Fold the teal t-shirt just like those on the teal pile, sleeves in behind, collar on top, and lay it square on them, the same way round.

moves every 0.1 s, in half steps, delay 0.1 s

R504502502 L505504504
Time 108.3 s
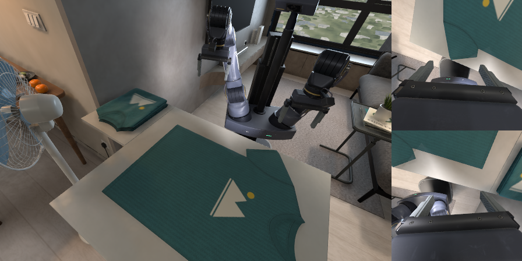C542 R523589439500600500402500521110e546563509 L601604380500600500402500521110e651573437

R504502502
hold
Re497490486 Le481506488
Re498484490 Le483496488
Re498480490 Le485492489
Re498478490 L503504503e485490489
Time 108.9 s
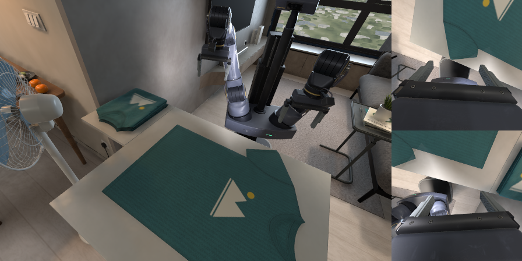C542 R523589439500600500402500521110e547560510 L601604380500600500402500521110e653569437

Re500474491 Le486486487
Re500472491 Le488484488
R504502502e500468491 Le488480488
Re499466493 Le487476490
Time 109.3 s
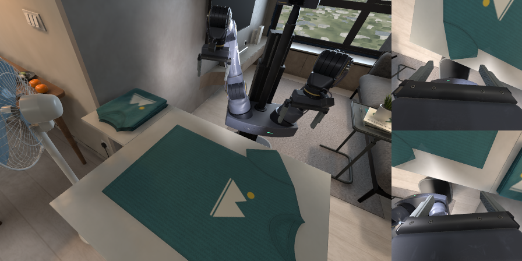C542 R522589439500600500402500522110e547555512 L601604380500600500402500521110e654564438

Re497462492 L504502502e486472487
Re498460490 Le486472487
Re499458488 Le486470487
Re499456487 Le485470485
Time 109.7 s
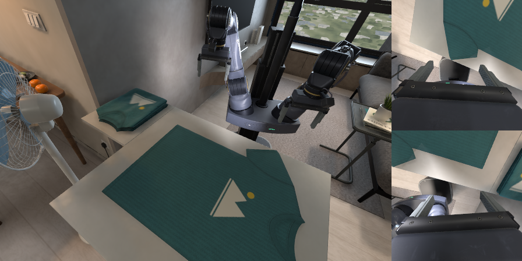C542 R523590439500600500402500521110e548545515 L601604379500600500402500521110e657553438

Re497458486 Le485472485
Re498458484 Le483472484
Re496456483 Le481472483
Re495458481 Le481474483
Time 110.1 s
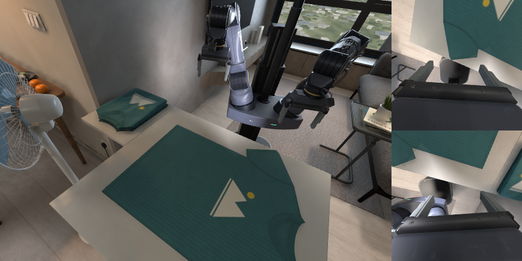C542 R523590439500600500402500521110e549536516 L601604379500600500402500521110e658543438

Re495458481 Le479474482
Re494458478 Le479476482
Re494456478 Le478476481
Re493456475 Le478476481
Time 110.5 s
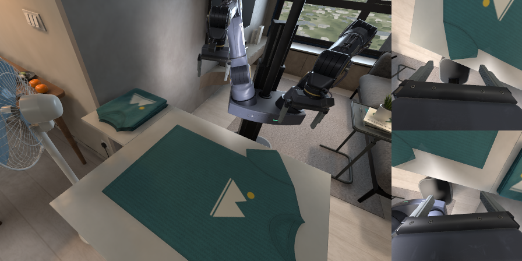C542 R523590439500600500402500521110e549527516 L601604380500600500402500521110e658535437

Re492458473 Le478478480
Re492460473 Le478480480
Re492464473 Le476484481
Re492470473 L503500503e475490483
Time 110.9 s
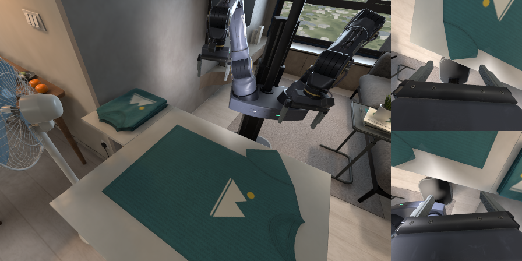C542 R523590439500600500402500521110e549518515 L601604379500600500402500521110e658527436

R504498502e492476473 Le477494483
Re490480472 Le477498483
hold
Re492488474 Le479504484
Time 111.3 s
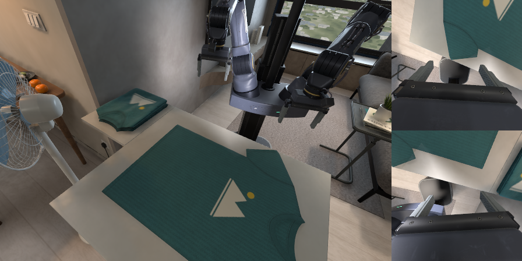C542 R522590439500600500402500521110e549514515 L601604380500600500402500521110e657524435

hold
hold
L504500502
hold
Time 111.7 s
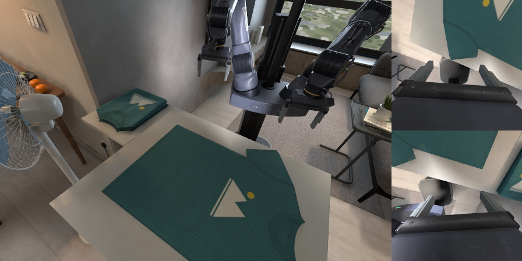C542 R523590439500600500402500521110e548513515 L601604380500600500402500521110e657523435

hold
hold
B502499496
B508497483
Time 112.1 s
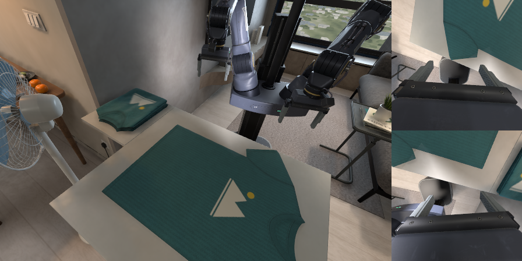C542 R522589440500600500402500522110e548513515 L600604379500600500402500522110e656523435

B517494467
B525491452
B530489441
B531488436
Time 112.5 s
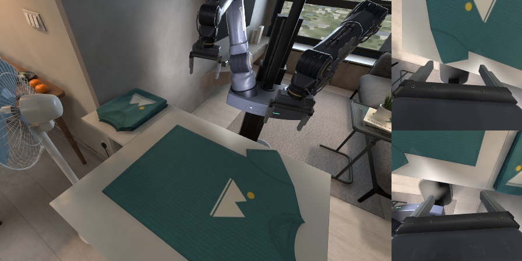C542 R510589446499600500406499535110e544513515 L579603376499600500406500535110e640524422

B531488437
B529489443
B524491454
B517494467
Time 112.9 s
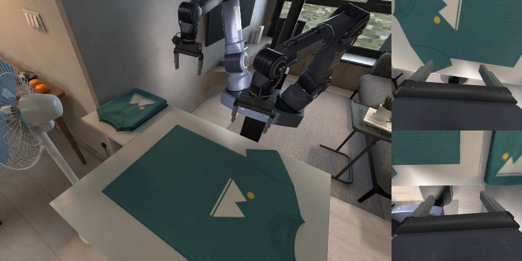C542 R492590456500600500414500551110e538513517 L548604375500600500414500550110e615525410

B507498486
hold
hold
hold
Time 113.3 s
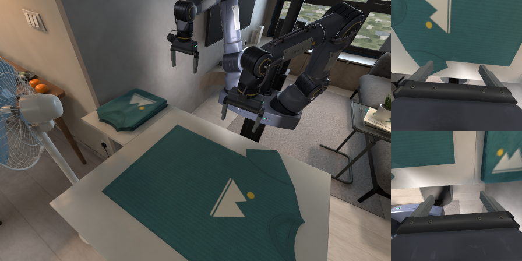C542 R490590458500600500415500553110e538513518 L544604376500600500415500553110e612525408

hold
R502502496500498500500 L508500497500504500500
R501504492500494500496 L517500492500508500496
R498510484500486500500 L526502485500512500500
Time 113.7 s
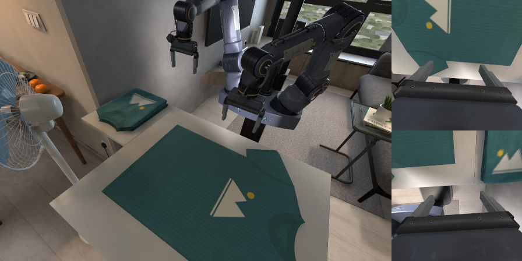C542 R490590457500600500414500551110e537513517 L545604375500600500416500555110e613525408

R493516475500480500491 L538504477500518500491
R490524467499474502500 L550508471500526500500
R488530462499468502486 L556512466500532500495
R489532460500466500500 L559516465500534500500
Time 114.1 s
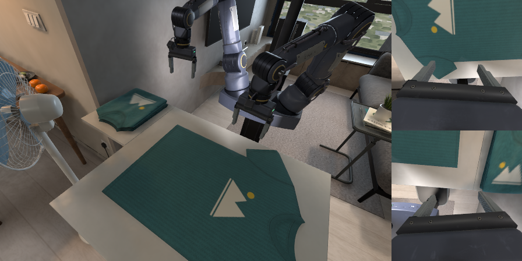C542 R487596450500600500406500533096e531513510 L555606368500600500428500570096e620523405

R489534460500466500495 L559518465500534500495
R488534462499466502500 L556520466500534500500
R487536464499466502495 L556522466500536500495
R489538465500466500500 L554522467500536500500
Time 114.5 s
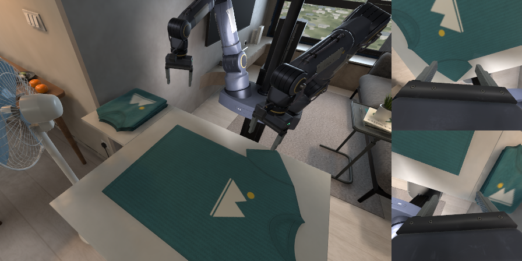C542 R484604441500600500400500507086e525515501 L567611360500600500450500586086e628523401

R490538467498466499494 L551524468500534500494
R489538469498466499500 L549526469500534500500
R489538469499466502495 L550528471500536500495
R491540470499466502500 L547530472500536500500
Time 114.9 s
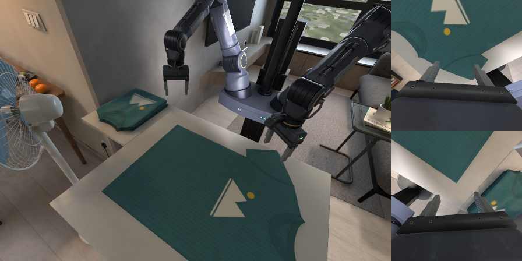C542 R482613434500600500402500481075e519519493 L578617353500600500474500597075e634525397

R490540472500466500495 L544530474500534500495
R492540474500466500500 L539532476500534500500
R491542476497466501495 L539532476500536500495
R492542479497466501500 L538532477499534502500
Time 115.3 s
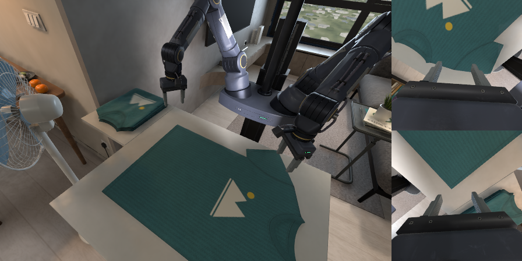C542 R479623427500600500410500456065e513523486 L587625347500600500502500600065e638528393

R492542479500466500495 L537534479499534502495
R491542481500466500500 L535534480500534500500
R493544482499466502500 L533536479500534500500
R494544484499472502500 L530538481500528500500
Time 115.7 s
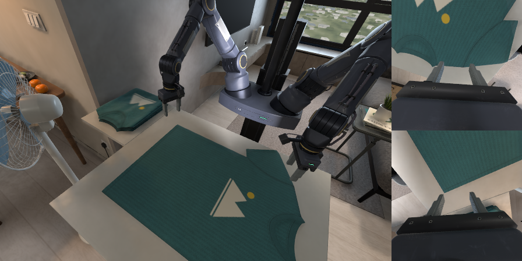C542 R477631423500600500423500436060e508528482 L593631343500600500524500597060e641530389

R494546484500478500497 L530540482500522500497
R493548486500482500500 L527544483498518499500
R494548489500482500500 L524548484498518499500
R494548489497484501500 L523548488500518500500
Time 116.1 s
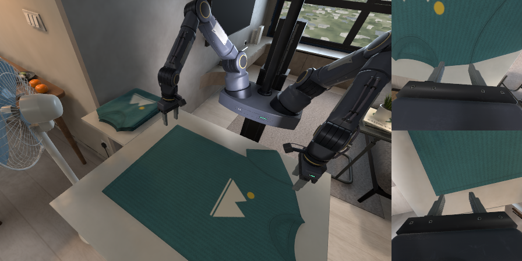C542 R476642420500600501435501424057e503534476 L599641339500600500540500591057e643535385

R495548491499484502500 L520548489500516500500
R496540494500486500500 L516542489499514502500
R498530495500488500500 L512534492499510502500
R499520497 L508524497500506500500
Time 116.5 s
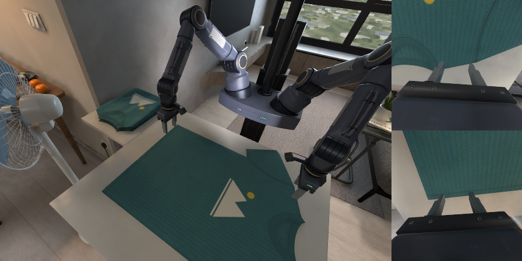C542 R474652418500600500444500417057e499540472 L603651336500600500551500586057e644541380

R500512500500496500500 L504512500500504500500
L504504502
hold
hold
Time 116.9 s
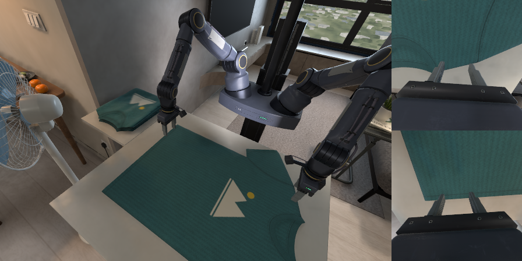C542 R474654417500600500446500416057e498543470 L604654336500600501553500585057e644543378

R502500501
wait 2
R501498503
L501498503
R501496503
hold
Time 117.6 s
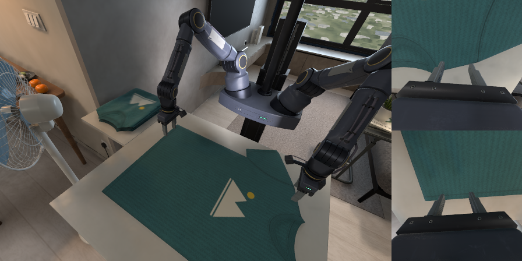C542 R474654417500600500446500416057e498542470 L604654336500600501553500585057e644543378

R501498503
hold
R501500503
R500504500 L500502500
R500508500 L500508500
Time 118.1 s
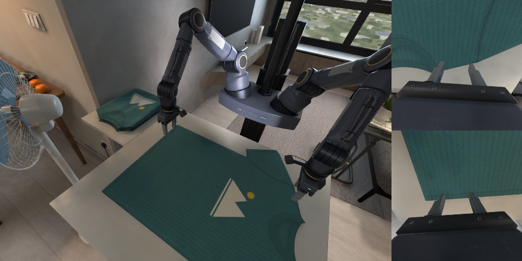C542 R474655418500600500446500416057e498543470 L604654336500600501553500585057e644543378

R499514502 L502516501
R499518502 L502518501
R499522502 L500520500
R497520501 L501520498
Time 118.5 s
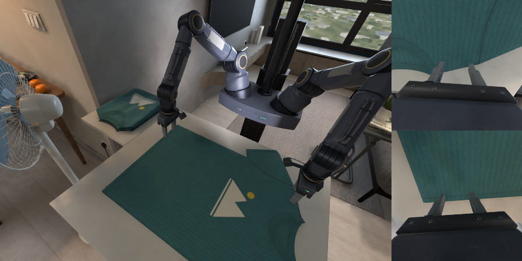C542 R474658417500600500446500416057e497544469 L604658336500600501553500585057e644545377

R497520501 L503522499
R499520502 L503520499
R499520502 L502520501
R498514499 L500514500
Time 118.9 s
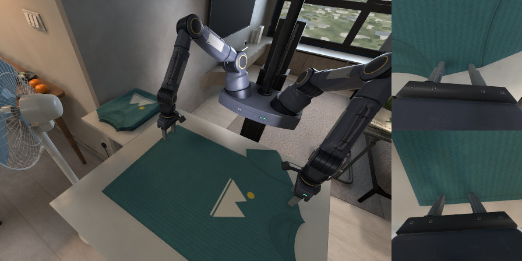C542 R473663418500600500446501416057e495547468 L604663335500600501553500585057e642548375

R500510500 L500510500
R499504502
R501502503499500502497 L502502501498500499497
hold
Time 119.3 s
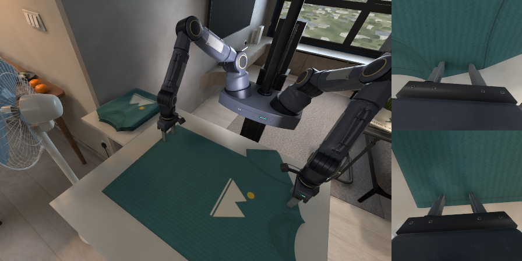C542 R473665418500600500446500416057e495549467 L604665335500600500553500585057e642549374

R502500501500500500500
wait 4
R501504503 L501502503
R501506503 L501506503
hold
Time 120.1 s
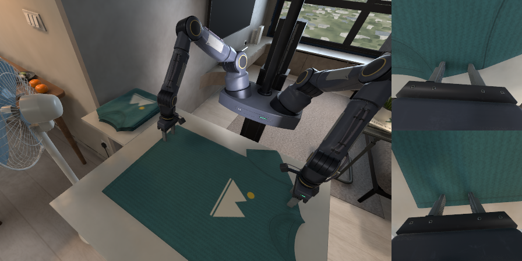C542 R473665417500600500446500416054e495549467 L604665335500600500553500585054e641549374

R501506503500500500494 L501504503502500501494
hold
hold
hold
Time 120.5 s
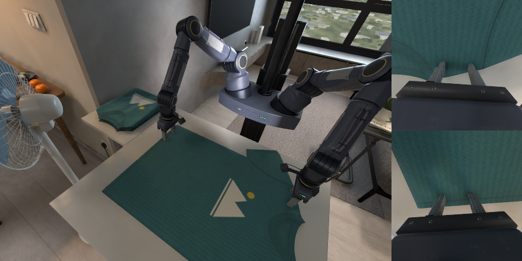C542 R473665417500600500446500416054e495549467 L604665335499600500553500585054e642549374

hold
hold
R501506503500500500494 L503506503501500498494
hold
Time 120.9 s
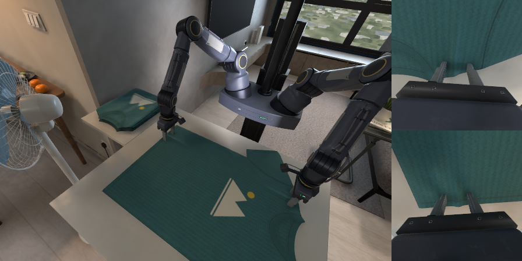C542 R473665417500600500446500416048e495549467 L604665335499600500553500585048e642549374

R501506503500500500494 L503504503501500498495
hold
hold
R501506503500500500495 L503506503500500500493
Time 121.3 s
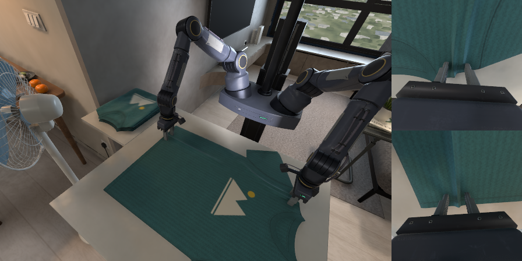C542 R473665417500600500446500416037e495549467 L604665335500600500553500585038e641549374

hold
R501506503500500500493 L503506503503500499495
hold
R501506503500500500495 L503506503500500500494
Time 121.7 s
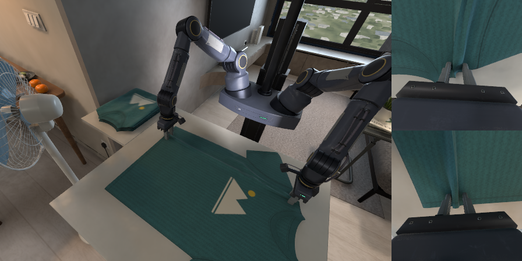C542 R473665417500600500447499416026e495549467 L604665335500600500553500585027e642550374

hold
R503506503500500500493 L503506503501500498494
hold
R501506503501500498495 L503506503501500498494
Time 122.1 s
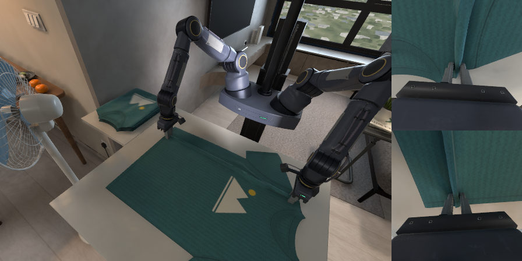C542 R473665417500600499447499415015e495549467 L604665335500600500553501585016e642549374

hold
R501506503500500500496 L503506503502500501497
hold
R503506503
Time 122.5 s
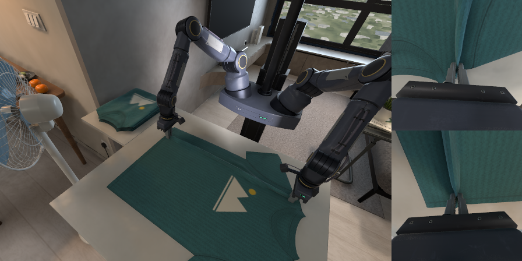C542 R473665417500600499447499415006e495549467 L604665335499600500553500585006e642550374

L503506503501500498500
hold
hold
hold
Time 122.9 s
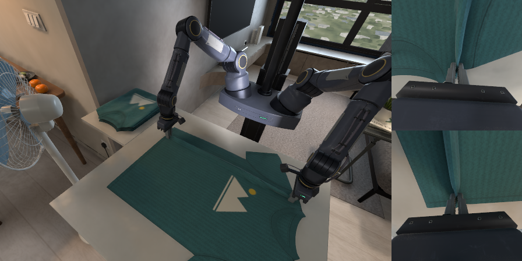C542 R473665417500600499447499415006e495549467 L604665335500600500553500585006e642550374

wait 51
R501502503 L503500503
R501494503 L503494503
R500484500 L500482500
R501470498 L498470499
R497458497 L497458497
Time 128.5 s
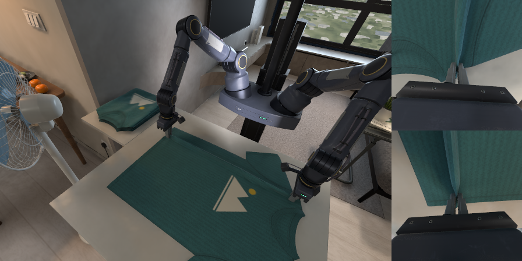C542 R473661417500600500447500415005e495547468 L604661334500600500553500585005e642548375

R497450497 L498450495
R497446492 L497448492
R495446491 L495448491
R493448491 L493446491
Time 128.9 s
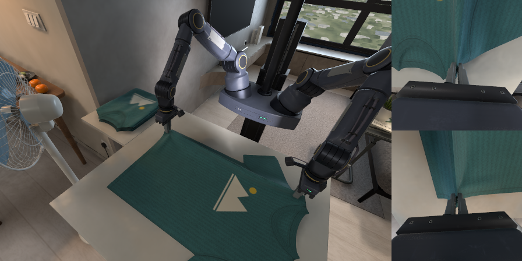C542 R472650415500600499447500415005e498542471 L603650333500600500553500585005e644543378

R493448491 L493446491
R495448491 L494448489
R494446489 L494448489
R492450488 L494450489
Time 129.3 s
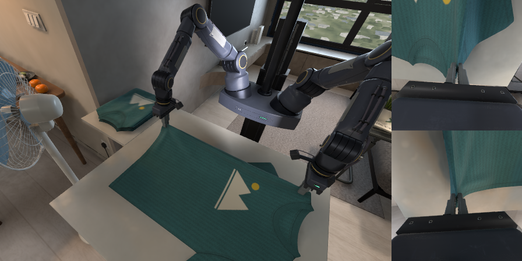C542 R470640413500600499446500416005e500539472 L601640330500600500553500585005e644540380

R490450487 L493448486
R490450487 L491450485
R491448485 L491450485
R489448484 L489448484
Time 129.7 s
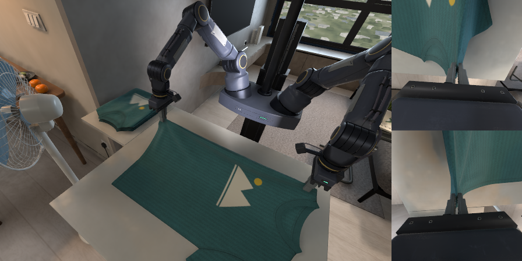C542 R468628409500600499447500416005e502537473 L599628327500600500553500585005e644537383

R489450484 L490450483
R489452484 L490450483
R488452482 L490450483
R488452482 L488452482
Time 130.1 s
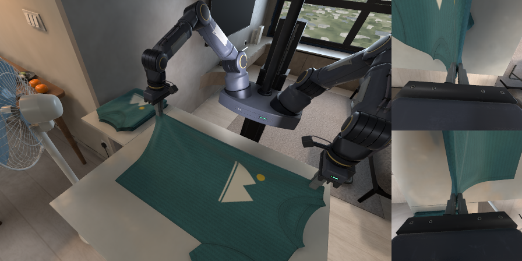C542 R465617405500600500447500416005e503536471 L596617323500600500553500585005e642537383

R486450481 L489452480
R486450481 L490452478
R486454481 L489454480
R490462483 L490460483
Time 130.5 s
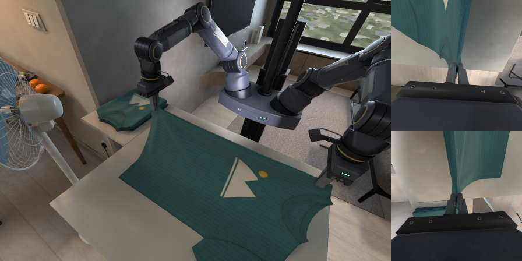C542 R462606401500600500447500415005e503538467 L594606318500600501553500585005e638539382

R492470488 L491470485
R492478492 L496480489
R495486496 L498488495
hold
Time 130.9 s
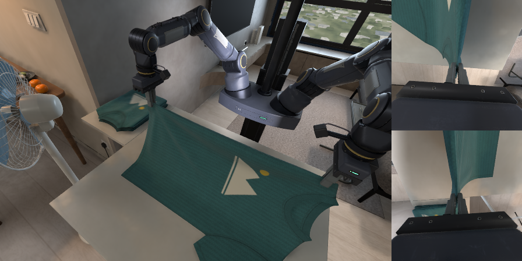C542 R460602398500600500447500415005e503540465 L592602315500600501553499585005e636540381

R502496501 L502496501
hold
hold
hold
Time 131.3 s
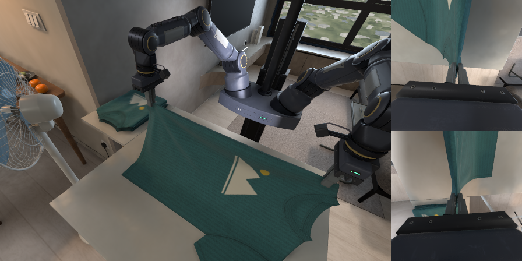C542 R460602398500600500447500415005e504540464 L592602315500600501553500585005e635541380

hold
hold
hold
hold
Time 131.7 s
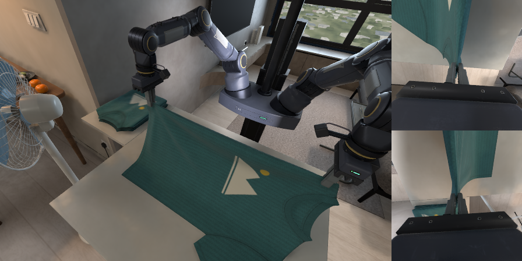C542 R460602398500600500447500415005e504540464 L592602315500600501553500585005e635541380

hold
hold
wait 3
R502502505 L503502503
R504506506 L504506506497500501500
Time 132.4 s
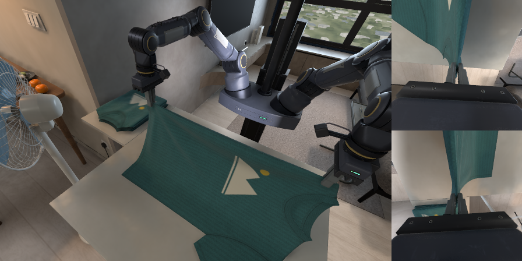C542 R460602398500600500447500415005e503540464 L592602315500600501553500585005e635541381

R505512509499500502500 L507512509
R508518512497500503500 L510518513497500503500
R510524517494500504500 L512526518495500502500
R513530521494500504500 L513530521495500502500
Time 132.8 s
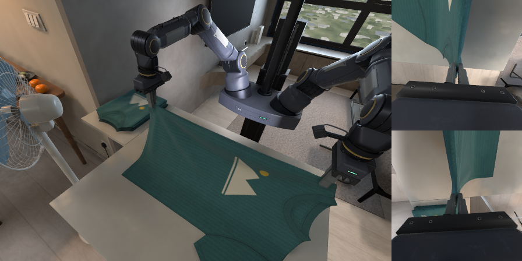C542 R461605400499600498447498415005e504537468 L593605317499600498553502585005e639537383

R514532523494500504500 L513530521494500504500
R515534522494500504500 L515534522494500504500
R514532523494500504500 L516532522494500504500
R514532523494500504500 L515532522493500506500
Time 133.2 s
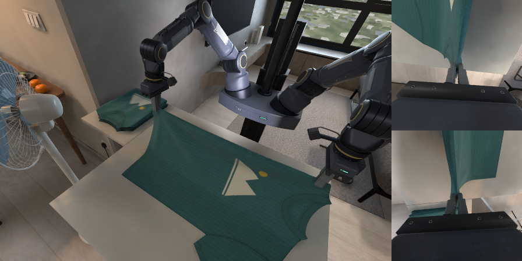C542 R464612404496600494447493416005e504534473 L596612321497600494553507584005e643534385

R514532523492500503500 L516532524491500505500
R514530523491500505500 L516530524492500503500
R516530524493500506500 L516530524494500504500
R517532525493500506500 L516532524493500506500
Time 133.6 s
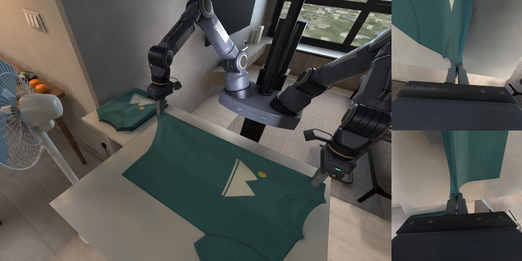C542 R467619408493599489447487416005e505531479 L599619325493599489553513584005e648531389

R516530524494500504500 L516530524491500505500
R515528526492500503500 L516528524491500505500
R515530526491500505500 L516530524493500506500
R515530526493500506500 L517530525494500504500
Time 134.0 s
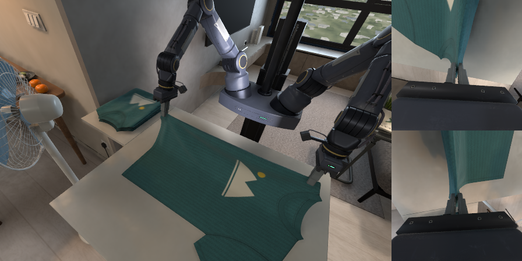C542 R471627414489598482448479417005e507528484 L602627331489598482552521583005e653528392

R517530527493500506500 L517530527494500504500
R517530527491500505500 L517528527491500505500
R517528527492500503500 L518530528491500505500
R517528527494500504500 L517530527493500506500
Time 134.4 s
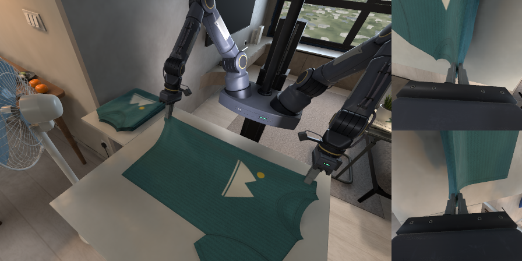C542 R474634420485596477449473419005e508527487 L606634337486596477551527582005e654526394

R515528526493500506500 L516528524494500504500
R515528526493500506500 L517528525492500503500
R517528527491500505500 L518528528491500505500
R517528527491500505500 L517526525491500505500
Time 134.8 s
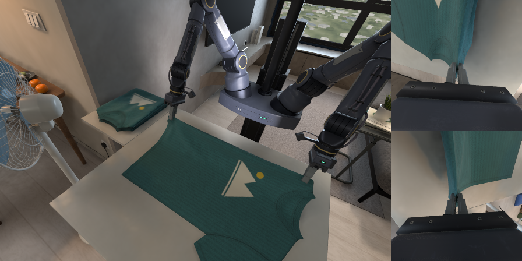C542 R477640425482595473450467420005e509526488 L609640341483595473550532580005e654526395

R517530527493500506500 L517528527491500505500
R517530527493500506500 L517532527491500505500
R518528528491500505500 L518530528493500506500
R518528528491500505500 L518528530493500506500
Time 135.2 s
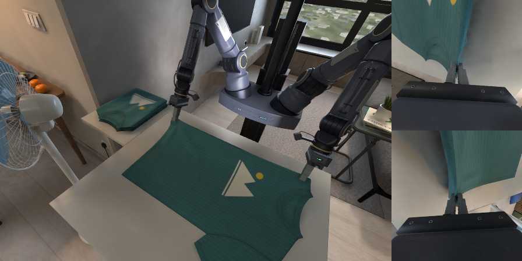C542 R481648431478592466451460422005e512525482 L612648347478592466549540577005e645524396

R518528528491500505500 L518528530491500505500
R517526527493500506500 L517526527492500503500
R518524530493500506500 L521524527492500503500
R519522532491500505500 L523522527491500505500
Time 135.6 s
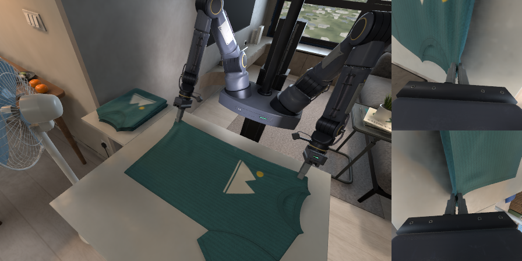C542 R484653436476589461453454425005e515526472 L615653353475589462547545575005e632526397

R519518532491500505500 L521518531491500505500
R519516532493500506500 L521514531492500503500
R520514535496502505500 L523514532492500503500e471528481
R522512536497502503500 L522514534494498504500e477528479
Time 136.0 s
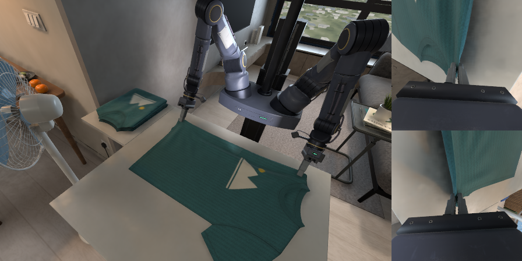C542 R489658443472585456455447428005e514531464 L620658360472585456546552572005e622532392

R522510536495500502500 L523512536497500503500e486528477
R522510534495500502500 L522508534497500503500
R519508530497500503500 L519508530497500503500
R516506524497500503500 L516506524497500503500
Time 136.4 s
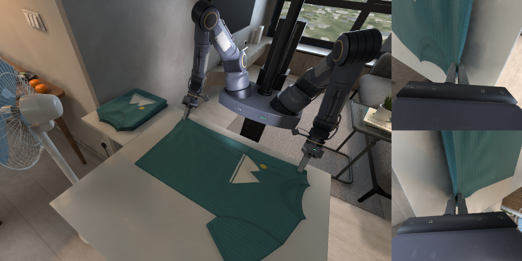C542 R493661451470583453455444430005e509536461 L625660367470583453544556570005e620538387

R510502517 L512502518497500501500
R508500512 L506500511
L504500506
hold
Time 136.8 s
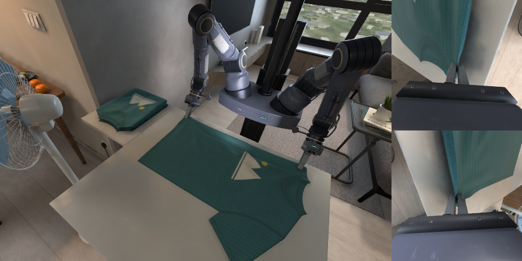C542 R495661454469582452456443431005e507538461 L627661370470582452544557569005e620540385

hold
hold
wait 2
R501498503499500502521 L502500501499500502521
hold
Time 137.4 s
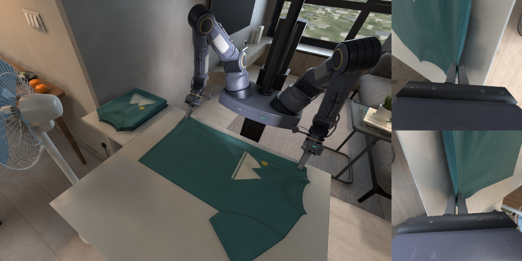C542 R495661454469582452456443431005e507538461 L627661370469582452544557569005e620541385

R502500501
hold
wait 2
R501498503 L501498503
R504496506 L504496506
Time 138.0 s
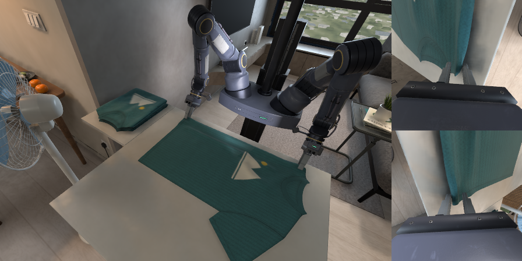C542 R495661454469582452456442431026e507538461 L627661370469582452544557569026e620541385

R507494509 L507494509
R509492515 L509492515
R510486517 L510486517
R510480517 L512480518
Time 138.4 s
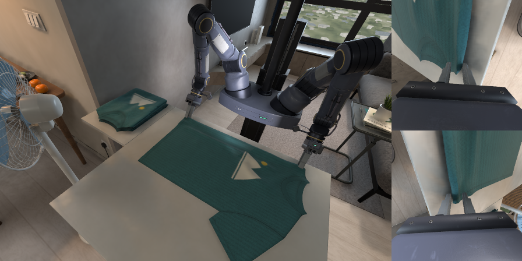C542 R497660456469582452456442431026e507537463 L628660373469582452544557569026e622539385

R511478516 L510476513
R507474509 L507474509
R502470505501500498505 L502472505501500498505
R500466500504500495500 L500466500503500497500
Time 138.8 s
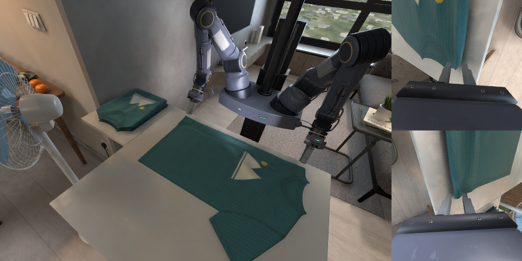C542 R498655458469582452456443431026e511530470 L630655375469582452544557569026e626532391

R499470497506500496500 L500470500506500496500
R500482500 L502484501
L500496500
hold
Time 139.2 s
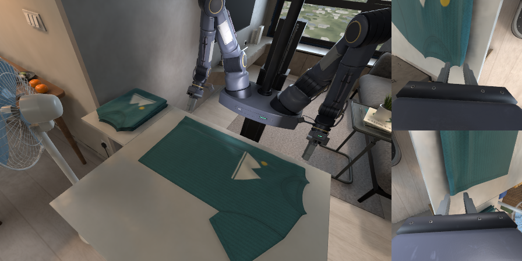C542 R498650458471584454455446429031e517523476 L630650375471584454545554571031e630525398

hold
hold
hold
R494478489503500497504 L492478488505500498504
R487456475509500495508 L484456476509500495508
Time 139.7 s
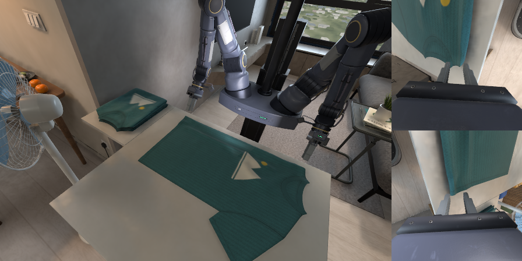C542 R498650458471584455455446429031e519521479 L630650375471585455545553572031e632522402

R482454470509500493500 L482454470509500493500
R480464465510498491512 L479464467512500492510
R479482469511500494500 L479482469511500494500
R483492475511500496500 L485494474509500495500
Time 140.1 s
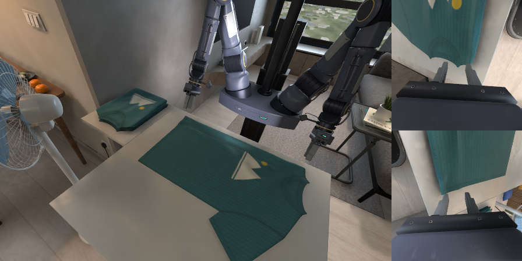C542 R494641451476589461453454425043e525515493 L625641368475589462547546575042e647515413

R486500477509500495500 L488500477507500494500
R482498477506502496503 L485498474507500494504
R482498470507500494500 L481498470507500494500
R482498466509498495500 L479498467509500495500
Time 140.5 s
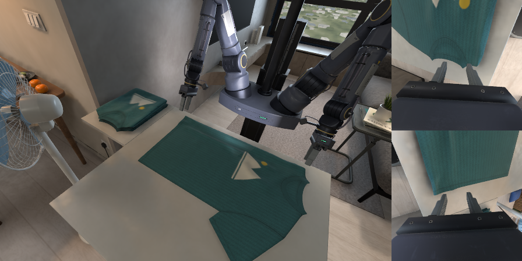C542 R490641445479592467451461422046e518519498 L622641362480592467549539578046e657518408

R478500460509500495503 L474500465509500495500
R472500449510500491500 L468500453511500494500
R466500437513500490503 L458500440514502493506
R465500435515500491500 L457500438515502491500
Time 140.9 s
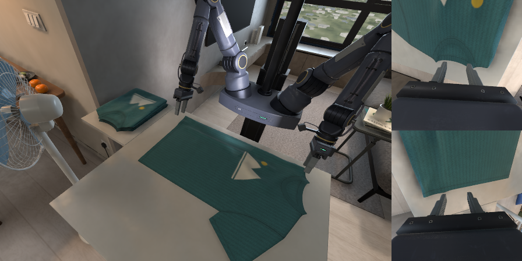C542 R483641435484596475449470419052e510524493 L615641352484596475551530581052e658524398

R465500435515500491503 L458500440515500491500
R465500439513500490500 L461498444515500491500
R466500444512500492500 L463500445512500492500
R470502450511500494500 L468502449509500493500
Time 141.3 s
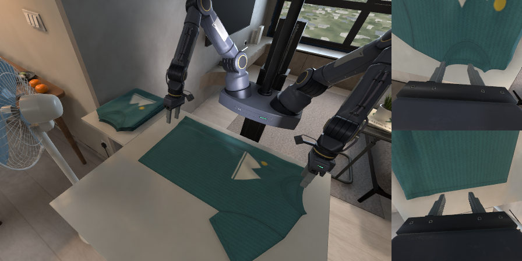C542 R476642420491599486447483417055e502533482 L606641338491599487553516583052e652533387

R472504453509500495500 L471506452507500494503
R474510456506500496500 L473510458506500496500
R473516458505500498500 L475516458506500496500
R473522458505500498500 L475522458506500496500
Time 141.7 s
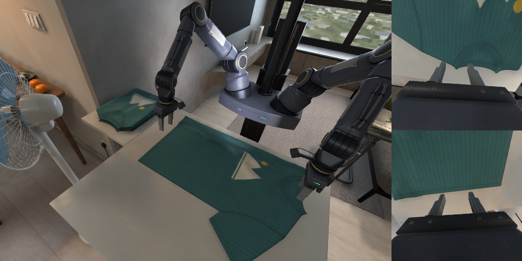C542 R469644410495600493447491416055e497542472 L599643328495600493553509584052e645542379

R474526460506500496500 L474526460506500496500
R477528464506500496500 L477528464503500497500
R479528467505500498500 L479528467503500497500
R483526473503500497500 L484526471503500497500
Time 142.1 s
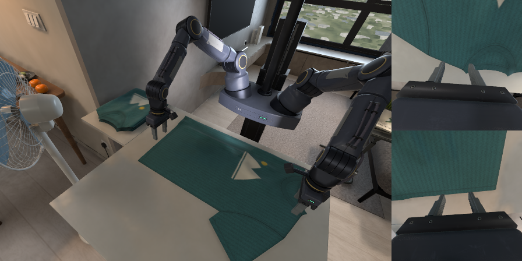C542 R463650401498600498447497416055e494553463 L594650319498600497553503584055e638553372

R489520480503500499500 L487520479503500497500
R492512488503500499500 L492512488
R496506494 L496506494
L501502498500500500500
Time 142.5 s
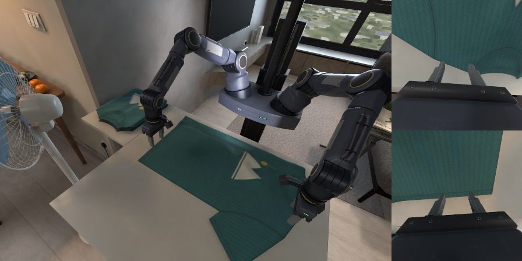C542 R461654397500600500446500416055e494559458 L591654314500600500553500585055e634559370

hold
hold
hold
R501502503 L501502503
R501506503 L501506503
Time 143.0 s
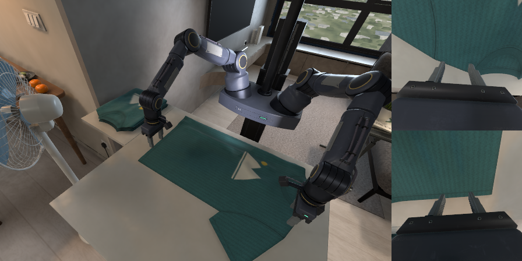C542 R461654397500600500446500416055e494559458 L591654314500600500554500584055e634559369

R501512503 L504512502
R500518500 L504518502
R502522501 L504520502
R501522503 L503520503
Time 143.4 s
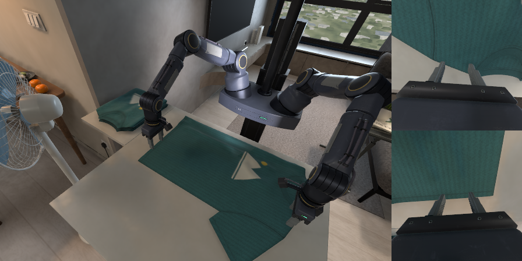C542 R461658397500600500446500416055e493562457 L591658314500600500554500584055e634561369

R501520503 L503522503
R501520503 L503522503
R501522503 L504520502
R501520503 L504518502
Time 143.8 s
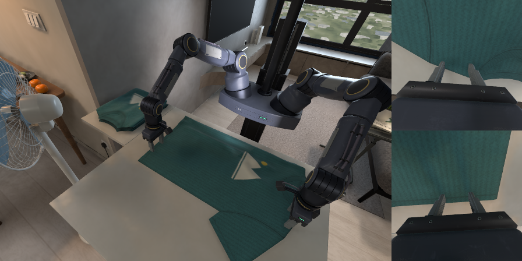C542 R461663397500600500446500416055e492564457 L592663315500600500554500584055e634564368

R502514501 L502514501
R502506501 L501508503
R502506501 L501506503500500500497
L501506503500500500490
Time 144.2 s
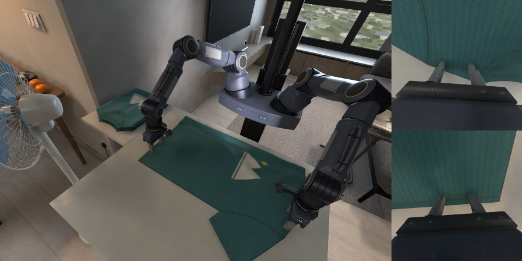C542 R461665397500600500446500416055e492565456 L592665315500600500554500584055e634565367

L501506503500500500490
R502506501500500500490 L501506503500500500490
R502506501500500500490
R502506501500500500490
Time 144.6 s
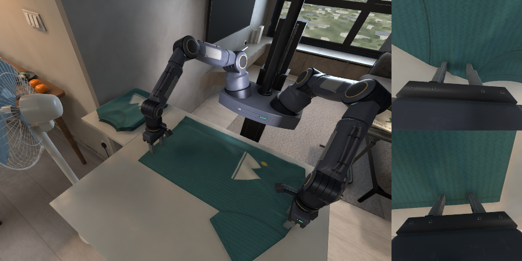C542 R461665397500600500446500416048e492565456 L592665315500600500554500584046e634565367

R504506502500500500490 L501506503500500500503
R504506502500500500503
hold
R504506502500500500495 L501506503500500500490
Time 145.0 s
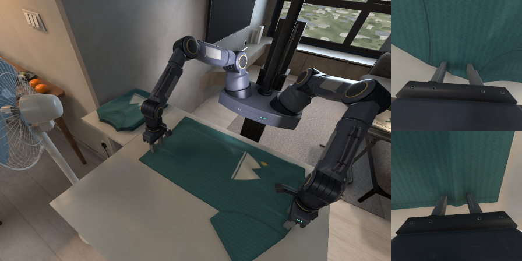C542 R461665397500600500446500416039e492565456 L592665315500600500554500584048e634565367

R503506503500500500503 L501506503500500500490
R503506503 L501506503500500500490
hold
R503506503501500498492
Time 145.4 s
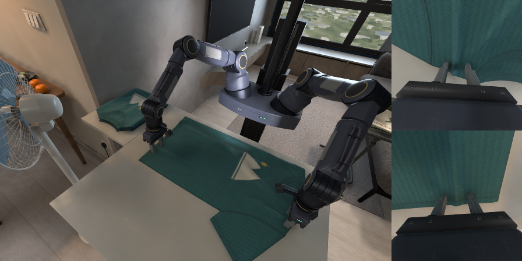C542 R461665397499600500446500416040e492565456 L592665315500600500554500584039e634565367

R502506501
R502506501500500500490 L501506503500500500494
R501506503500500500490
R503506503500500500496
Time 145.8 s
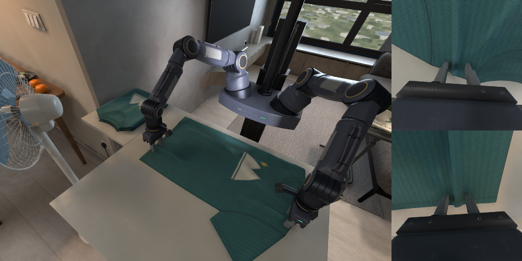C542 R461665397500600500446500416032e492565456 L592665315500600500554500584034e634565367

hold
hold
hold
R501506503500500500492 L501506503500500500493
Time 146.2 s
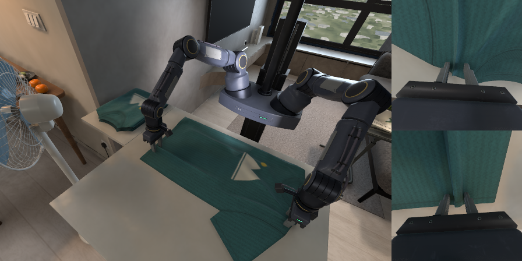C542 R461665397500600500446500416033e492565456 L592665315500600500554500584033e634565367

hold
hold
hold
hold
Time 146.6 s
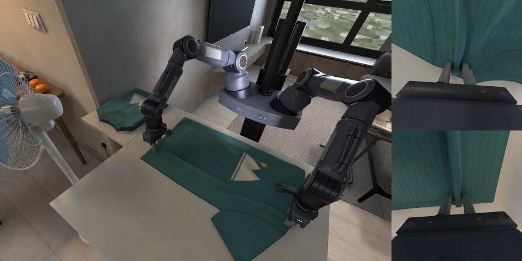C542 R461665397500600500446500416026e492565456 L592665315500600500553500584026e634565367

hold
R502506501500500500493 L501506503500500500492
hold
hold
hold
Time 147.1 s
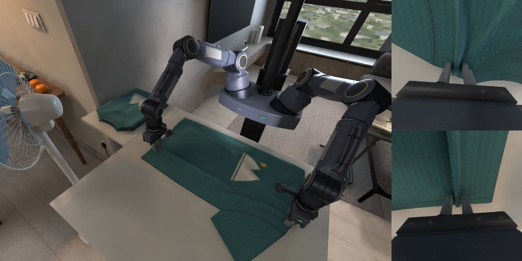C542 R461665397500600500446500416019e492565456 L592665315500600500553500584026e634565367

hold
hold
R503506503500500500493 L502506501500500500493
hold
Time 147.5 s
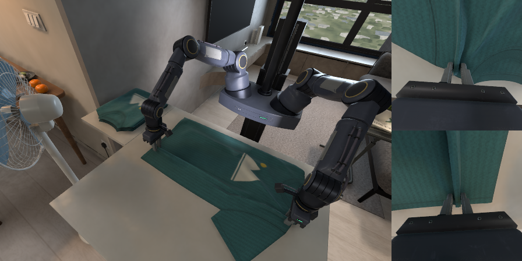C542 R461665397500600500446500416019e492565456 L592665315500600500553500584013e633565367

hold
R502506501501498498504
hold
R502506501500500500500
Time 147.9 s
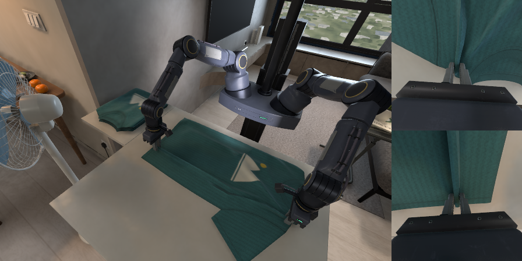C542 R461665397500600500447500415013e492565456 L592665315500600500554500584013e634565367

R504506502500500500495 L501506503500500500495
R503506503500500500500
R501506503500500500494 L502506501500500500495
hold
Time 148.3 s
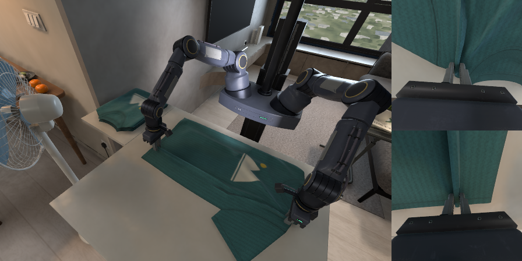C542 R461665397500600500447500415006e492565456 L592665315500600500554500584013e634565367

hold
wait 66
R503502503 L503502503
R504498506 L504496506
R507488509 L507486509500500500495
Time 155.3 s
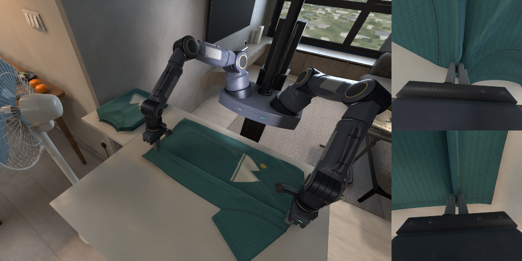C542 R461665397500600500447500415006e492565457 L592665315500600500554500584006e634565368

R509476515500500500495 L510474511
R509464519 L513464515
R512460523 L514460519
R516458524 L515458522
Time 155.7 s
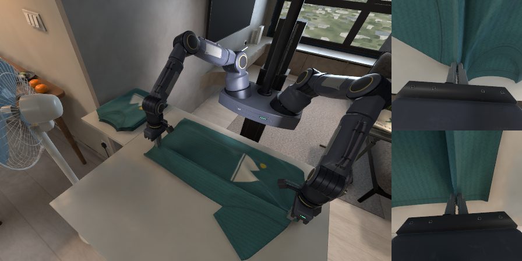C542 R462660400500600500447500415005e493560459 L594660317500600500554500584003e636560369

R517458525 L516458524
R517460527 L517460527
R517462527 L517462527
R518462530 L518462528
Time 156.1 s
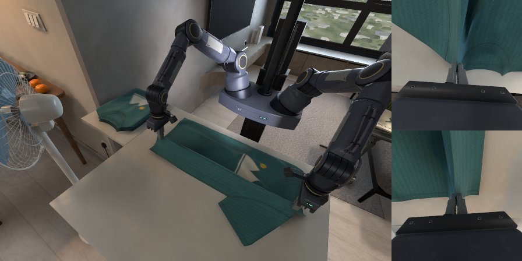C542 R466650406500600500447500415003e495549466 L598650323500600500554500584003e641549374

R519462530 L519462530
R519464530 L521464531
R519464532 L521464531
R521462533 L521464531
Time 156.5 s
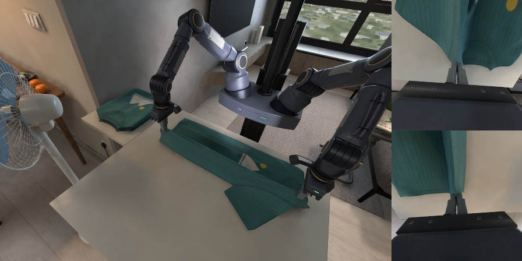C542 R470643412500600500447500415003e498541473 L602642329500600500554500584003e646541380

R521462533 L521464533
R519462530 L521462533
R519464530 L519462530
R519464532 L519464530
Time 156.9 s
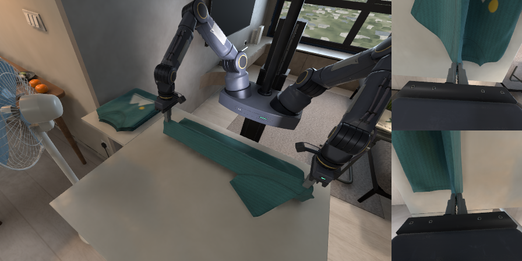C542 R474634418500600500447500415003e502533480 L606634336500600500554500584003e651533386

R519464532 L519464530
R519462530 L519462530
R519464530 L519464530
R518464530 L519464530
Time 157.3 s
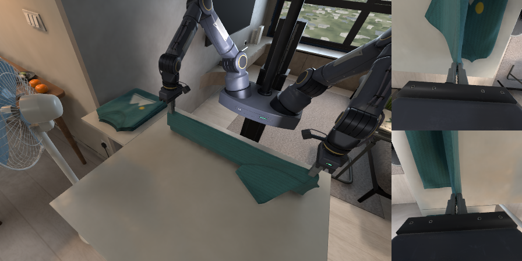C542 R478627425500600500447500415003e507527487 L610626342500600500554500584003e655527394

R519464532 L519464530
R519464532 L519464530
R519462530 L519464530
R519464530 L519466530
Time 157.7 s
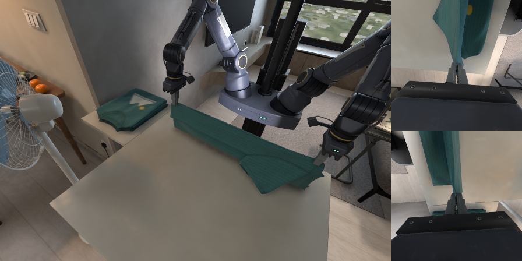C542 R482619432500600500447500415003e513522494 L614619348500600500554500584003e660522402

R519464530 L519466530
R519464532 L519464530
R521464533 L521464533
R519466530 L519464530
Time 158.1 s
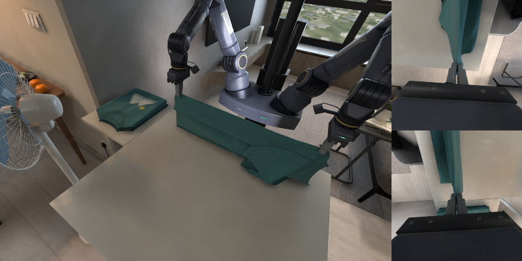C542 R486611438500600500447500415003e520518502 L618611355500600500554500584003e663518411

R518466530 L519466530
R515470526 L516472524
R513478521 L513478521
R509484515 L509484515
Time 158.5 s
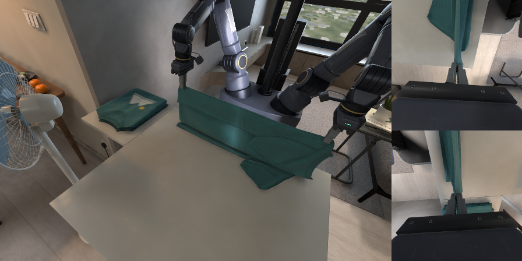C542 R490605444500600500447500415003e526515507 L622604361500600500554500584003e666515419

R505490509 L507490509
R502494505
hold
hold
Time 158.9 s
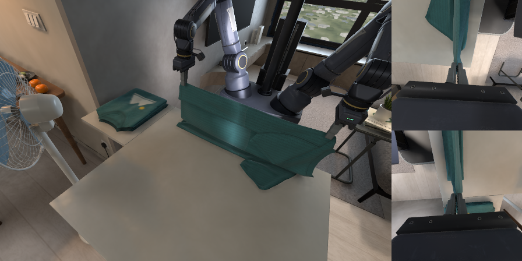C542 R491603445500600500447500415003e527515508 L623603362500600500554500584003e667515420

L502498501
hold
hold
hold
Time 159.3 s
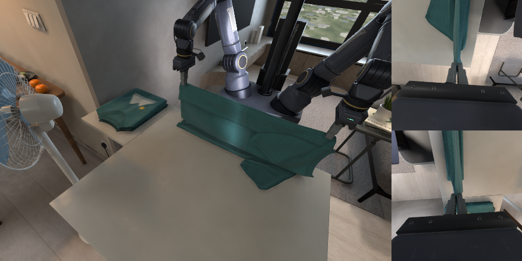C542 R491603445500600500447500415003e527515508 L623603362500600500554500584003e667515420

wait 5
R500502500 L500500500
R498504495 L497504497
R494508489 L493508491
R491512485 L489512484
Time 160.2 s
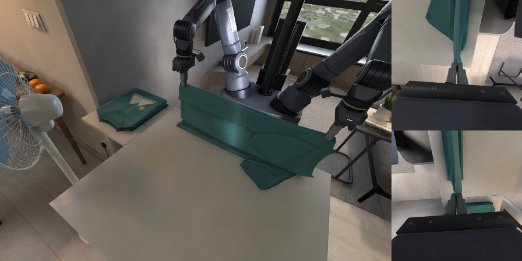C542 R490604444500600500447500415003e525515507 L622604361500600501554500584003e666515418

R489518480 L487516479
R486522477 L484522476
R484524476 L484526476500500500500
R486528477502500501500 L485528478501500498500
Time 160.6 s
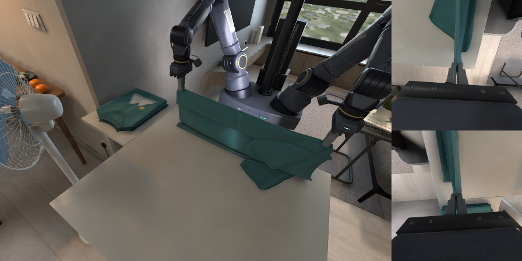C542 R487608439500600500447500415003e522517503 L619608356500600501554500584003e664517413

R487530479503500499500 L487530479501500498500
R487530479 L487530479503500499500
R487532479503500499500e466522474 L487532479
R487532479503500499500 L487532479501500498500
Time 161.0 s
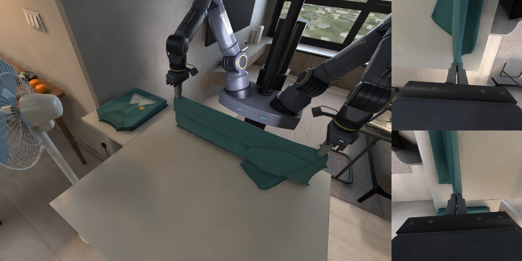C542 R484615434501600502447502415003e515520497 L615615351501600503553497584003e661521405

R486532481 L486532481501500498500
R486532481501500498500 L487532479503500499500
R486532481503500499500 L489532480
R487532479 L489532480501500498500
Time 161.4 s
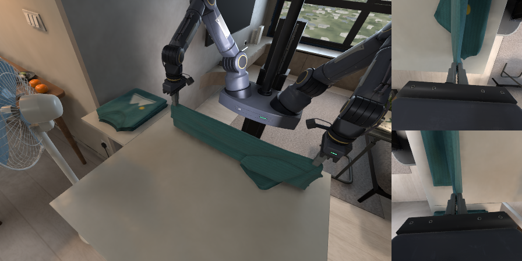C542 R481624429503600504447505416003e507527489 L612623346502600504553495584003e656526395

R489532480503500499500 L488532482501500498500
R488532482 L488532482503500499500
R488532482 L487532479
R487532479503500499500 L487532479501500498500
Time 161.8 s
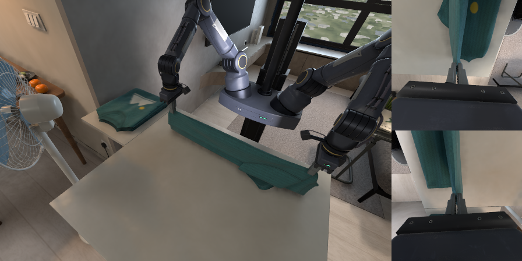C542 R478631424503600505447506416003e503532483 L609631341503600506553493584003e652532388

R487530479 L487530479501500498500
R487530479503500499500 L487530479503500499500
R487532479503500499500 L487532479503500497500
R487530479503500499500 L489532480
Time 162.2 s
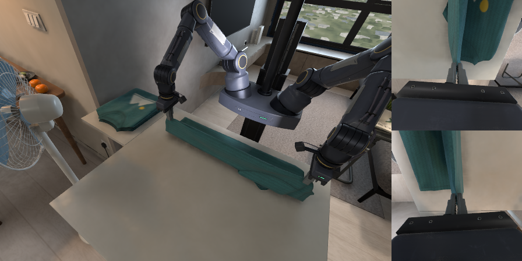C542 R475638419505600508447509416003e499538476 L606638336505600508553491584003e647538382

R487532479503500499500 L487532479503500499500
R487530479 L485530478503500499500
R485530478501500498500 L485530478
R485530478501500498500 L487530479501500498500
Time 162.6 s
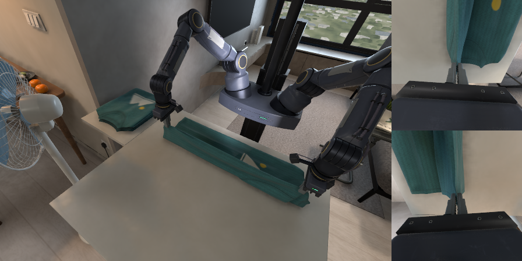C542 R471645414506599509447511416003e496546469 L603645331506599510553488584003e643545376

R485532478503500499500 L487530479
R485530478 L485530478503500499500
R485528478503500499500 L484530476
R486526477 L484528476
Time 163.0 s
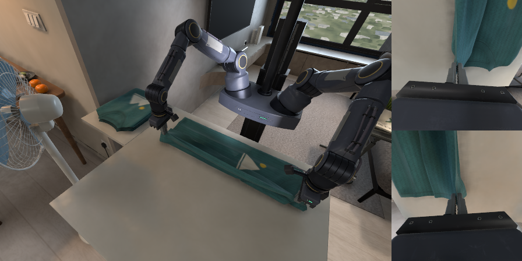C542 R468652409507599511447513416003e494554463 L599652326507599512553486584003e638554372

R487526475 L486526477501500498500
R485526474503498499500 L484526476
R483524473 L483524473503500499500
R484520476503500499500 L485520474503500497500
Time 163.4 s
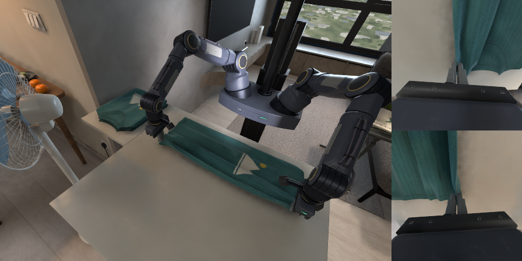C542 R464658403508599513448515416003e493563456 L596658320508599513553485584003e633563368

R485516478 L487516479
R488512482501500498500 L490512483501500498500
R494508489 L494508489
R496504494 L496504494
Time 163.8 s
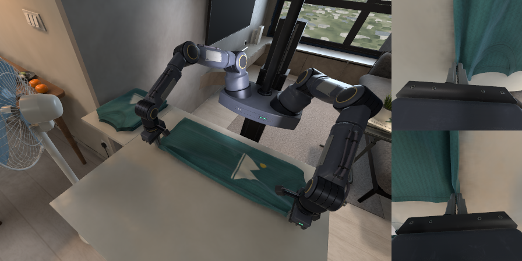C542 R462661399509599514448517416003e493571452 L593661316509598514552483583003e628571367

R499500497502500501500 L498500499
hold
hold
L501498503502500501500
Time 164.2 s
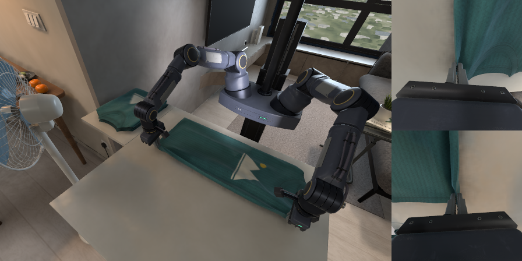C542 R461662398509598515448517417003e493572451 L593662315509599514553483583003e627571367

hold
hold
R501498503500500500525 L502498501500500500525
hold
hold
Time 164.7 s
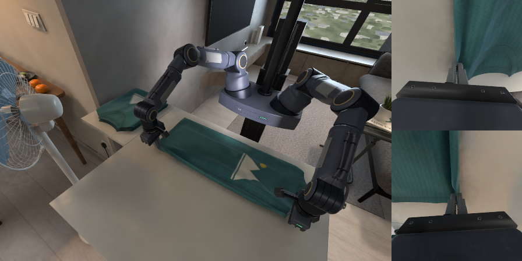C542 R461662398509598515448517417003e493572451 L593662315509598515553482583003e628572366

hold
hold
hold
hold
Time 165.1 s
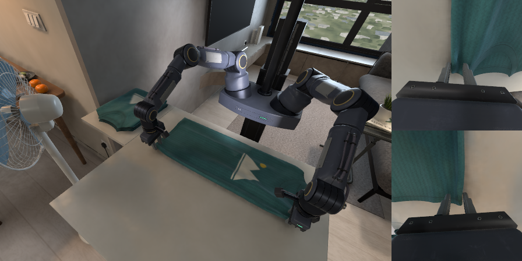C542 R461662398509598515448518417028e493572451 L593662315509598515553482583028e628572366

R502496501 L500496500
R500492500 L498492499
R499484497497500501500 L497484497497500501500
R500476496497500501503 L496476494497500501504
R498470495497500501500 L496470494
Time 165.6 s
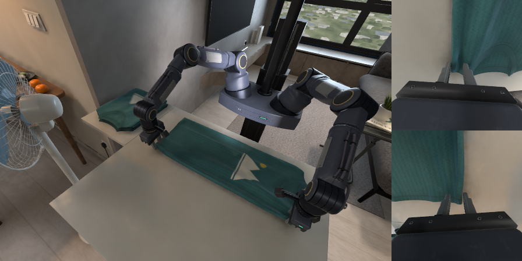C542 R461660398509599514448517417028e494571451 L592660315509599515553483583028e627571367

R496466494497500501506 L497466497497500501506
R497466497 L498466499
R499468497497502501510 L498468499497498501504
R502472496497508503500 L499474502497492501500
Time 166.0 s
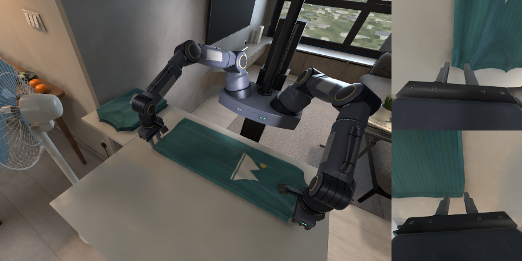C542 R460653396508599513447515416038e494567452 L591652313508599513553485584038e627567368

R503476497498514504500 L499478506497486501500
R504486500499510502500 L500486504
hold
L501498503
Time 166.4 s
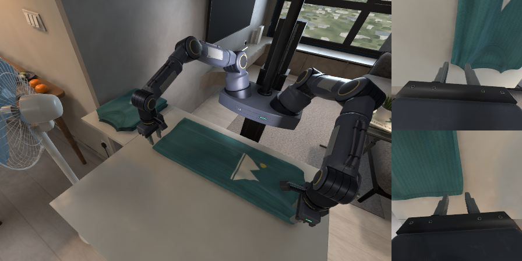C542 R461649396507599511441513420038e495564453 L591649314507599512547486587038e628564369

hold
R504498502500502500506 L500496504500498500507
R511490496499514502500 L497490516498486499500
R520482489500524504512 L495482531496474500513
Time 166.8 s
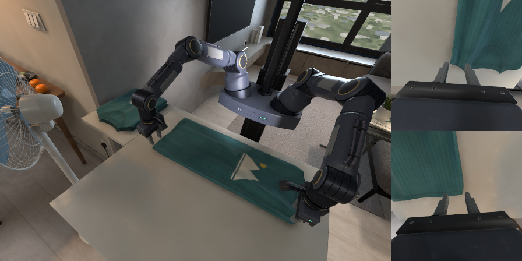C542 R461648395507599510438513423038e495564453 L591648315507599512543487589038e629562369

R532478486500528504500 L492478542496470500500e517458516
R540478483498532504515 L489478554496470498519
R545480478498532504500 L487480564496470498500
R548482475498530504506 L485482570496470500525
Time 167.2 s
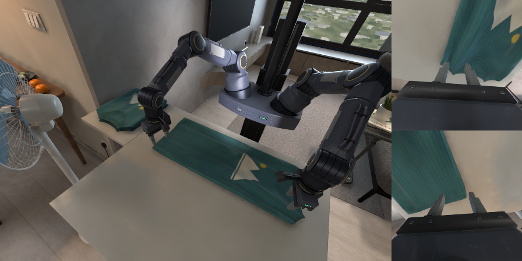C542 R469644391506599508421510439057e499558452 L588644326505599509521490597048e632551374

R555482474498530504500 L482484577496470500500
R556484472500530504506 L482484582496470498507
R556486472500530504500 L483484580498470499500
R558488471498530504506 L480486581498468499506
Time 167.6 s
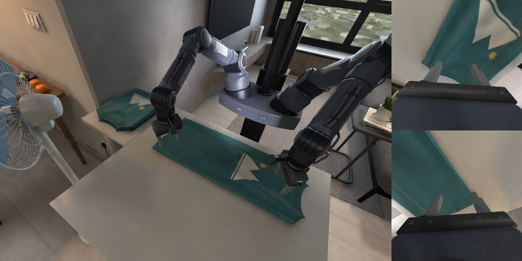C542 R481641384505600507409507459069e505553448 L584641343503600507499493600069e632539382

R557488470498530504500 L480490581496468498500
R556492472498530504505 L479492578496470498505
R552494475498530504500 L478494571496470498500
R547496477498530504503 L480496566498470499503
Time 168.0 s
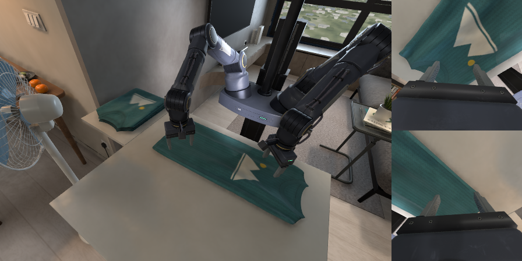C542 R493639378503600505402504481080e511550445 L579639360503600505475496597080e629532390

R546500479499528502500 L479498563497472501500
R547502477499526502503 L477500562497474501503
R543502477499526502500 L478504560498474499500
R545504478497526501503 L479506558500474500503
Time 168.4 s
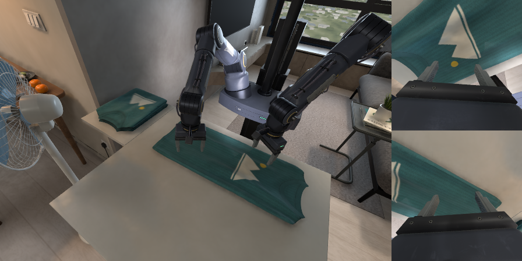C542 R503640372502600504400502502086e517549440 L574640373502600503455498589086e625528396

R544508480497526501500 L477508558499474502500
R544510480499526502503 L476510559497474501503
R545512478499526502500 L476512559498474499500
R545514478497526501500 L475514557497474501500
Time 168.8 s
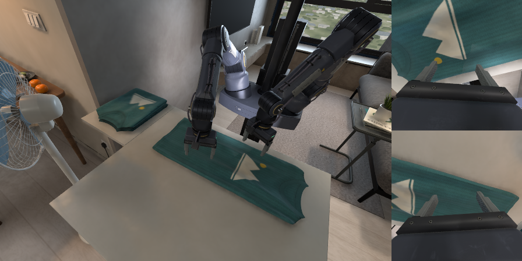C542 R512642367502600502402501522092e523550436 L569642385501600502438499579092e619526402

R544516480497526501500 L475516557497474501500
R542516479499526502505 L475518557499474502505
R544518480499526502500 L473520556499474502500
R541520481499524502500 L475520552498476499500
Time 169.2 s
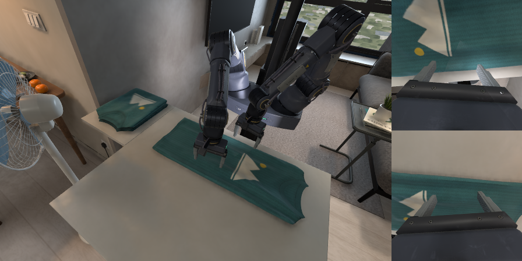C542 R522646362501600501409500541097e529552432 L563646398500600501424499565097e610526409

R533518484497520501500 L478518545498480499500
R528514486497516501500 L481516538499484502500
R518510493499510502500 L489510526499490502500
R512506497500506500503 L494504515500494500503
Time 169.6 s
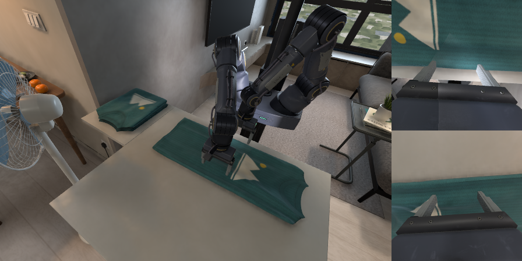C542 R528650359500600500415500552097e534555428 L559650406500600500416500555097e603527414

L497502507
R502500501
hold
L502498501
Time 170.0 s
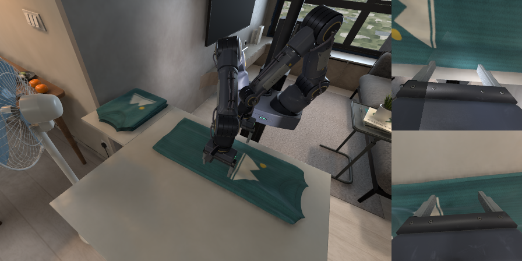C542 R528650359500600500415500553100e534555428 L558650406500600500416500554100e602527415

hold
hold
R502502501 L502502501
R502506501 L501506503
R500512500 L501512503
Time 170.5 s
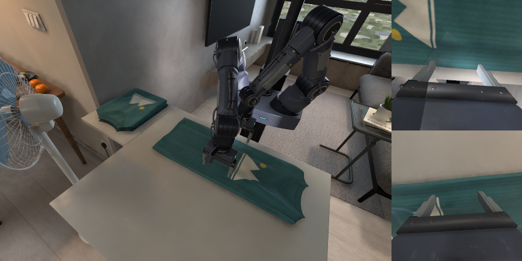C542 R528651359500600500415500553100e534556428 L558651406500600500416500554100e602528414

R498516499 L501518503
R498520499 L502522501
R500524500 L502524501
R500524500 L503522503
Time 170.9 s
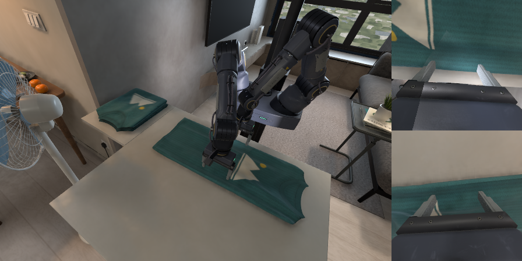C542 R528656358500600500415500553100e534559426 L559656406500600500416500554100e599530414

R500524500 L503522503
R500524500 L503524503
R500522500 L501524503
R499520497 L501522503
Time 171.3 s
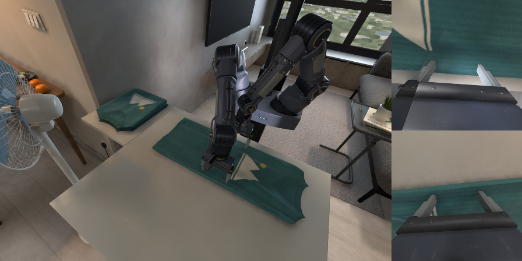C542 R528661358500600500415500553100e534562425 L559661407500600500416500554100e595533413

R500520500 L501520503
R500514500499500502497 L502514501
R500508500 L502508501
R501506503500500500500
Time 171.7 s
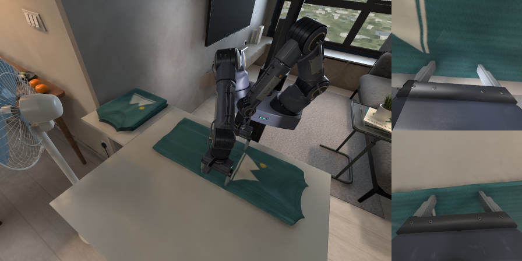C542 R527664357500600500415500553100e534564424 L559664407500600500416500554100e593535413

hold
hold
R501504503500500500494 L502504501500498500490
L502504501500498500490
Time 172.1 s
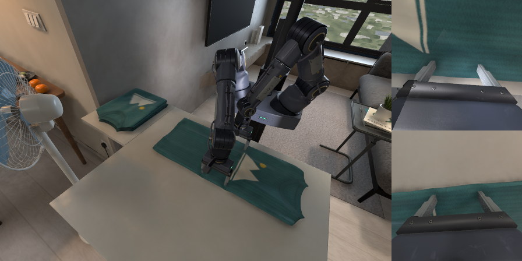C542 R527664357500600500415500553092e534565424 L559664407500600500415500553100e593535413

L502504501500500500490
hold
hold
hold
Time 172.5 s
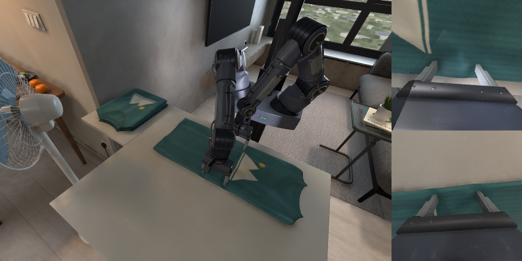C542 R527664357500600500415500553092e534564424 L559664407500600500415500553091e593535413

R501504503500500500492 L502504501500500500493
hold
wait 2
R501504503500500500492 L502504501500500500493
hold
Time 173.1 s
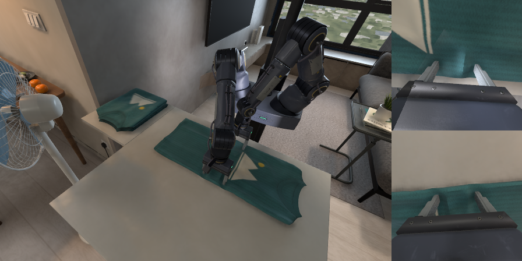C542 R527664357500600500415500553078e534564424 L559664407500600500416500554078e593535413

hold
hold
R501504503500500500493 L502504501500500500492
hold
hold
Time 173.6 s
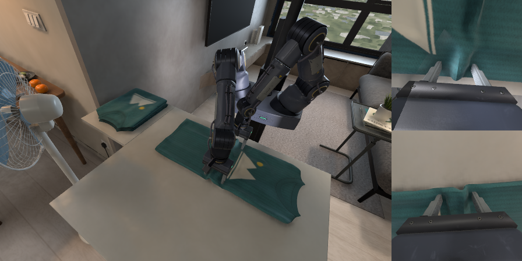C542 R527664357500600499415500553070e534564424 L559664407500600500416500554070e593535413

hold
R501504503502500501492 L501504503500500500493
hold
hold
L502504501
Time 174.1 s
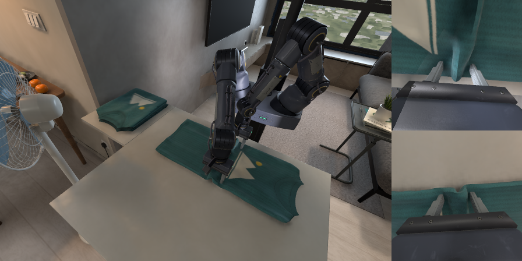C542 R527664357500600500415500553062e534565424 L559664407500600500416500554063e593535413

R501504503500500500493 L502504501500500500492
hold
hold
hold
R501506503500500500493 L502504501500500500493
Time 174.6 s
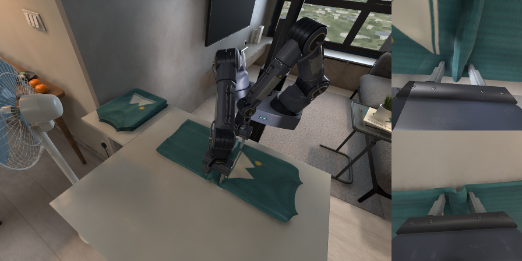C542 R527664357500600500415500553055e534565424 L559664407500600500416500554056e593535413

hold
hold
hold
R503504503500500500492 L501504503500500500492
hold
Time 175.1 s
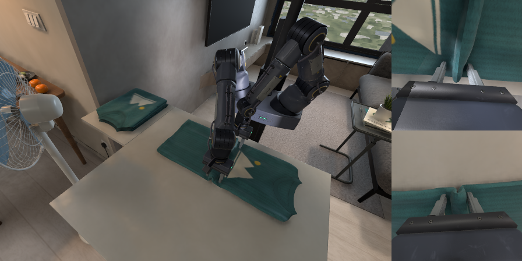C542 R527664357500600500415500553041e534564424 L559664407500600500416500554041e593535413

hold
L502504501
R501506503501500498493 L502504501500500500493
hold
hold
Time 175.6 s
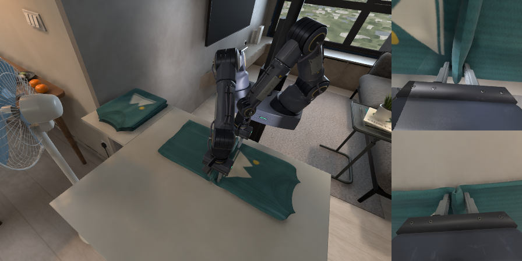C542 R527664357500600500416500553034e534565424 L559664407500600500416500554035e593535413

R501504503502500501492 L502504501500500500492
hold
hold
hold
R503506503500500500493 L502504501500500500493
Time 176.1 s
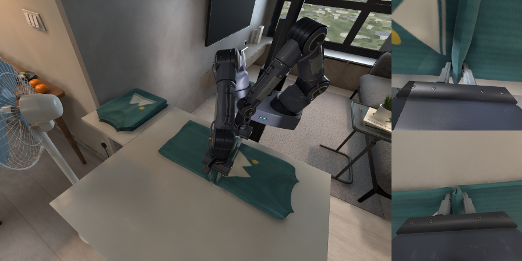C542 R527664357500600500416500554027e534565424 L559664407500600500416500554027e593535413

hold
hold
hold
R500504504500500500492 L501504503500500500492
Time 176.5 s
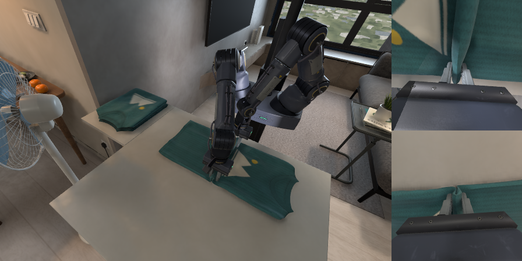C542 R527664357500600500416500554021e534565424 L559664407500600500416500554020e593535413

hold
R501506503
hold
R501506503500500500494 L502504501500500500494
hold
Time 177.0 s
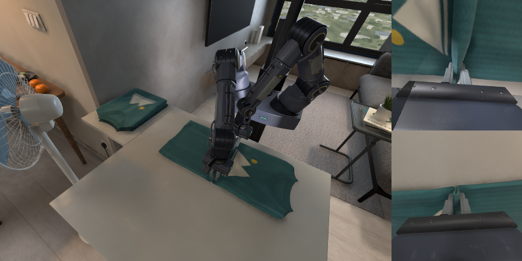C542 R527664357500600500416500554014e534565424 L559664407500600500416500554013e593535413

hold
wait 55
R501500503 L504500502
R501496503 L504494502
R501484503 L502484501
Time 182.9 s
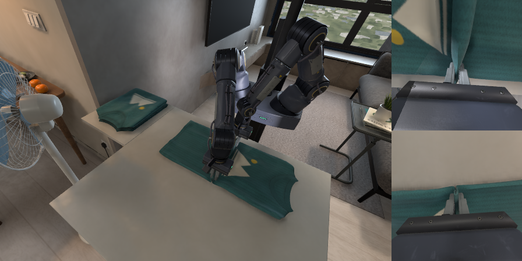C542 R527664357500600500416500554008e534564424 L559664407500600500416500554009e594535413

R501472503 L502472501
R501460503 L501462503
R502454501 L501454503
R502450501 L501452503
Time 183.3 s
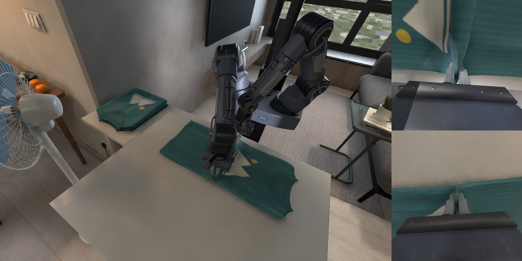C542 R527658357500600500416500554008e534561425 L559657407500600500416500554009e597532414

R502450501 L501450503
R500448500 L501450503
R502448501e493482510 L502450501
R502450501 L500450500
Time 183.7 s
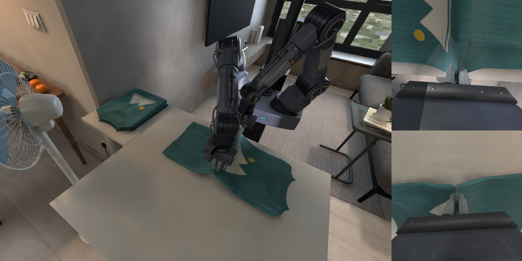C542 R527647357500600500416500554008e534555428 L559647407500600500416500554009e604526416

R499450502 L499450502
R501450503 L501450503
R501448503 L501450503
R502450501 L501450503
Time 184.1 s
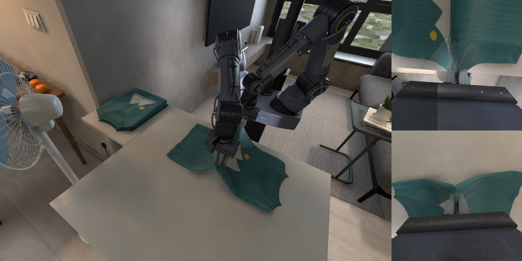C542 R527634357500600500416500554008e534549431 L559634407500600500416500554009e613520418

R502450501 L501450503
R501448503 L501450503
R501448503 L501450503
R501448503 L501448503
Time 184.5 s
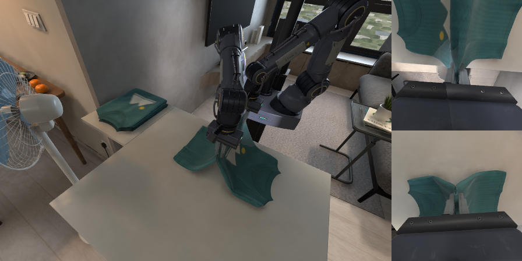C542 R527623357500600500416500554008e535546433 L559623407500600500416500554009e620516420

R503448503 L501448503
R502450505 L503450503
R502450505 L505452504
R502448505 L502448505
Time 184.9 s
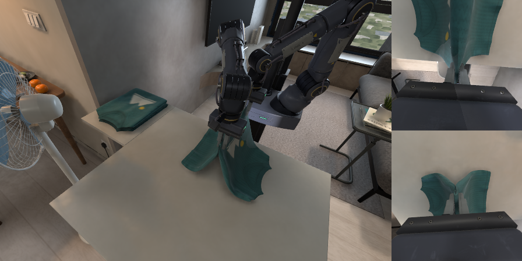C542 R528612358500600500416500554008e536542436 L559612408500600500416500554009e626514422

R505450504 L502450505
R502448505 L502450505
R504448506 L504450506
R504450506 L504450506
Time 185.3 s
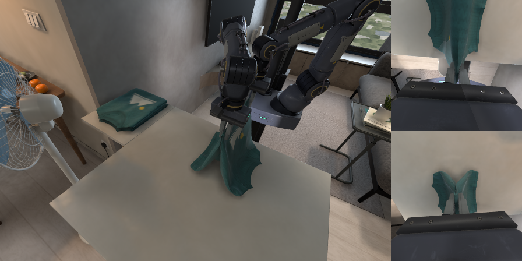C542 R528601359500600500416500554008e537540437 L560601409500600500416500554009e631512424

R504452506 L504452506
R503452508 L504450506
R505450509 L505450509
R507450509 L507450509
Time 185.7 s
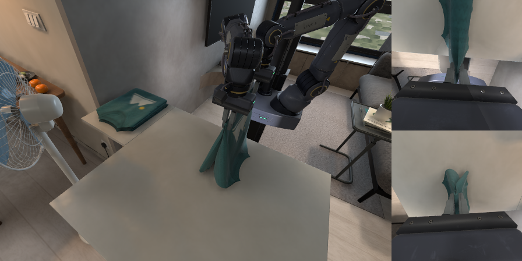C542 R529591360500600500416500554008e538539438 L561591410500600500416500554009e635511425

R508450512 L506452511
R509450515 L507452514
R509450515 L509452515
R509452515 L511452516
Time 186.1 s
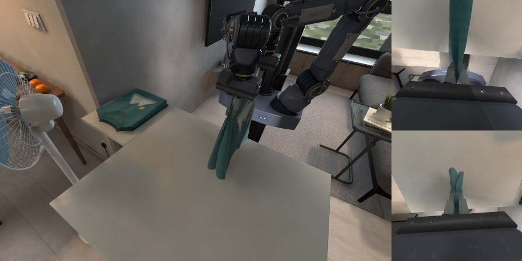C542 R531580362500600500416500554008e540537439 L562580412500600500416500554009e638510427

R511456516 L509454515
R509462515 L509462515
R507470514 L507472514
R504480511 L505480509
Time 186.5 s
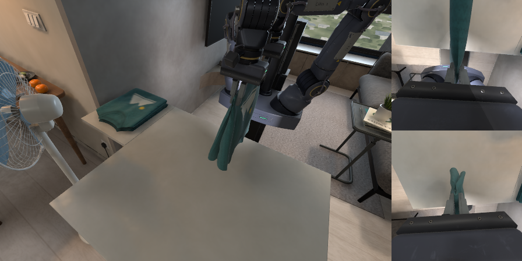C542 R532573365500600500416500554008e541536439 L564573415500600500416500554009e641510428

R504488506 L502486505
R503494503
L501498503
R501498503
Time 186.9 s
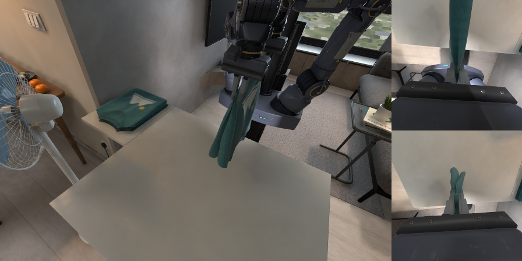C542 R533570365500600500416500554008e542535440 L564570415500600500416500554009e641510428

hold
hold
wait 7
R497498503 L502498501
R495498502501502498500 L501498498498502499500
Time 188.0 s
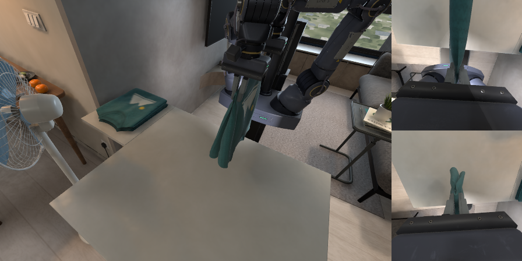C542 R533570365500600500416500554008e542535440 L564570415500600500416500554009e641510428

R488498501499506497500 L499498493496506498500
R484498502497510497500 L498498490497510497500
R475496502495514496500 L497496488498512495500
R471496502495516496500 L496496483496514494500
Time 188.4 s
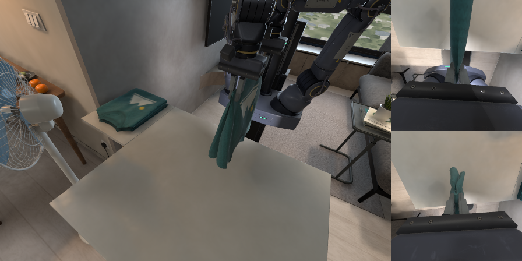C542 R530570365502600499419503558008e540536440 L564570413502600499419502558009e639510427

R464496502496518494500 L494498478494518493500
R460496502494520493500 L493496475494522493500
R459498504492522492500 L492496473492524492500
R459496504492522492500 L491496470492522494500
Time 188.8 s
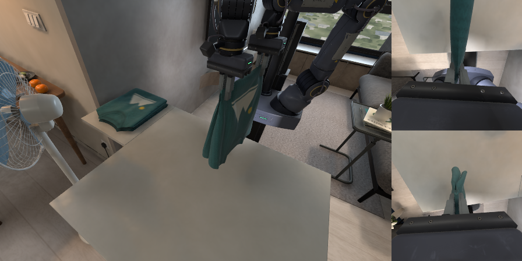C542 R521570365506600494428509569008e534536441 L562570408507600494428509569009e635511426

R459496504492524492500 L490496467492522494500
R459496504492524494500 L490496467492524494500
R460494507492524494500 L488496468492524494500
R463494506492522494500 L486496468492524494500
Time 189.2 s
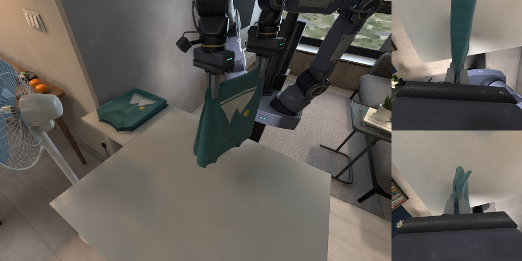C542 R513569365510599488440516579008e530536444 L560569401509599488440515578009e631512425

R461494505491522496500 L487496466492522494500
R463496506491522496500 L487496466491522496500
R465494506491524496500 L485496465489524495500
R464496508491524496500 L483496464489524495500
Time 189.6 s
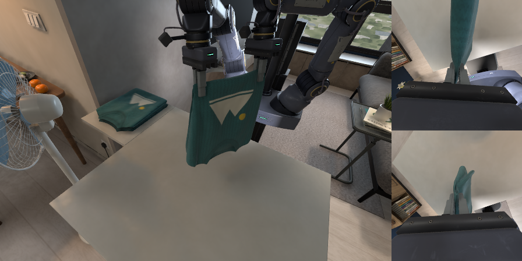C542 R504569366511597480455523586008e526534448 L557569393511597480455523586008e627513423

R464496508491522496500 L481496463490522498500
R465494506490522498500 L481496463490522498500
R469494506490522498500 L481494463490522498500
R467494510488524497500 L479494463490524498500
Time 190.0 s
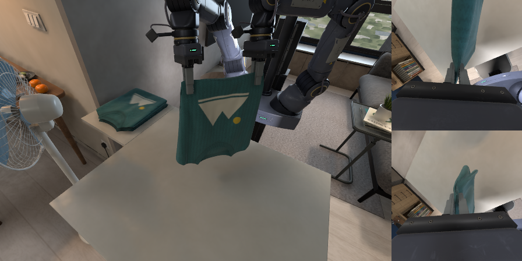C542 R495568367509595470473531591008e522531455 L552568384509595470473531591008e622515421

R467494510488524497500 L477496462490524498500
R468494508490522498500 L477496464487522499500
R471496507491522500500 L475494463489522500500
R472494510489524500500 L475496463489524500500
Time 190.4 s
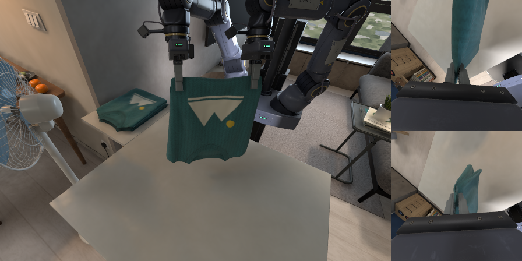C542 R487567369505592462490539592008e521528460 L546567376504592462490539592008e619517419

R472494510489524500500 L475494463489524500500
R472494510489522500500 L473494462489524500500
R474494508491522500500 L472496464488522501500
R474494508490522502500 L471496466490522502500
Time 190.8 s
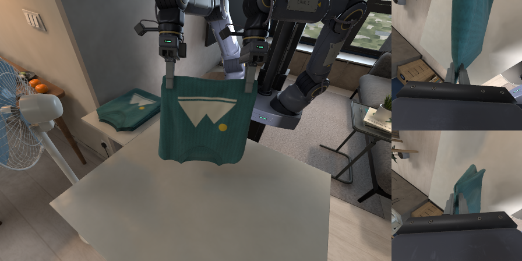C542 R481567371498589454506546589008e521525466 L540566367497589455506545589008e616519417

R479494508490520502500 L472494468490520502500
R481494509493518501500 L477494473492516503500
R486496507493514501500 L481496479493514501500
R491496505495510502500 L486498483495510502500
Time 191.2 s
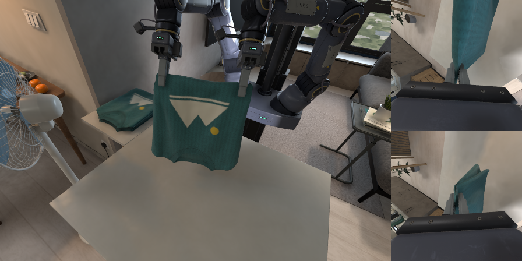C542 R475566372490586450518551584008e522523469 L534566360490586450517551584008e614521415

R497496503497506501500 L491498490497508501500
R499496502498504499500 L498496495497504501500
L499496497497502501500
R501498503
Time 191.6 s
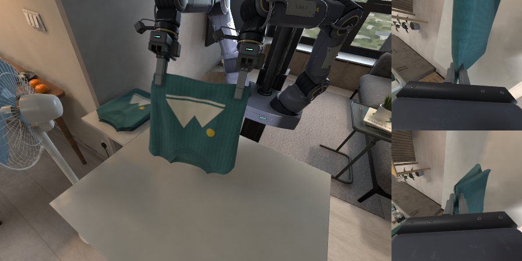C542 R474566373487585449522553582008e522523470 L531566358487585449521553582008e613521414

hold
hold
hold
L503498503
R504496502
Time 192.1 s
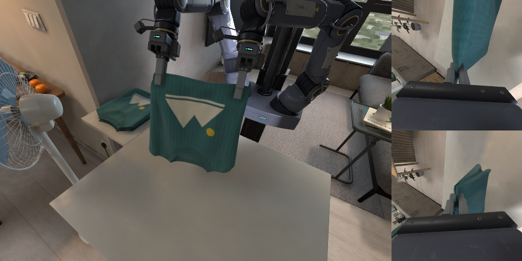C542 R474566373487585449521553582008e522523470 L531566358487585449521553582008e613521414

L504498502
hold
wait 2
B500499499
B501492495
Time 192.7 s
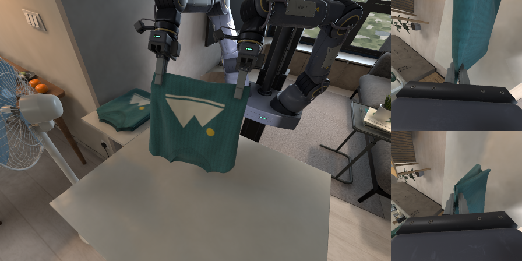C542 R474566373487585449521553582008e522523470 L531566358487585449521553582008e613521414

B502481489
B503470482
B503460475
B504451470
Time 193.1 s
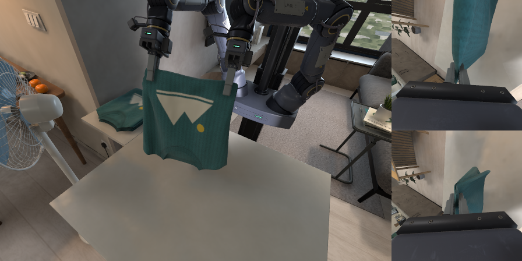C542 R461566383485585450525553581008e510523481 L518566365484585449525553581008e598521420

B504443466
B504439463
B504436461
B505436461
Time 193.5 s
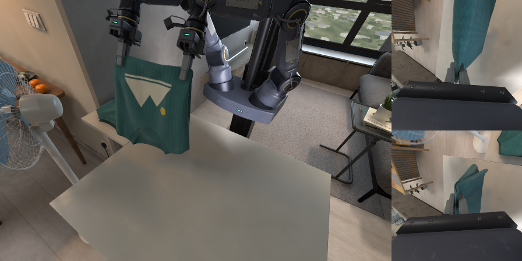C542 R429566412480585451533553578008e487522504 L483566388479585451533553578008e569521434

B505437462
B504442465
B503448468
B503456473
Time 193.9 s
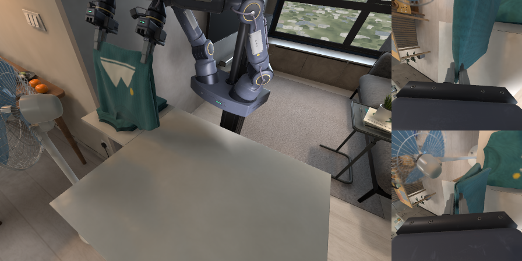C542 R398566446475585454542553574008e468522530 L449566416474585454542553574008e541521452

B503467480
B503477486
B501489493
hold
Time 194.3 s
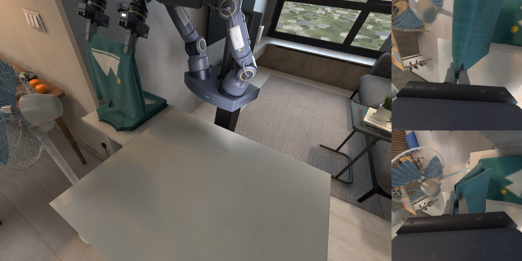C542 R384566463472585455546553571008e460522541 L434566432471585455546553571008e530521459

hold
hold
hold
hold
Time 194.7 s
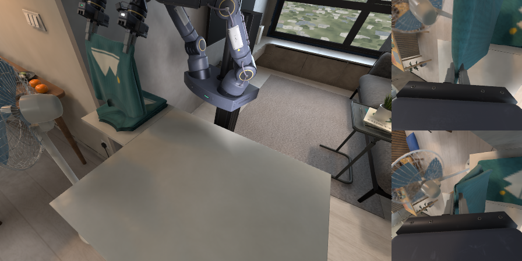C542 R385565463472585455546553571008e460522541 L434565431471585455546553571008e530521460

hold
hold
hold
hold
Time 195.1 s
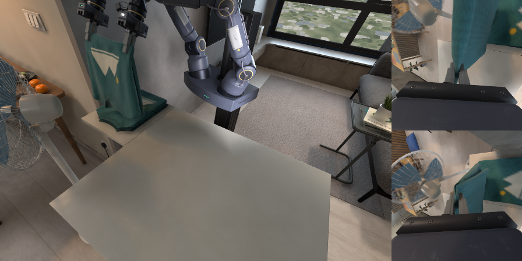C542 R384566464472585455546553571008e460523541 L434566432471585455546553571008e529521460

hold
hold
hold
hold
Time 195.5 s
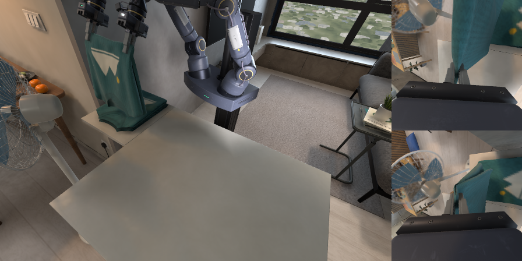C542 R384566464472585455546553571008e460523541 L434566432471585455546553571008e529521460

hold
hold
hold
hold
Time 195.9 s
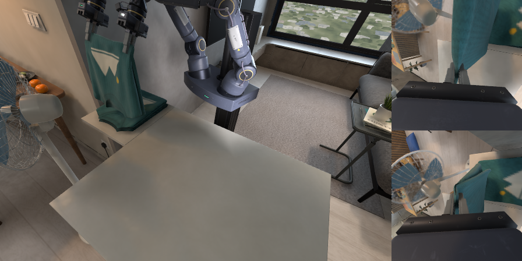C542 R384566464472585455546553571008e460523541 L434566432471585455546553571008e529521460

hold
hold
hold
hold
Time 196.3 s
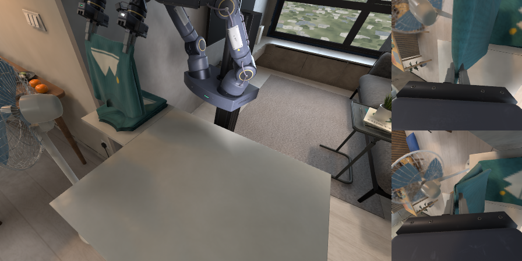C542 R384566464472585455546553571008e460523541 L434566432471585455546553571008e529521460

hold
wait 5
R500498500 L500498500
R496498498499500502500 L496498498
R492498494 L491500496
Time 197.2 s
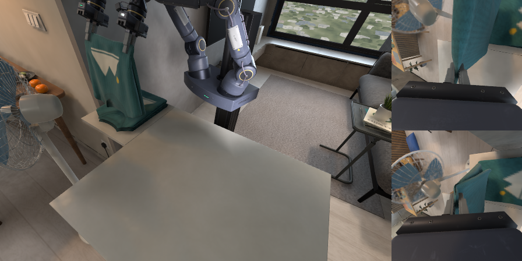C542 R384566464472585455546553571008e460523541 L434565432471585455546553571008e529521460

R488498493 L487500494
R481500489 L482500490497500501500
R474500489497500501500 L477500488
R473502486 L473500486
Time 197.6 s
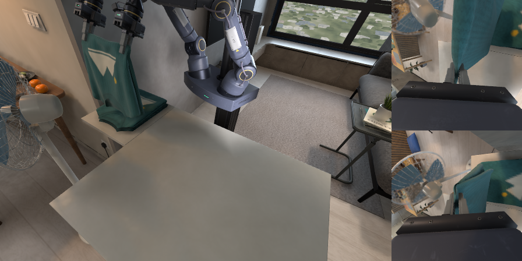C542 R380566461471585455546553571008e456526537 L430566430471584454545554571008e524524460

R471500485 L471502485499500502500
R470502483497500503500 L471502485497500503500
R472504484 L472504484
R478502486 L476504485
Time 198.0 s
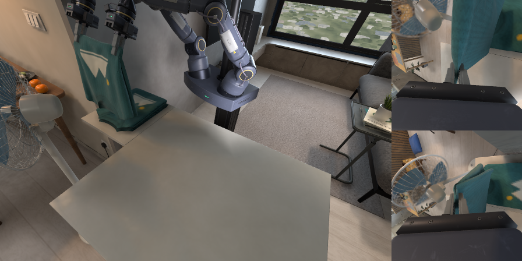C542 R373567458471583453545555570008e451532532 L423567427470583453545555570008e517530460

R480504485499500502500 L480506485499500502500
R483508484 L484508487
R485512485497500501500 L485510485497500501500
R486518483 L486518483497500501500
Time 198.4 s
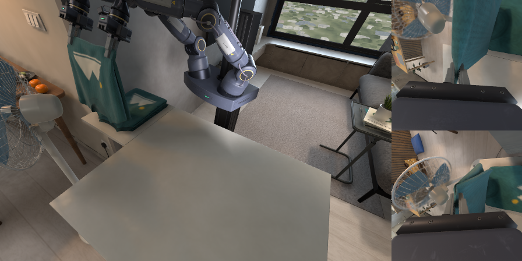C542 R368569455470583453544556570008e447539527 L418569423470583453544556570008e512535460

R486522483 L488524484
R489528484499500502500 L489528484497500501500
R490530487 L490528487
R495530491497500501500 L493530491499500502500
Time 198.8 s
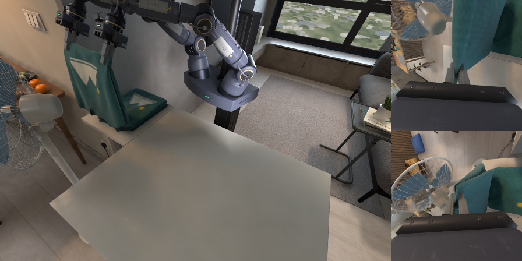C542 R364574451470582452544557570008e444544523 L414574420470582452544557569008e509538459

R498528495 L496530494499500502500
R502524501 L503526499
R507524505 L507524503
R509522510 L509522508
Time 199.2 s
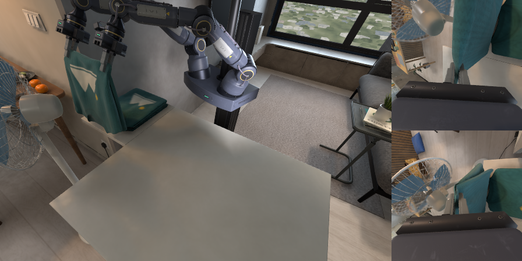C542 R363580450470582451544557569008e444544524 L413580419469582451544557569008e509538458

R511524514 L511524514
R512524516 L512524516
R514524517 L514524517
R514524517 L514524517
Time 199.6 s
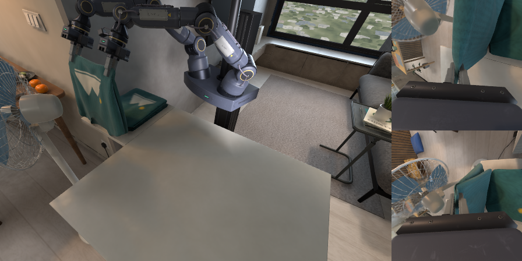C542 R365587453470582451544558569008e446538530 L415587421469582451544558569008e512535458

R514524517 L514526517
R514526517 L514526517
R514524517 L514526519
R515526520 L514526519
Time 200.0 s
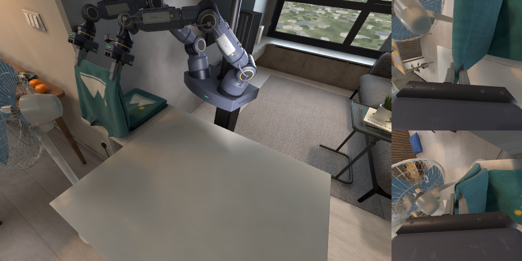C542 R368593457470582451544557569008e447535534 L417593425469582451544558569008e514533459

R515526522 L515526520
R516528522 L517526521
R516526522 L516528522
R517526521 L516528522
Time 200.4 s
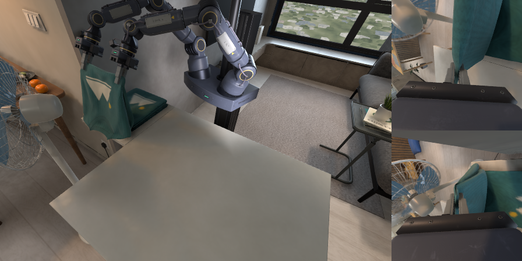C542 R370598461470582451544558569008e448533537 L420598429469582451544558569008e514532460

R517526521 L517528521
R518528523 L518526523
R519528526 L519528526
R518526528 L519528526
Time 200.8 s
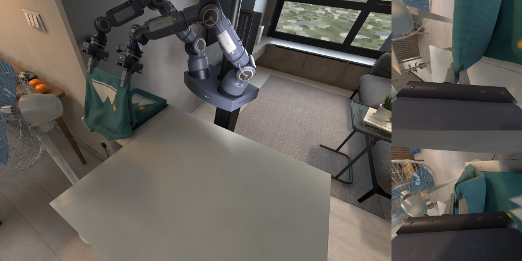C542 R374606466470582451544558569008e449531542 L423606435469582451544558569008e515530463

R519528526 L519528526
R519528526 L519528526
R520528528 L521528527
R522530529 L522530529
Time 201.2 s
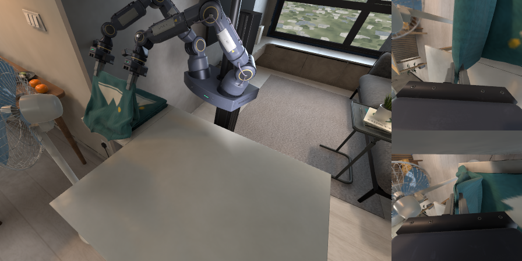C542 R377611471470582451544558569008e450530545 L427611440469582451544558569008e516529466

R521528531 L521530531
R521528531 L522530529
R520528528 L520528528
R519524526 L519526526
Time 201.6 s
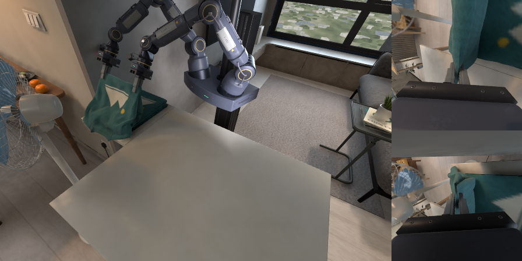C542 R381619479470582451544558569008e450529551 L431619447469582451544558569008e515529470

R517522525 L519522526
R515518520 L515516520
R513514515 L513512515
R509508508 L509508510
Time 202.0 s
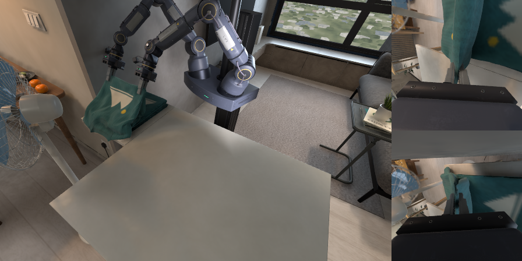C542 R384624484469582451544558569008e450529554 L434624452469582451544558569008e515529474

R508504508 L508506508
hold
hold
hold
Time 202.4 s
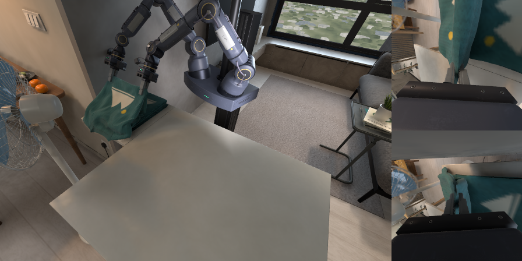C542 R385625485470582451544558569008e450529554 L435625453469582451544558569008e515529474

hold
hold
L503498499
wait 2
R504498502 L504500500
R505502504 L507502503
R508504508503500499500 L508504508503500499500
R509508510 L510508511
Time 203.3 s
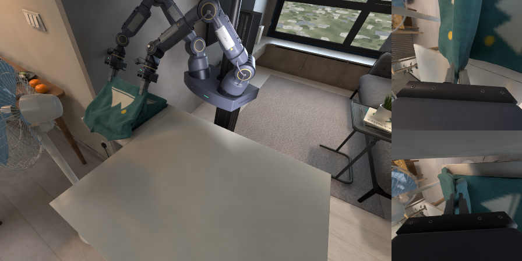C542 R386626485470582451544557569008e450529555 L436626453469582451544557569008e515529474

R511510514503500499500 L513512515503500499500
R515514520503500499500 L515516520503500497500
R518518523503500497500 L516518522503500497500
R519522526505500498500 L519520526503500497500
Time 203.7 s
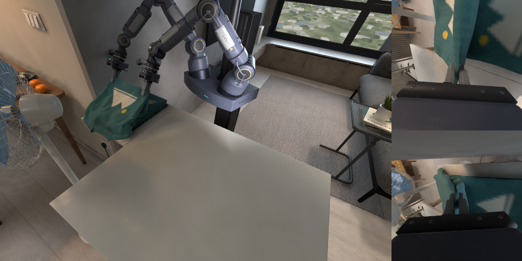C542 R388629489471583453544555571008e450528556 L438629457471584454544555571008e514529476

R518522528505502498500 L521522527503502497500
R519520526503500497500 L519522526503500497500
R521520527503500497500 L518522528503500497500
R520520528503500497500 L520522528503500497500e494504504
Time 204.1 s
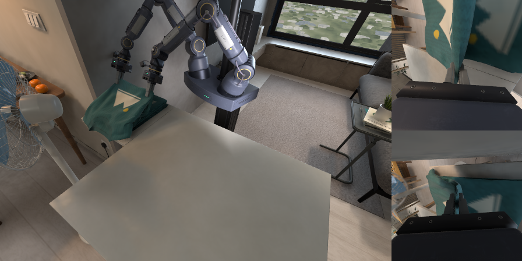C542 R391633494472585456545552572008e450528557 L441633462472585456545552572008e514529477

R520520528 L520520528503500499500
R518520528 L521520527503500499500
R520520528 L520520528
R520518528 L520520528
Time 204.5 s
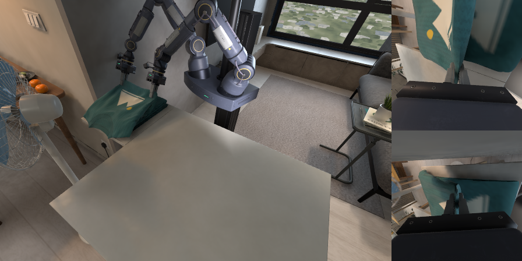C542 R395639501473586457546550573008e449529562 L446639469474587457546550573008e512530481

R520518528 L520520528
R520518528 L520518528
R520518528 L521518527
R520518528 L520518528
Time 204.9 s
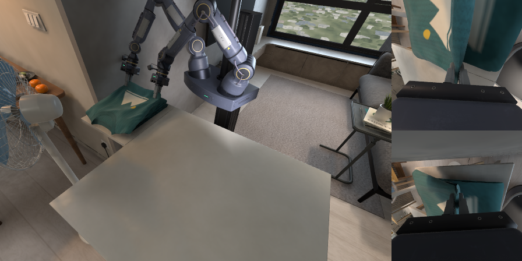C542 R399643507473586457546551573008e448530565 L449643475474587457546550573008e512531485

R520518528 L520518528
R520518528 L520518528
R518514523 L518514523
R517512521 L517512521
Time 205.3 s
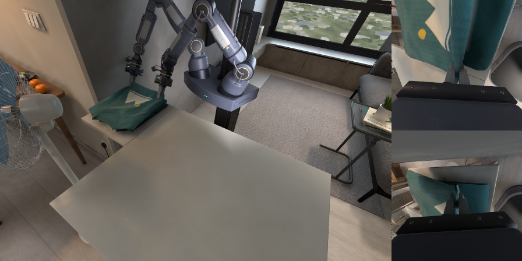C542 R403648513473586457546551573008e447532572 L453648482474587457546550573008e511533492

R514508517 L514510517
R511506514 L511508514
R507504509 L509504510
R506502507 L506502507
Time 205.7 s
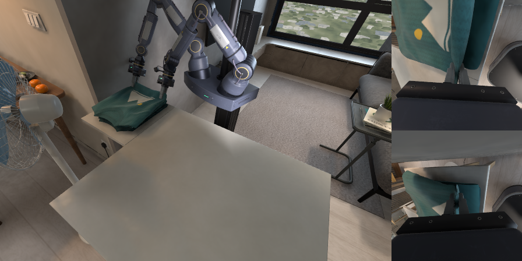C542 R406650517473586457546551573008e447533575 L456650485474587457546550573008e511533495

hold
hold
hold
R504498502 L504498502
R505500504 L505500504
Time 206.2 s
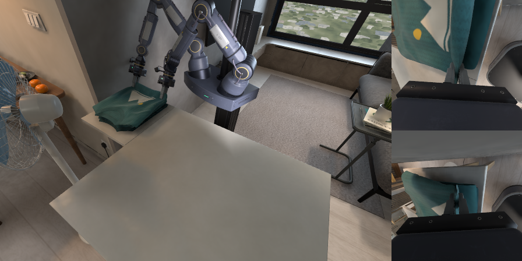C542 R406650517473586457546551573008e447533576 L456650486474587458546550573008e511533495

R506500507 L507500505
R506500507502500501526 L507500505500500500526
L505498504
hold
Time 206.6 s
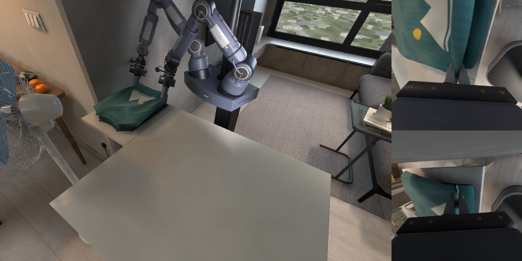C542 R407651519473587458546550573008e448533576 L457650487474587457546550573016e511533496

hold
hold
hold
hold
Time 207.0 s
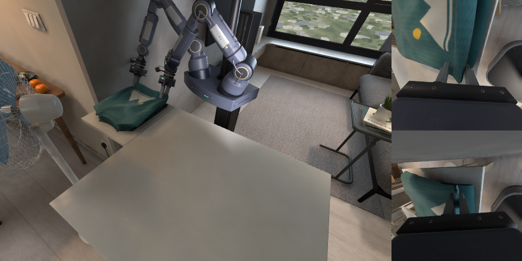C542 R407651519473587458546550573024e448533576 L457650487474587458546550573034e511533496

hold
hold
R504496502 L504498502
R505494504 L505496504
R508490508501500498500 L508492508502500501500
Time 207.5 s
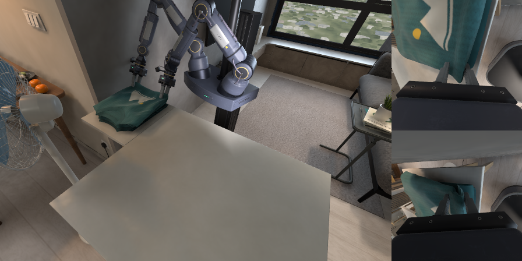C542 R407650519473587458546550573034e448533576 L457650487474587458546550573034e511533496

R509488508 L509488510503500499500
R510482511503500499500 L510482511503500499500
R510478513505500498500 L510478511503500497500
R510474511505500498500 L510474511505500498500
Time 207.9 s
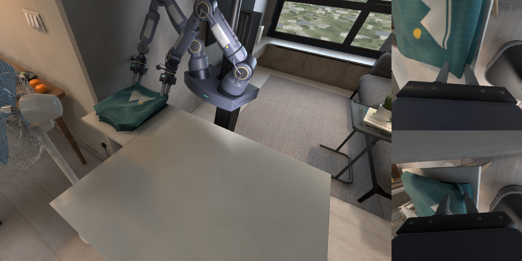C542 R409647522475588460547548574034e452529576 L459647490475588460547548574034e514531494

R509472510503500497500 L508474508
R508470508503500497500 L506472507503500497500
R505470504505500498504 L507470505504500495504
R504468500506500496500 L506468501506500496500
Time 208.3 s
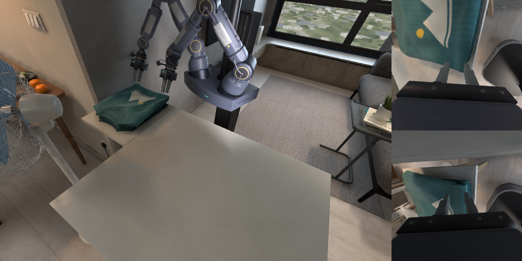C542 R410641523476590462548544576034e458524574 L460641492477590462548544576034e517527490

R505466498509500495507 L506468496509500495507
R508464492511500494500 L508464492511500494500
R510462487511500494503 L510462487511500494510
R512458483509500493500e524486491 L514460482509500493500
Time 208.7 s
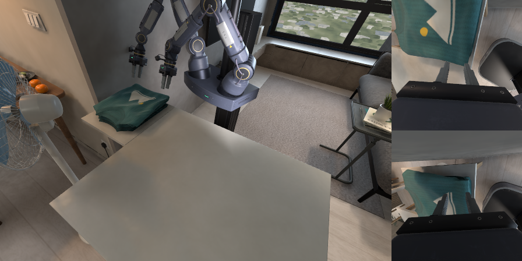C542 R411633522480593469549537579044e464519569 L461633490480593469550536579037e521523481

R512456481510500491500 L515458480509500493509
R511456479511500494500 L512456477511500494500
R510456478511500496503 L510456476509500493500
R507456475509500495500 L509456474509500495500
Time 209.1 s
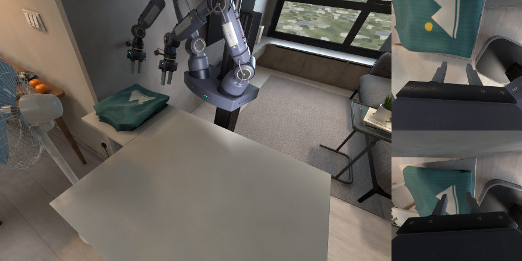C542 R413624517485596477551528581047e469517568 L463624485485596476551528581046e528520471

R506454470509500495500 L506454470509500495503
R506454466509500495500 L506454466507500494500
R503454464507500494500 L504456465507500494500
R503460469506500496500 L504460467506500496500
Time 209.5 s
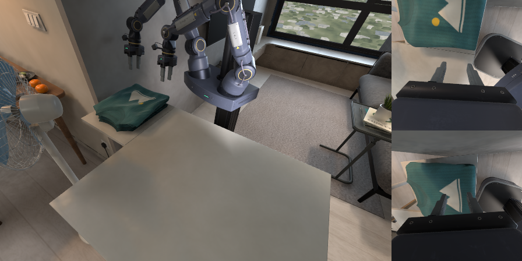C542 R413614510489598482552521583047e470516565 L464614478489598482552521583049e534518463

R503468473505500498503 L504468471505500498500
R502478481503500497500 L504478482
R501486487 L503486488503500499500
R502492495 L502492495
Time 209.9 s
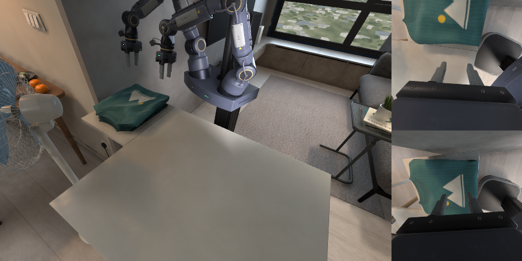C542 R413609506491598485553517583050e469516563 L464609473490598485553518583049e537517460

hold
hold
L502500501
hold
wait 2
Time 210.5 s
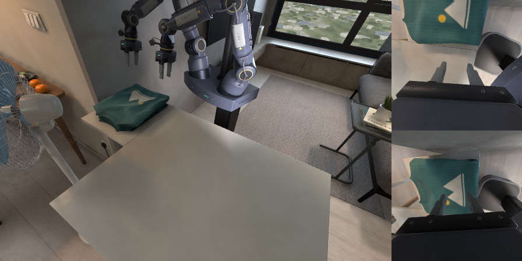C542 R413609506491598485553517583050e469516563 L464609473490598486553517583049e537517460

L502502495
L499504488
L496510479501500498500
L494514469
L490520458503500499500
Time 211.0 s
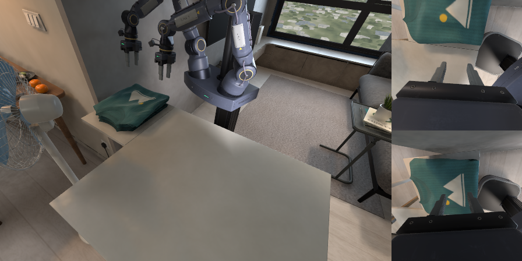C542 R413609506491598485553517583050e469516563 L463611470491599486553517583049e536518458

L488526453505500498497
L487532449505500498500
L486534448503500499500
L487534451503500497500
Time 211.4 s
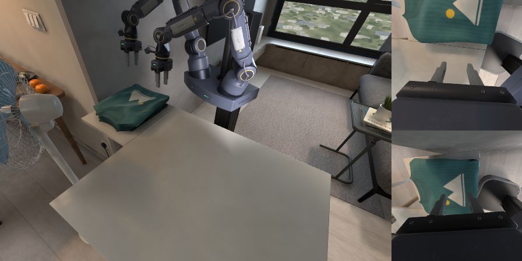C542 R413609506491598485553517583050e469516563 L460617459493599489553513584047e532522453

L486534452
L487538455503498499500
L486538457504500500500
L483540458505500498500
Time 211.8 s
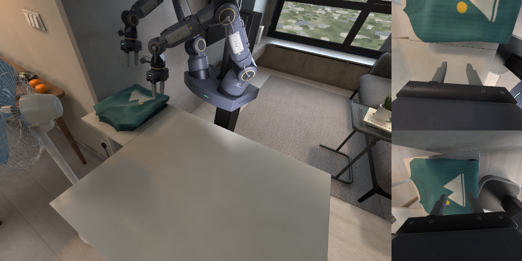C542 R413609506491598485553518583050e469516563 L457624450495599491553510584046e528526449

L483540460503500497496
L484542462503500497500
L485540465503500499500
L481542468503500499500
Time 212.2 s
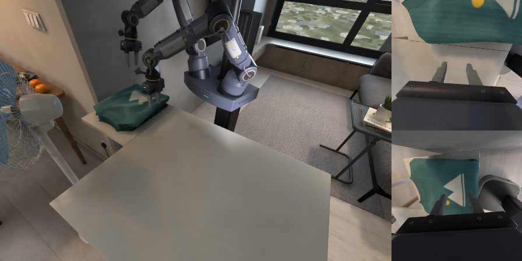C542 R413609506491598485553518583050e469516563 L453635440497600495553506584042e520536442

L481544468503500499500
L483548469503500499500
L484548471503500499500
L483550473503500499500
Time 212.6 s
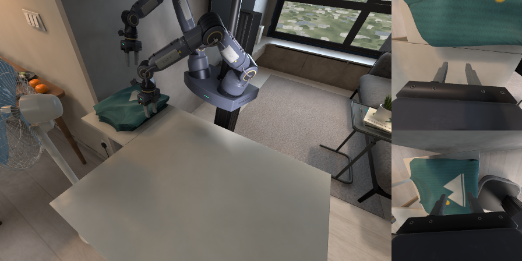C542 R413609506491598485553518583050e469516563 L448645433499600497553503584042e514545438

L484548476503500499500
L489544480
L492534483502500501500
L496524489502500501500
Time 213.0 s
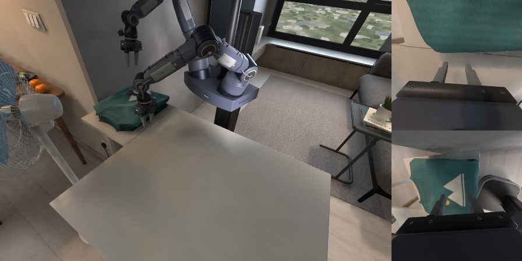C542 R413609506491598485553517583050e469516563 L445655428500600499554501584042e510554435

L498514495
hold
L501498498
hold
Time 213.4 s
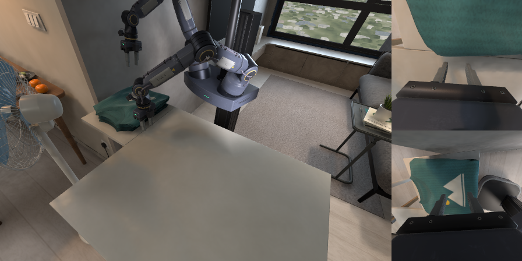C542 R413609506491598485553517583050e469516563 L444658427500600500553500584042e509556434

hold
L501500503
L498498504
L493498506
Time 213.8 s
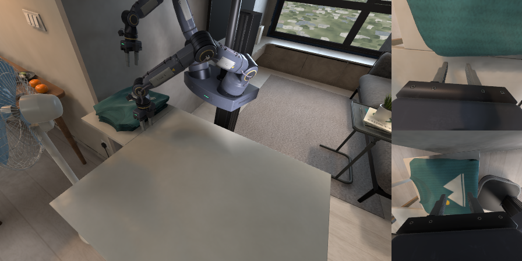C542 R413609506491598485553517583050e469516563 L444658427500600500553500584042e509556435

L491498507
L489500510
L486500511
L484498511
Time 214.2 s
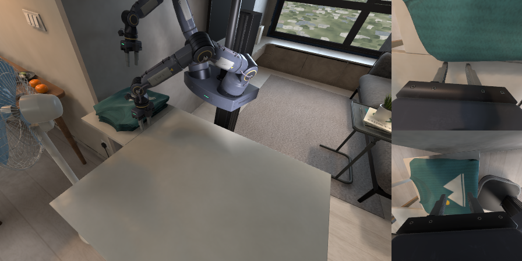C542 R413609506491598485553517583050e469516563 L441658429500600500553500585042e507557436

L486498511
L486498511
L484498511
L484498511500500500497
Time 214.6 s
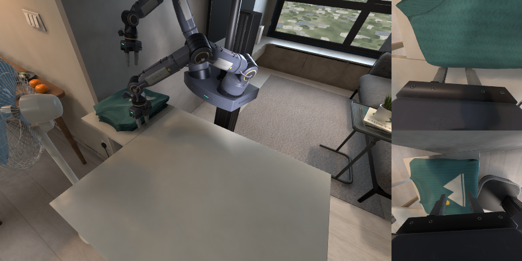C542 R413609506491598485553517583050e469516563 L437658432500600500553500585042e505559438

L487498510500500500496
L487500510500500500508
L490498509
L493498506
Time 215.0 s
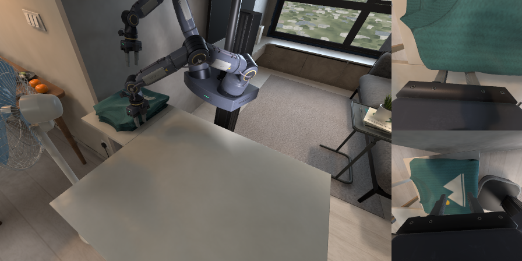C542 R413609506491598485553517583050e469516563 L434658433500600500553500585038e503561440

L496498505
hold
hold
hold
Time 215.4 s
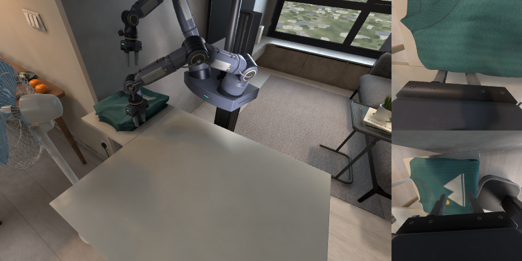C542 R413609506491598485553517583050e469516563 L433658434500600500553500585040e502562440

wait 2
L503500499
L505500498
L508498497
L511498496
L514498493
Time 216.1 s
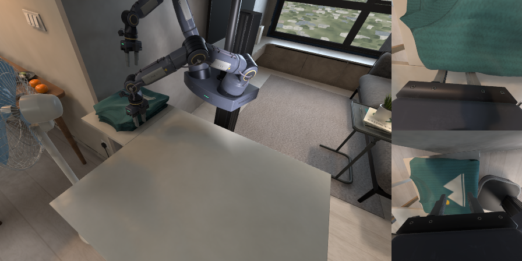C542 R413609506491598485553517583050e469516563 L434658433500600500553500585040e503561440

L515498491
L515498491
L517498492
L515498491
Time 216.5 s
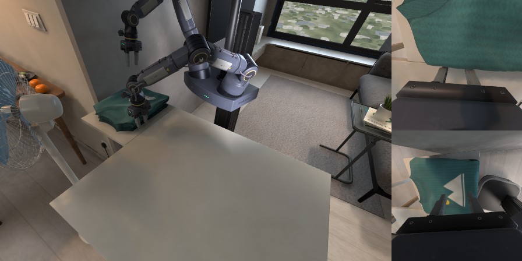C542 R413609506491598485553517583050e469516563 L437658432500600500553500585040e504560439

L515496491
L514496493
L514496493
L514498493
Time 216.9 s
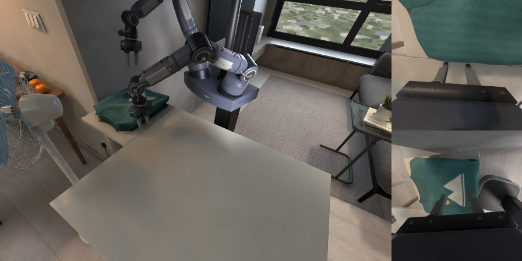C542 R413609506491598485553517583050e469516563 L440658430500600500553500585040e507557437

L513494495500500500506
L514486497
L518476499500500500512
L520464504
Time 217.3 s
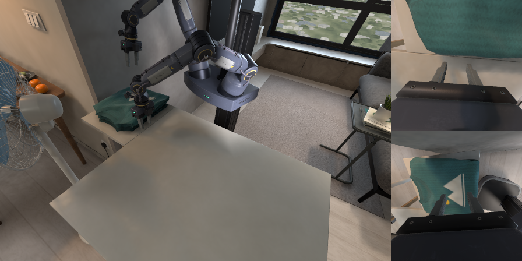C542 R413609506491598485553517583050e469516563 L442656429500600500553500585051e508556436

L523454508500500500506
L521446511
L521442516500500500506
L518444519
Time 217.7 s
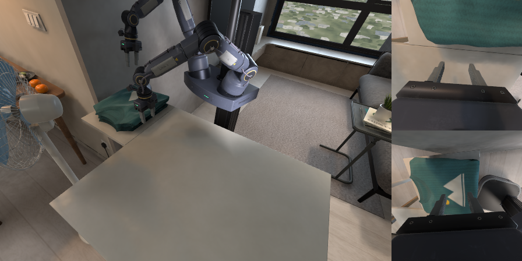C542 R413609506491598485553517583050e469516563 L447645431500600500553500585063e513547436

L517444521500500500507
L519442526
L520442528500500500507
L521440531
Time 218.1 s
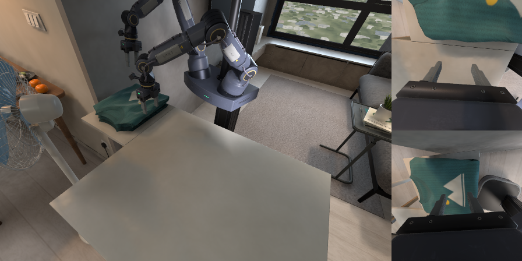C542 R413609506491598485553517583050e469516563 L450633436500600499554501584077e519539439

L524438535500500500507
L527436538
L524436539501500498504
L523442536
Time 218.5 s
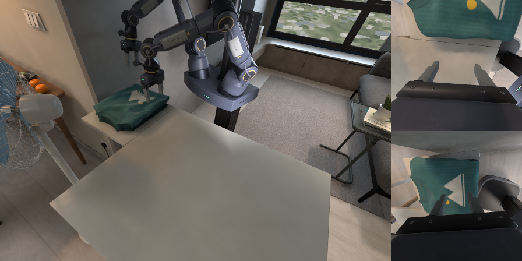C542 R413609506491598485553517583050e469516563 L456618445500600499553501585089e528528444

L520456528
L515468520
L509480510
L504490506
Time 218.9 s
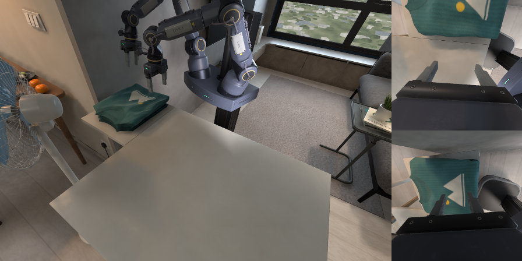C542 R413609506491598485553517583050e469516563 L459610449500600500553500585089e532525446

hold
hold
hold
hold
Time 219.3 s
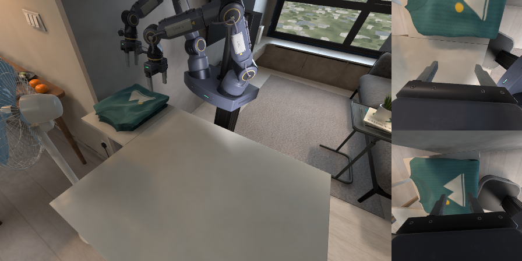C542 R413609506491598485553517583050e469516563 L459610449500600500553500585089e532525447

hold
hold
hold
hold
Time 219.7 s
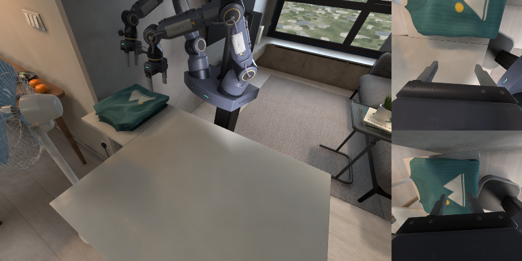C542 R413609506491598485553517583050e469516563 L459610449500600500553500585089e532525447

hold
hold
hold
hold
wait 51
done
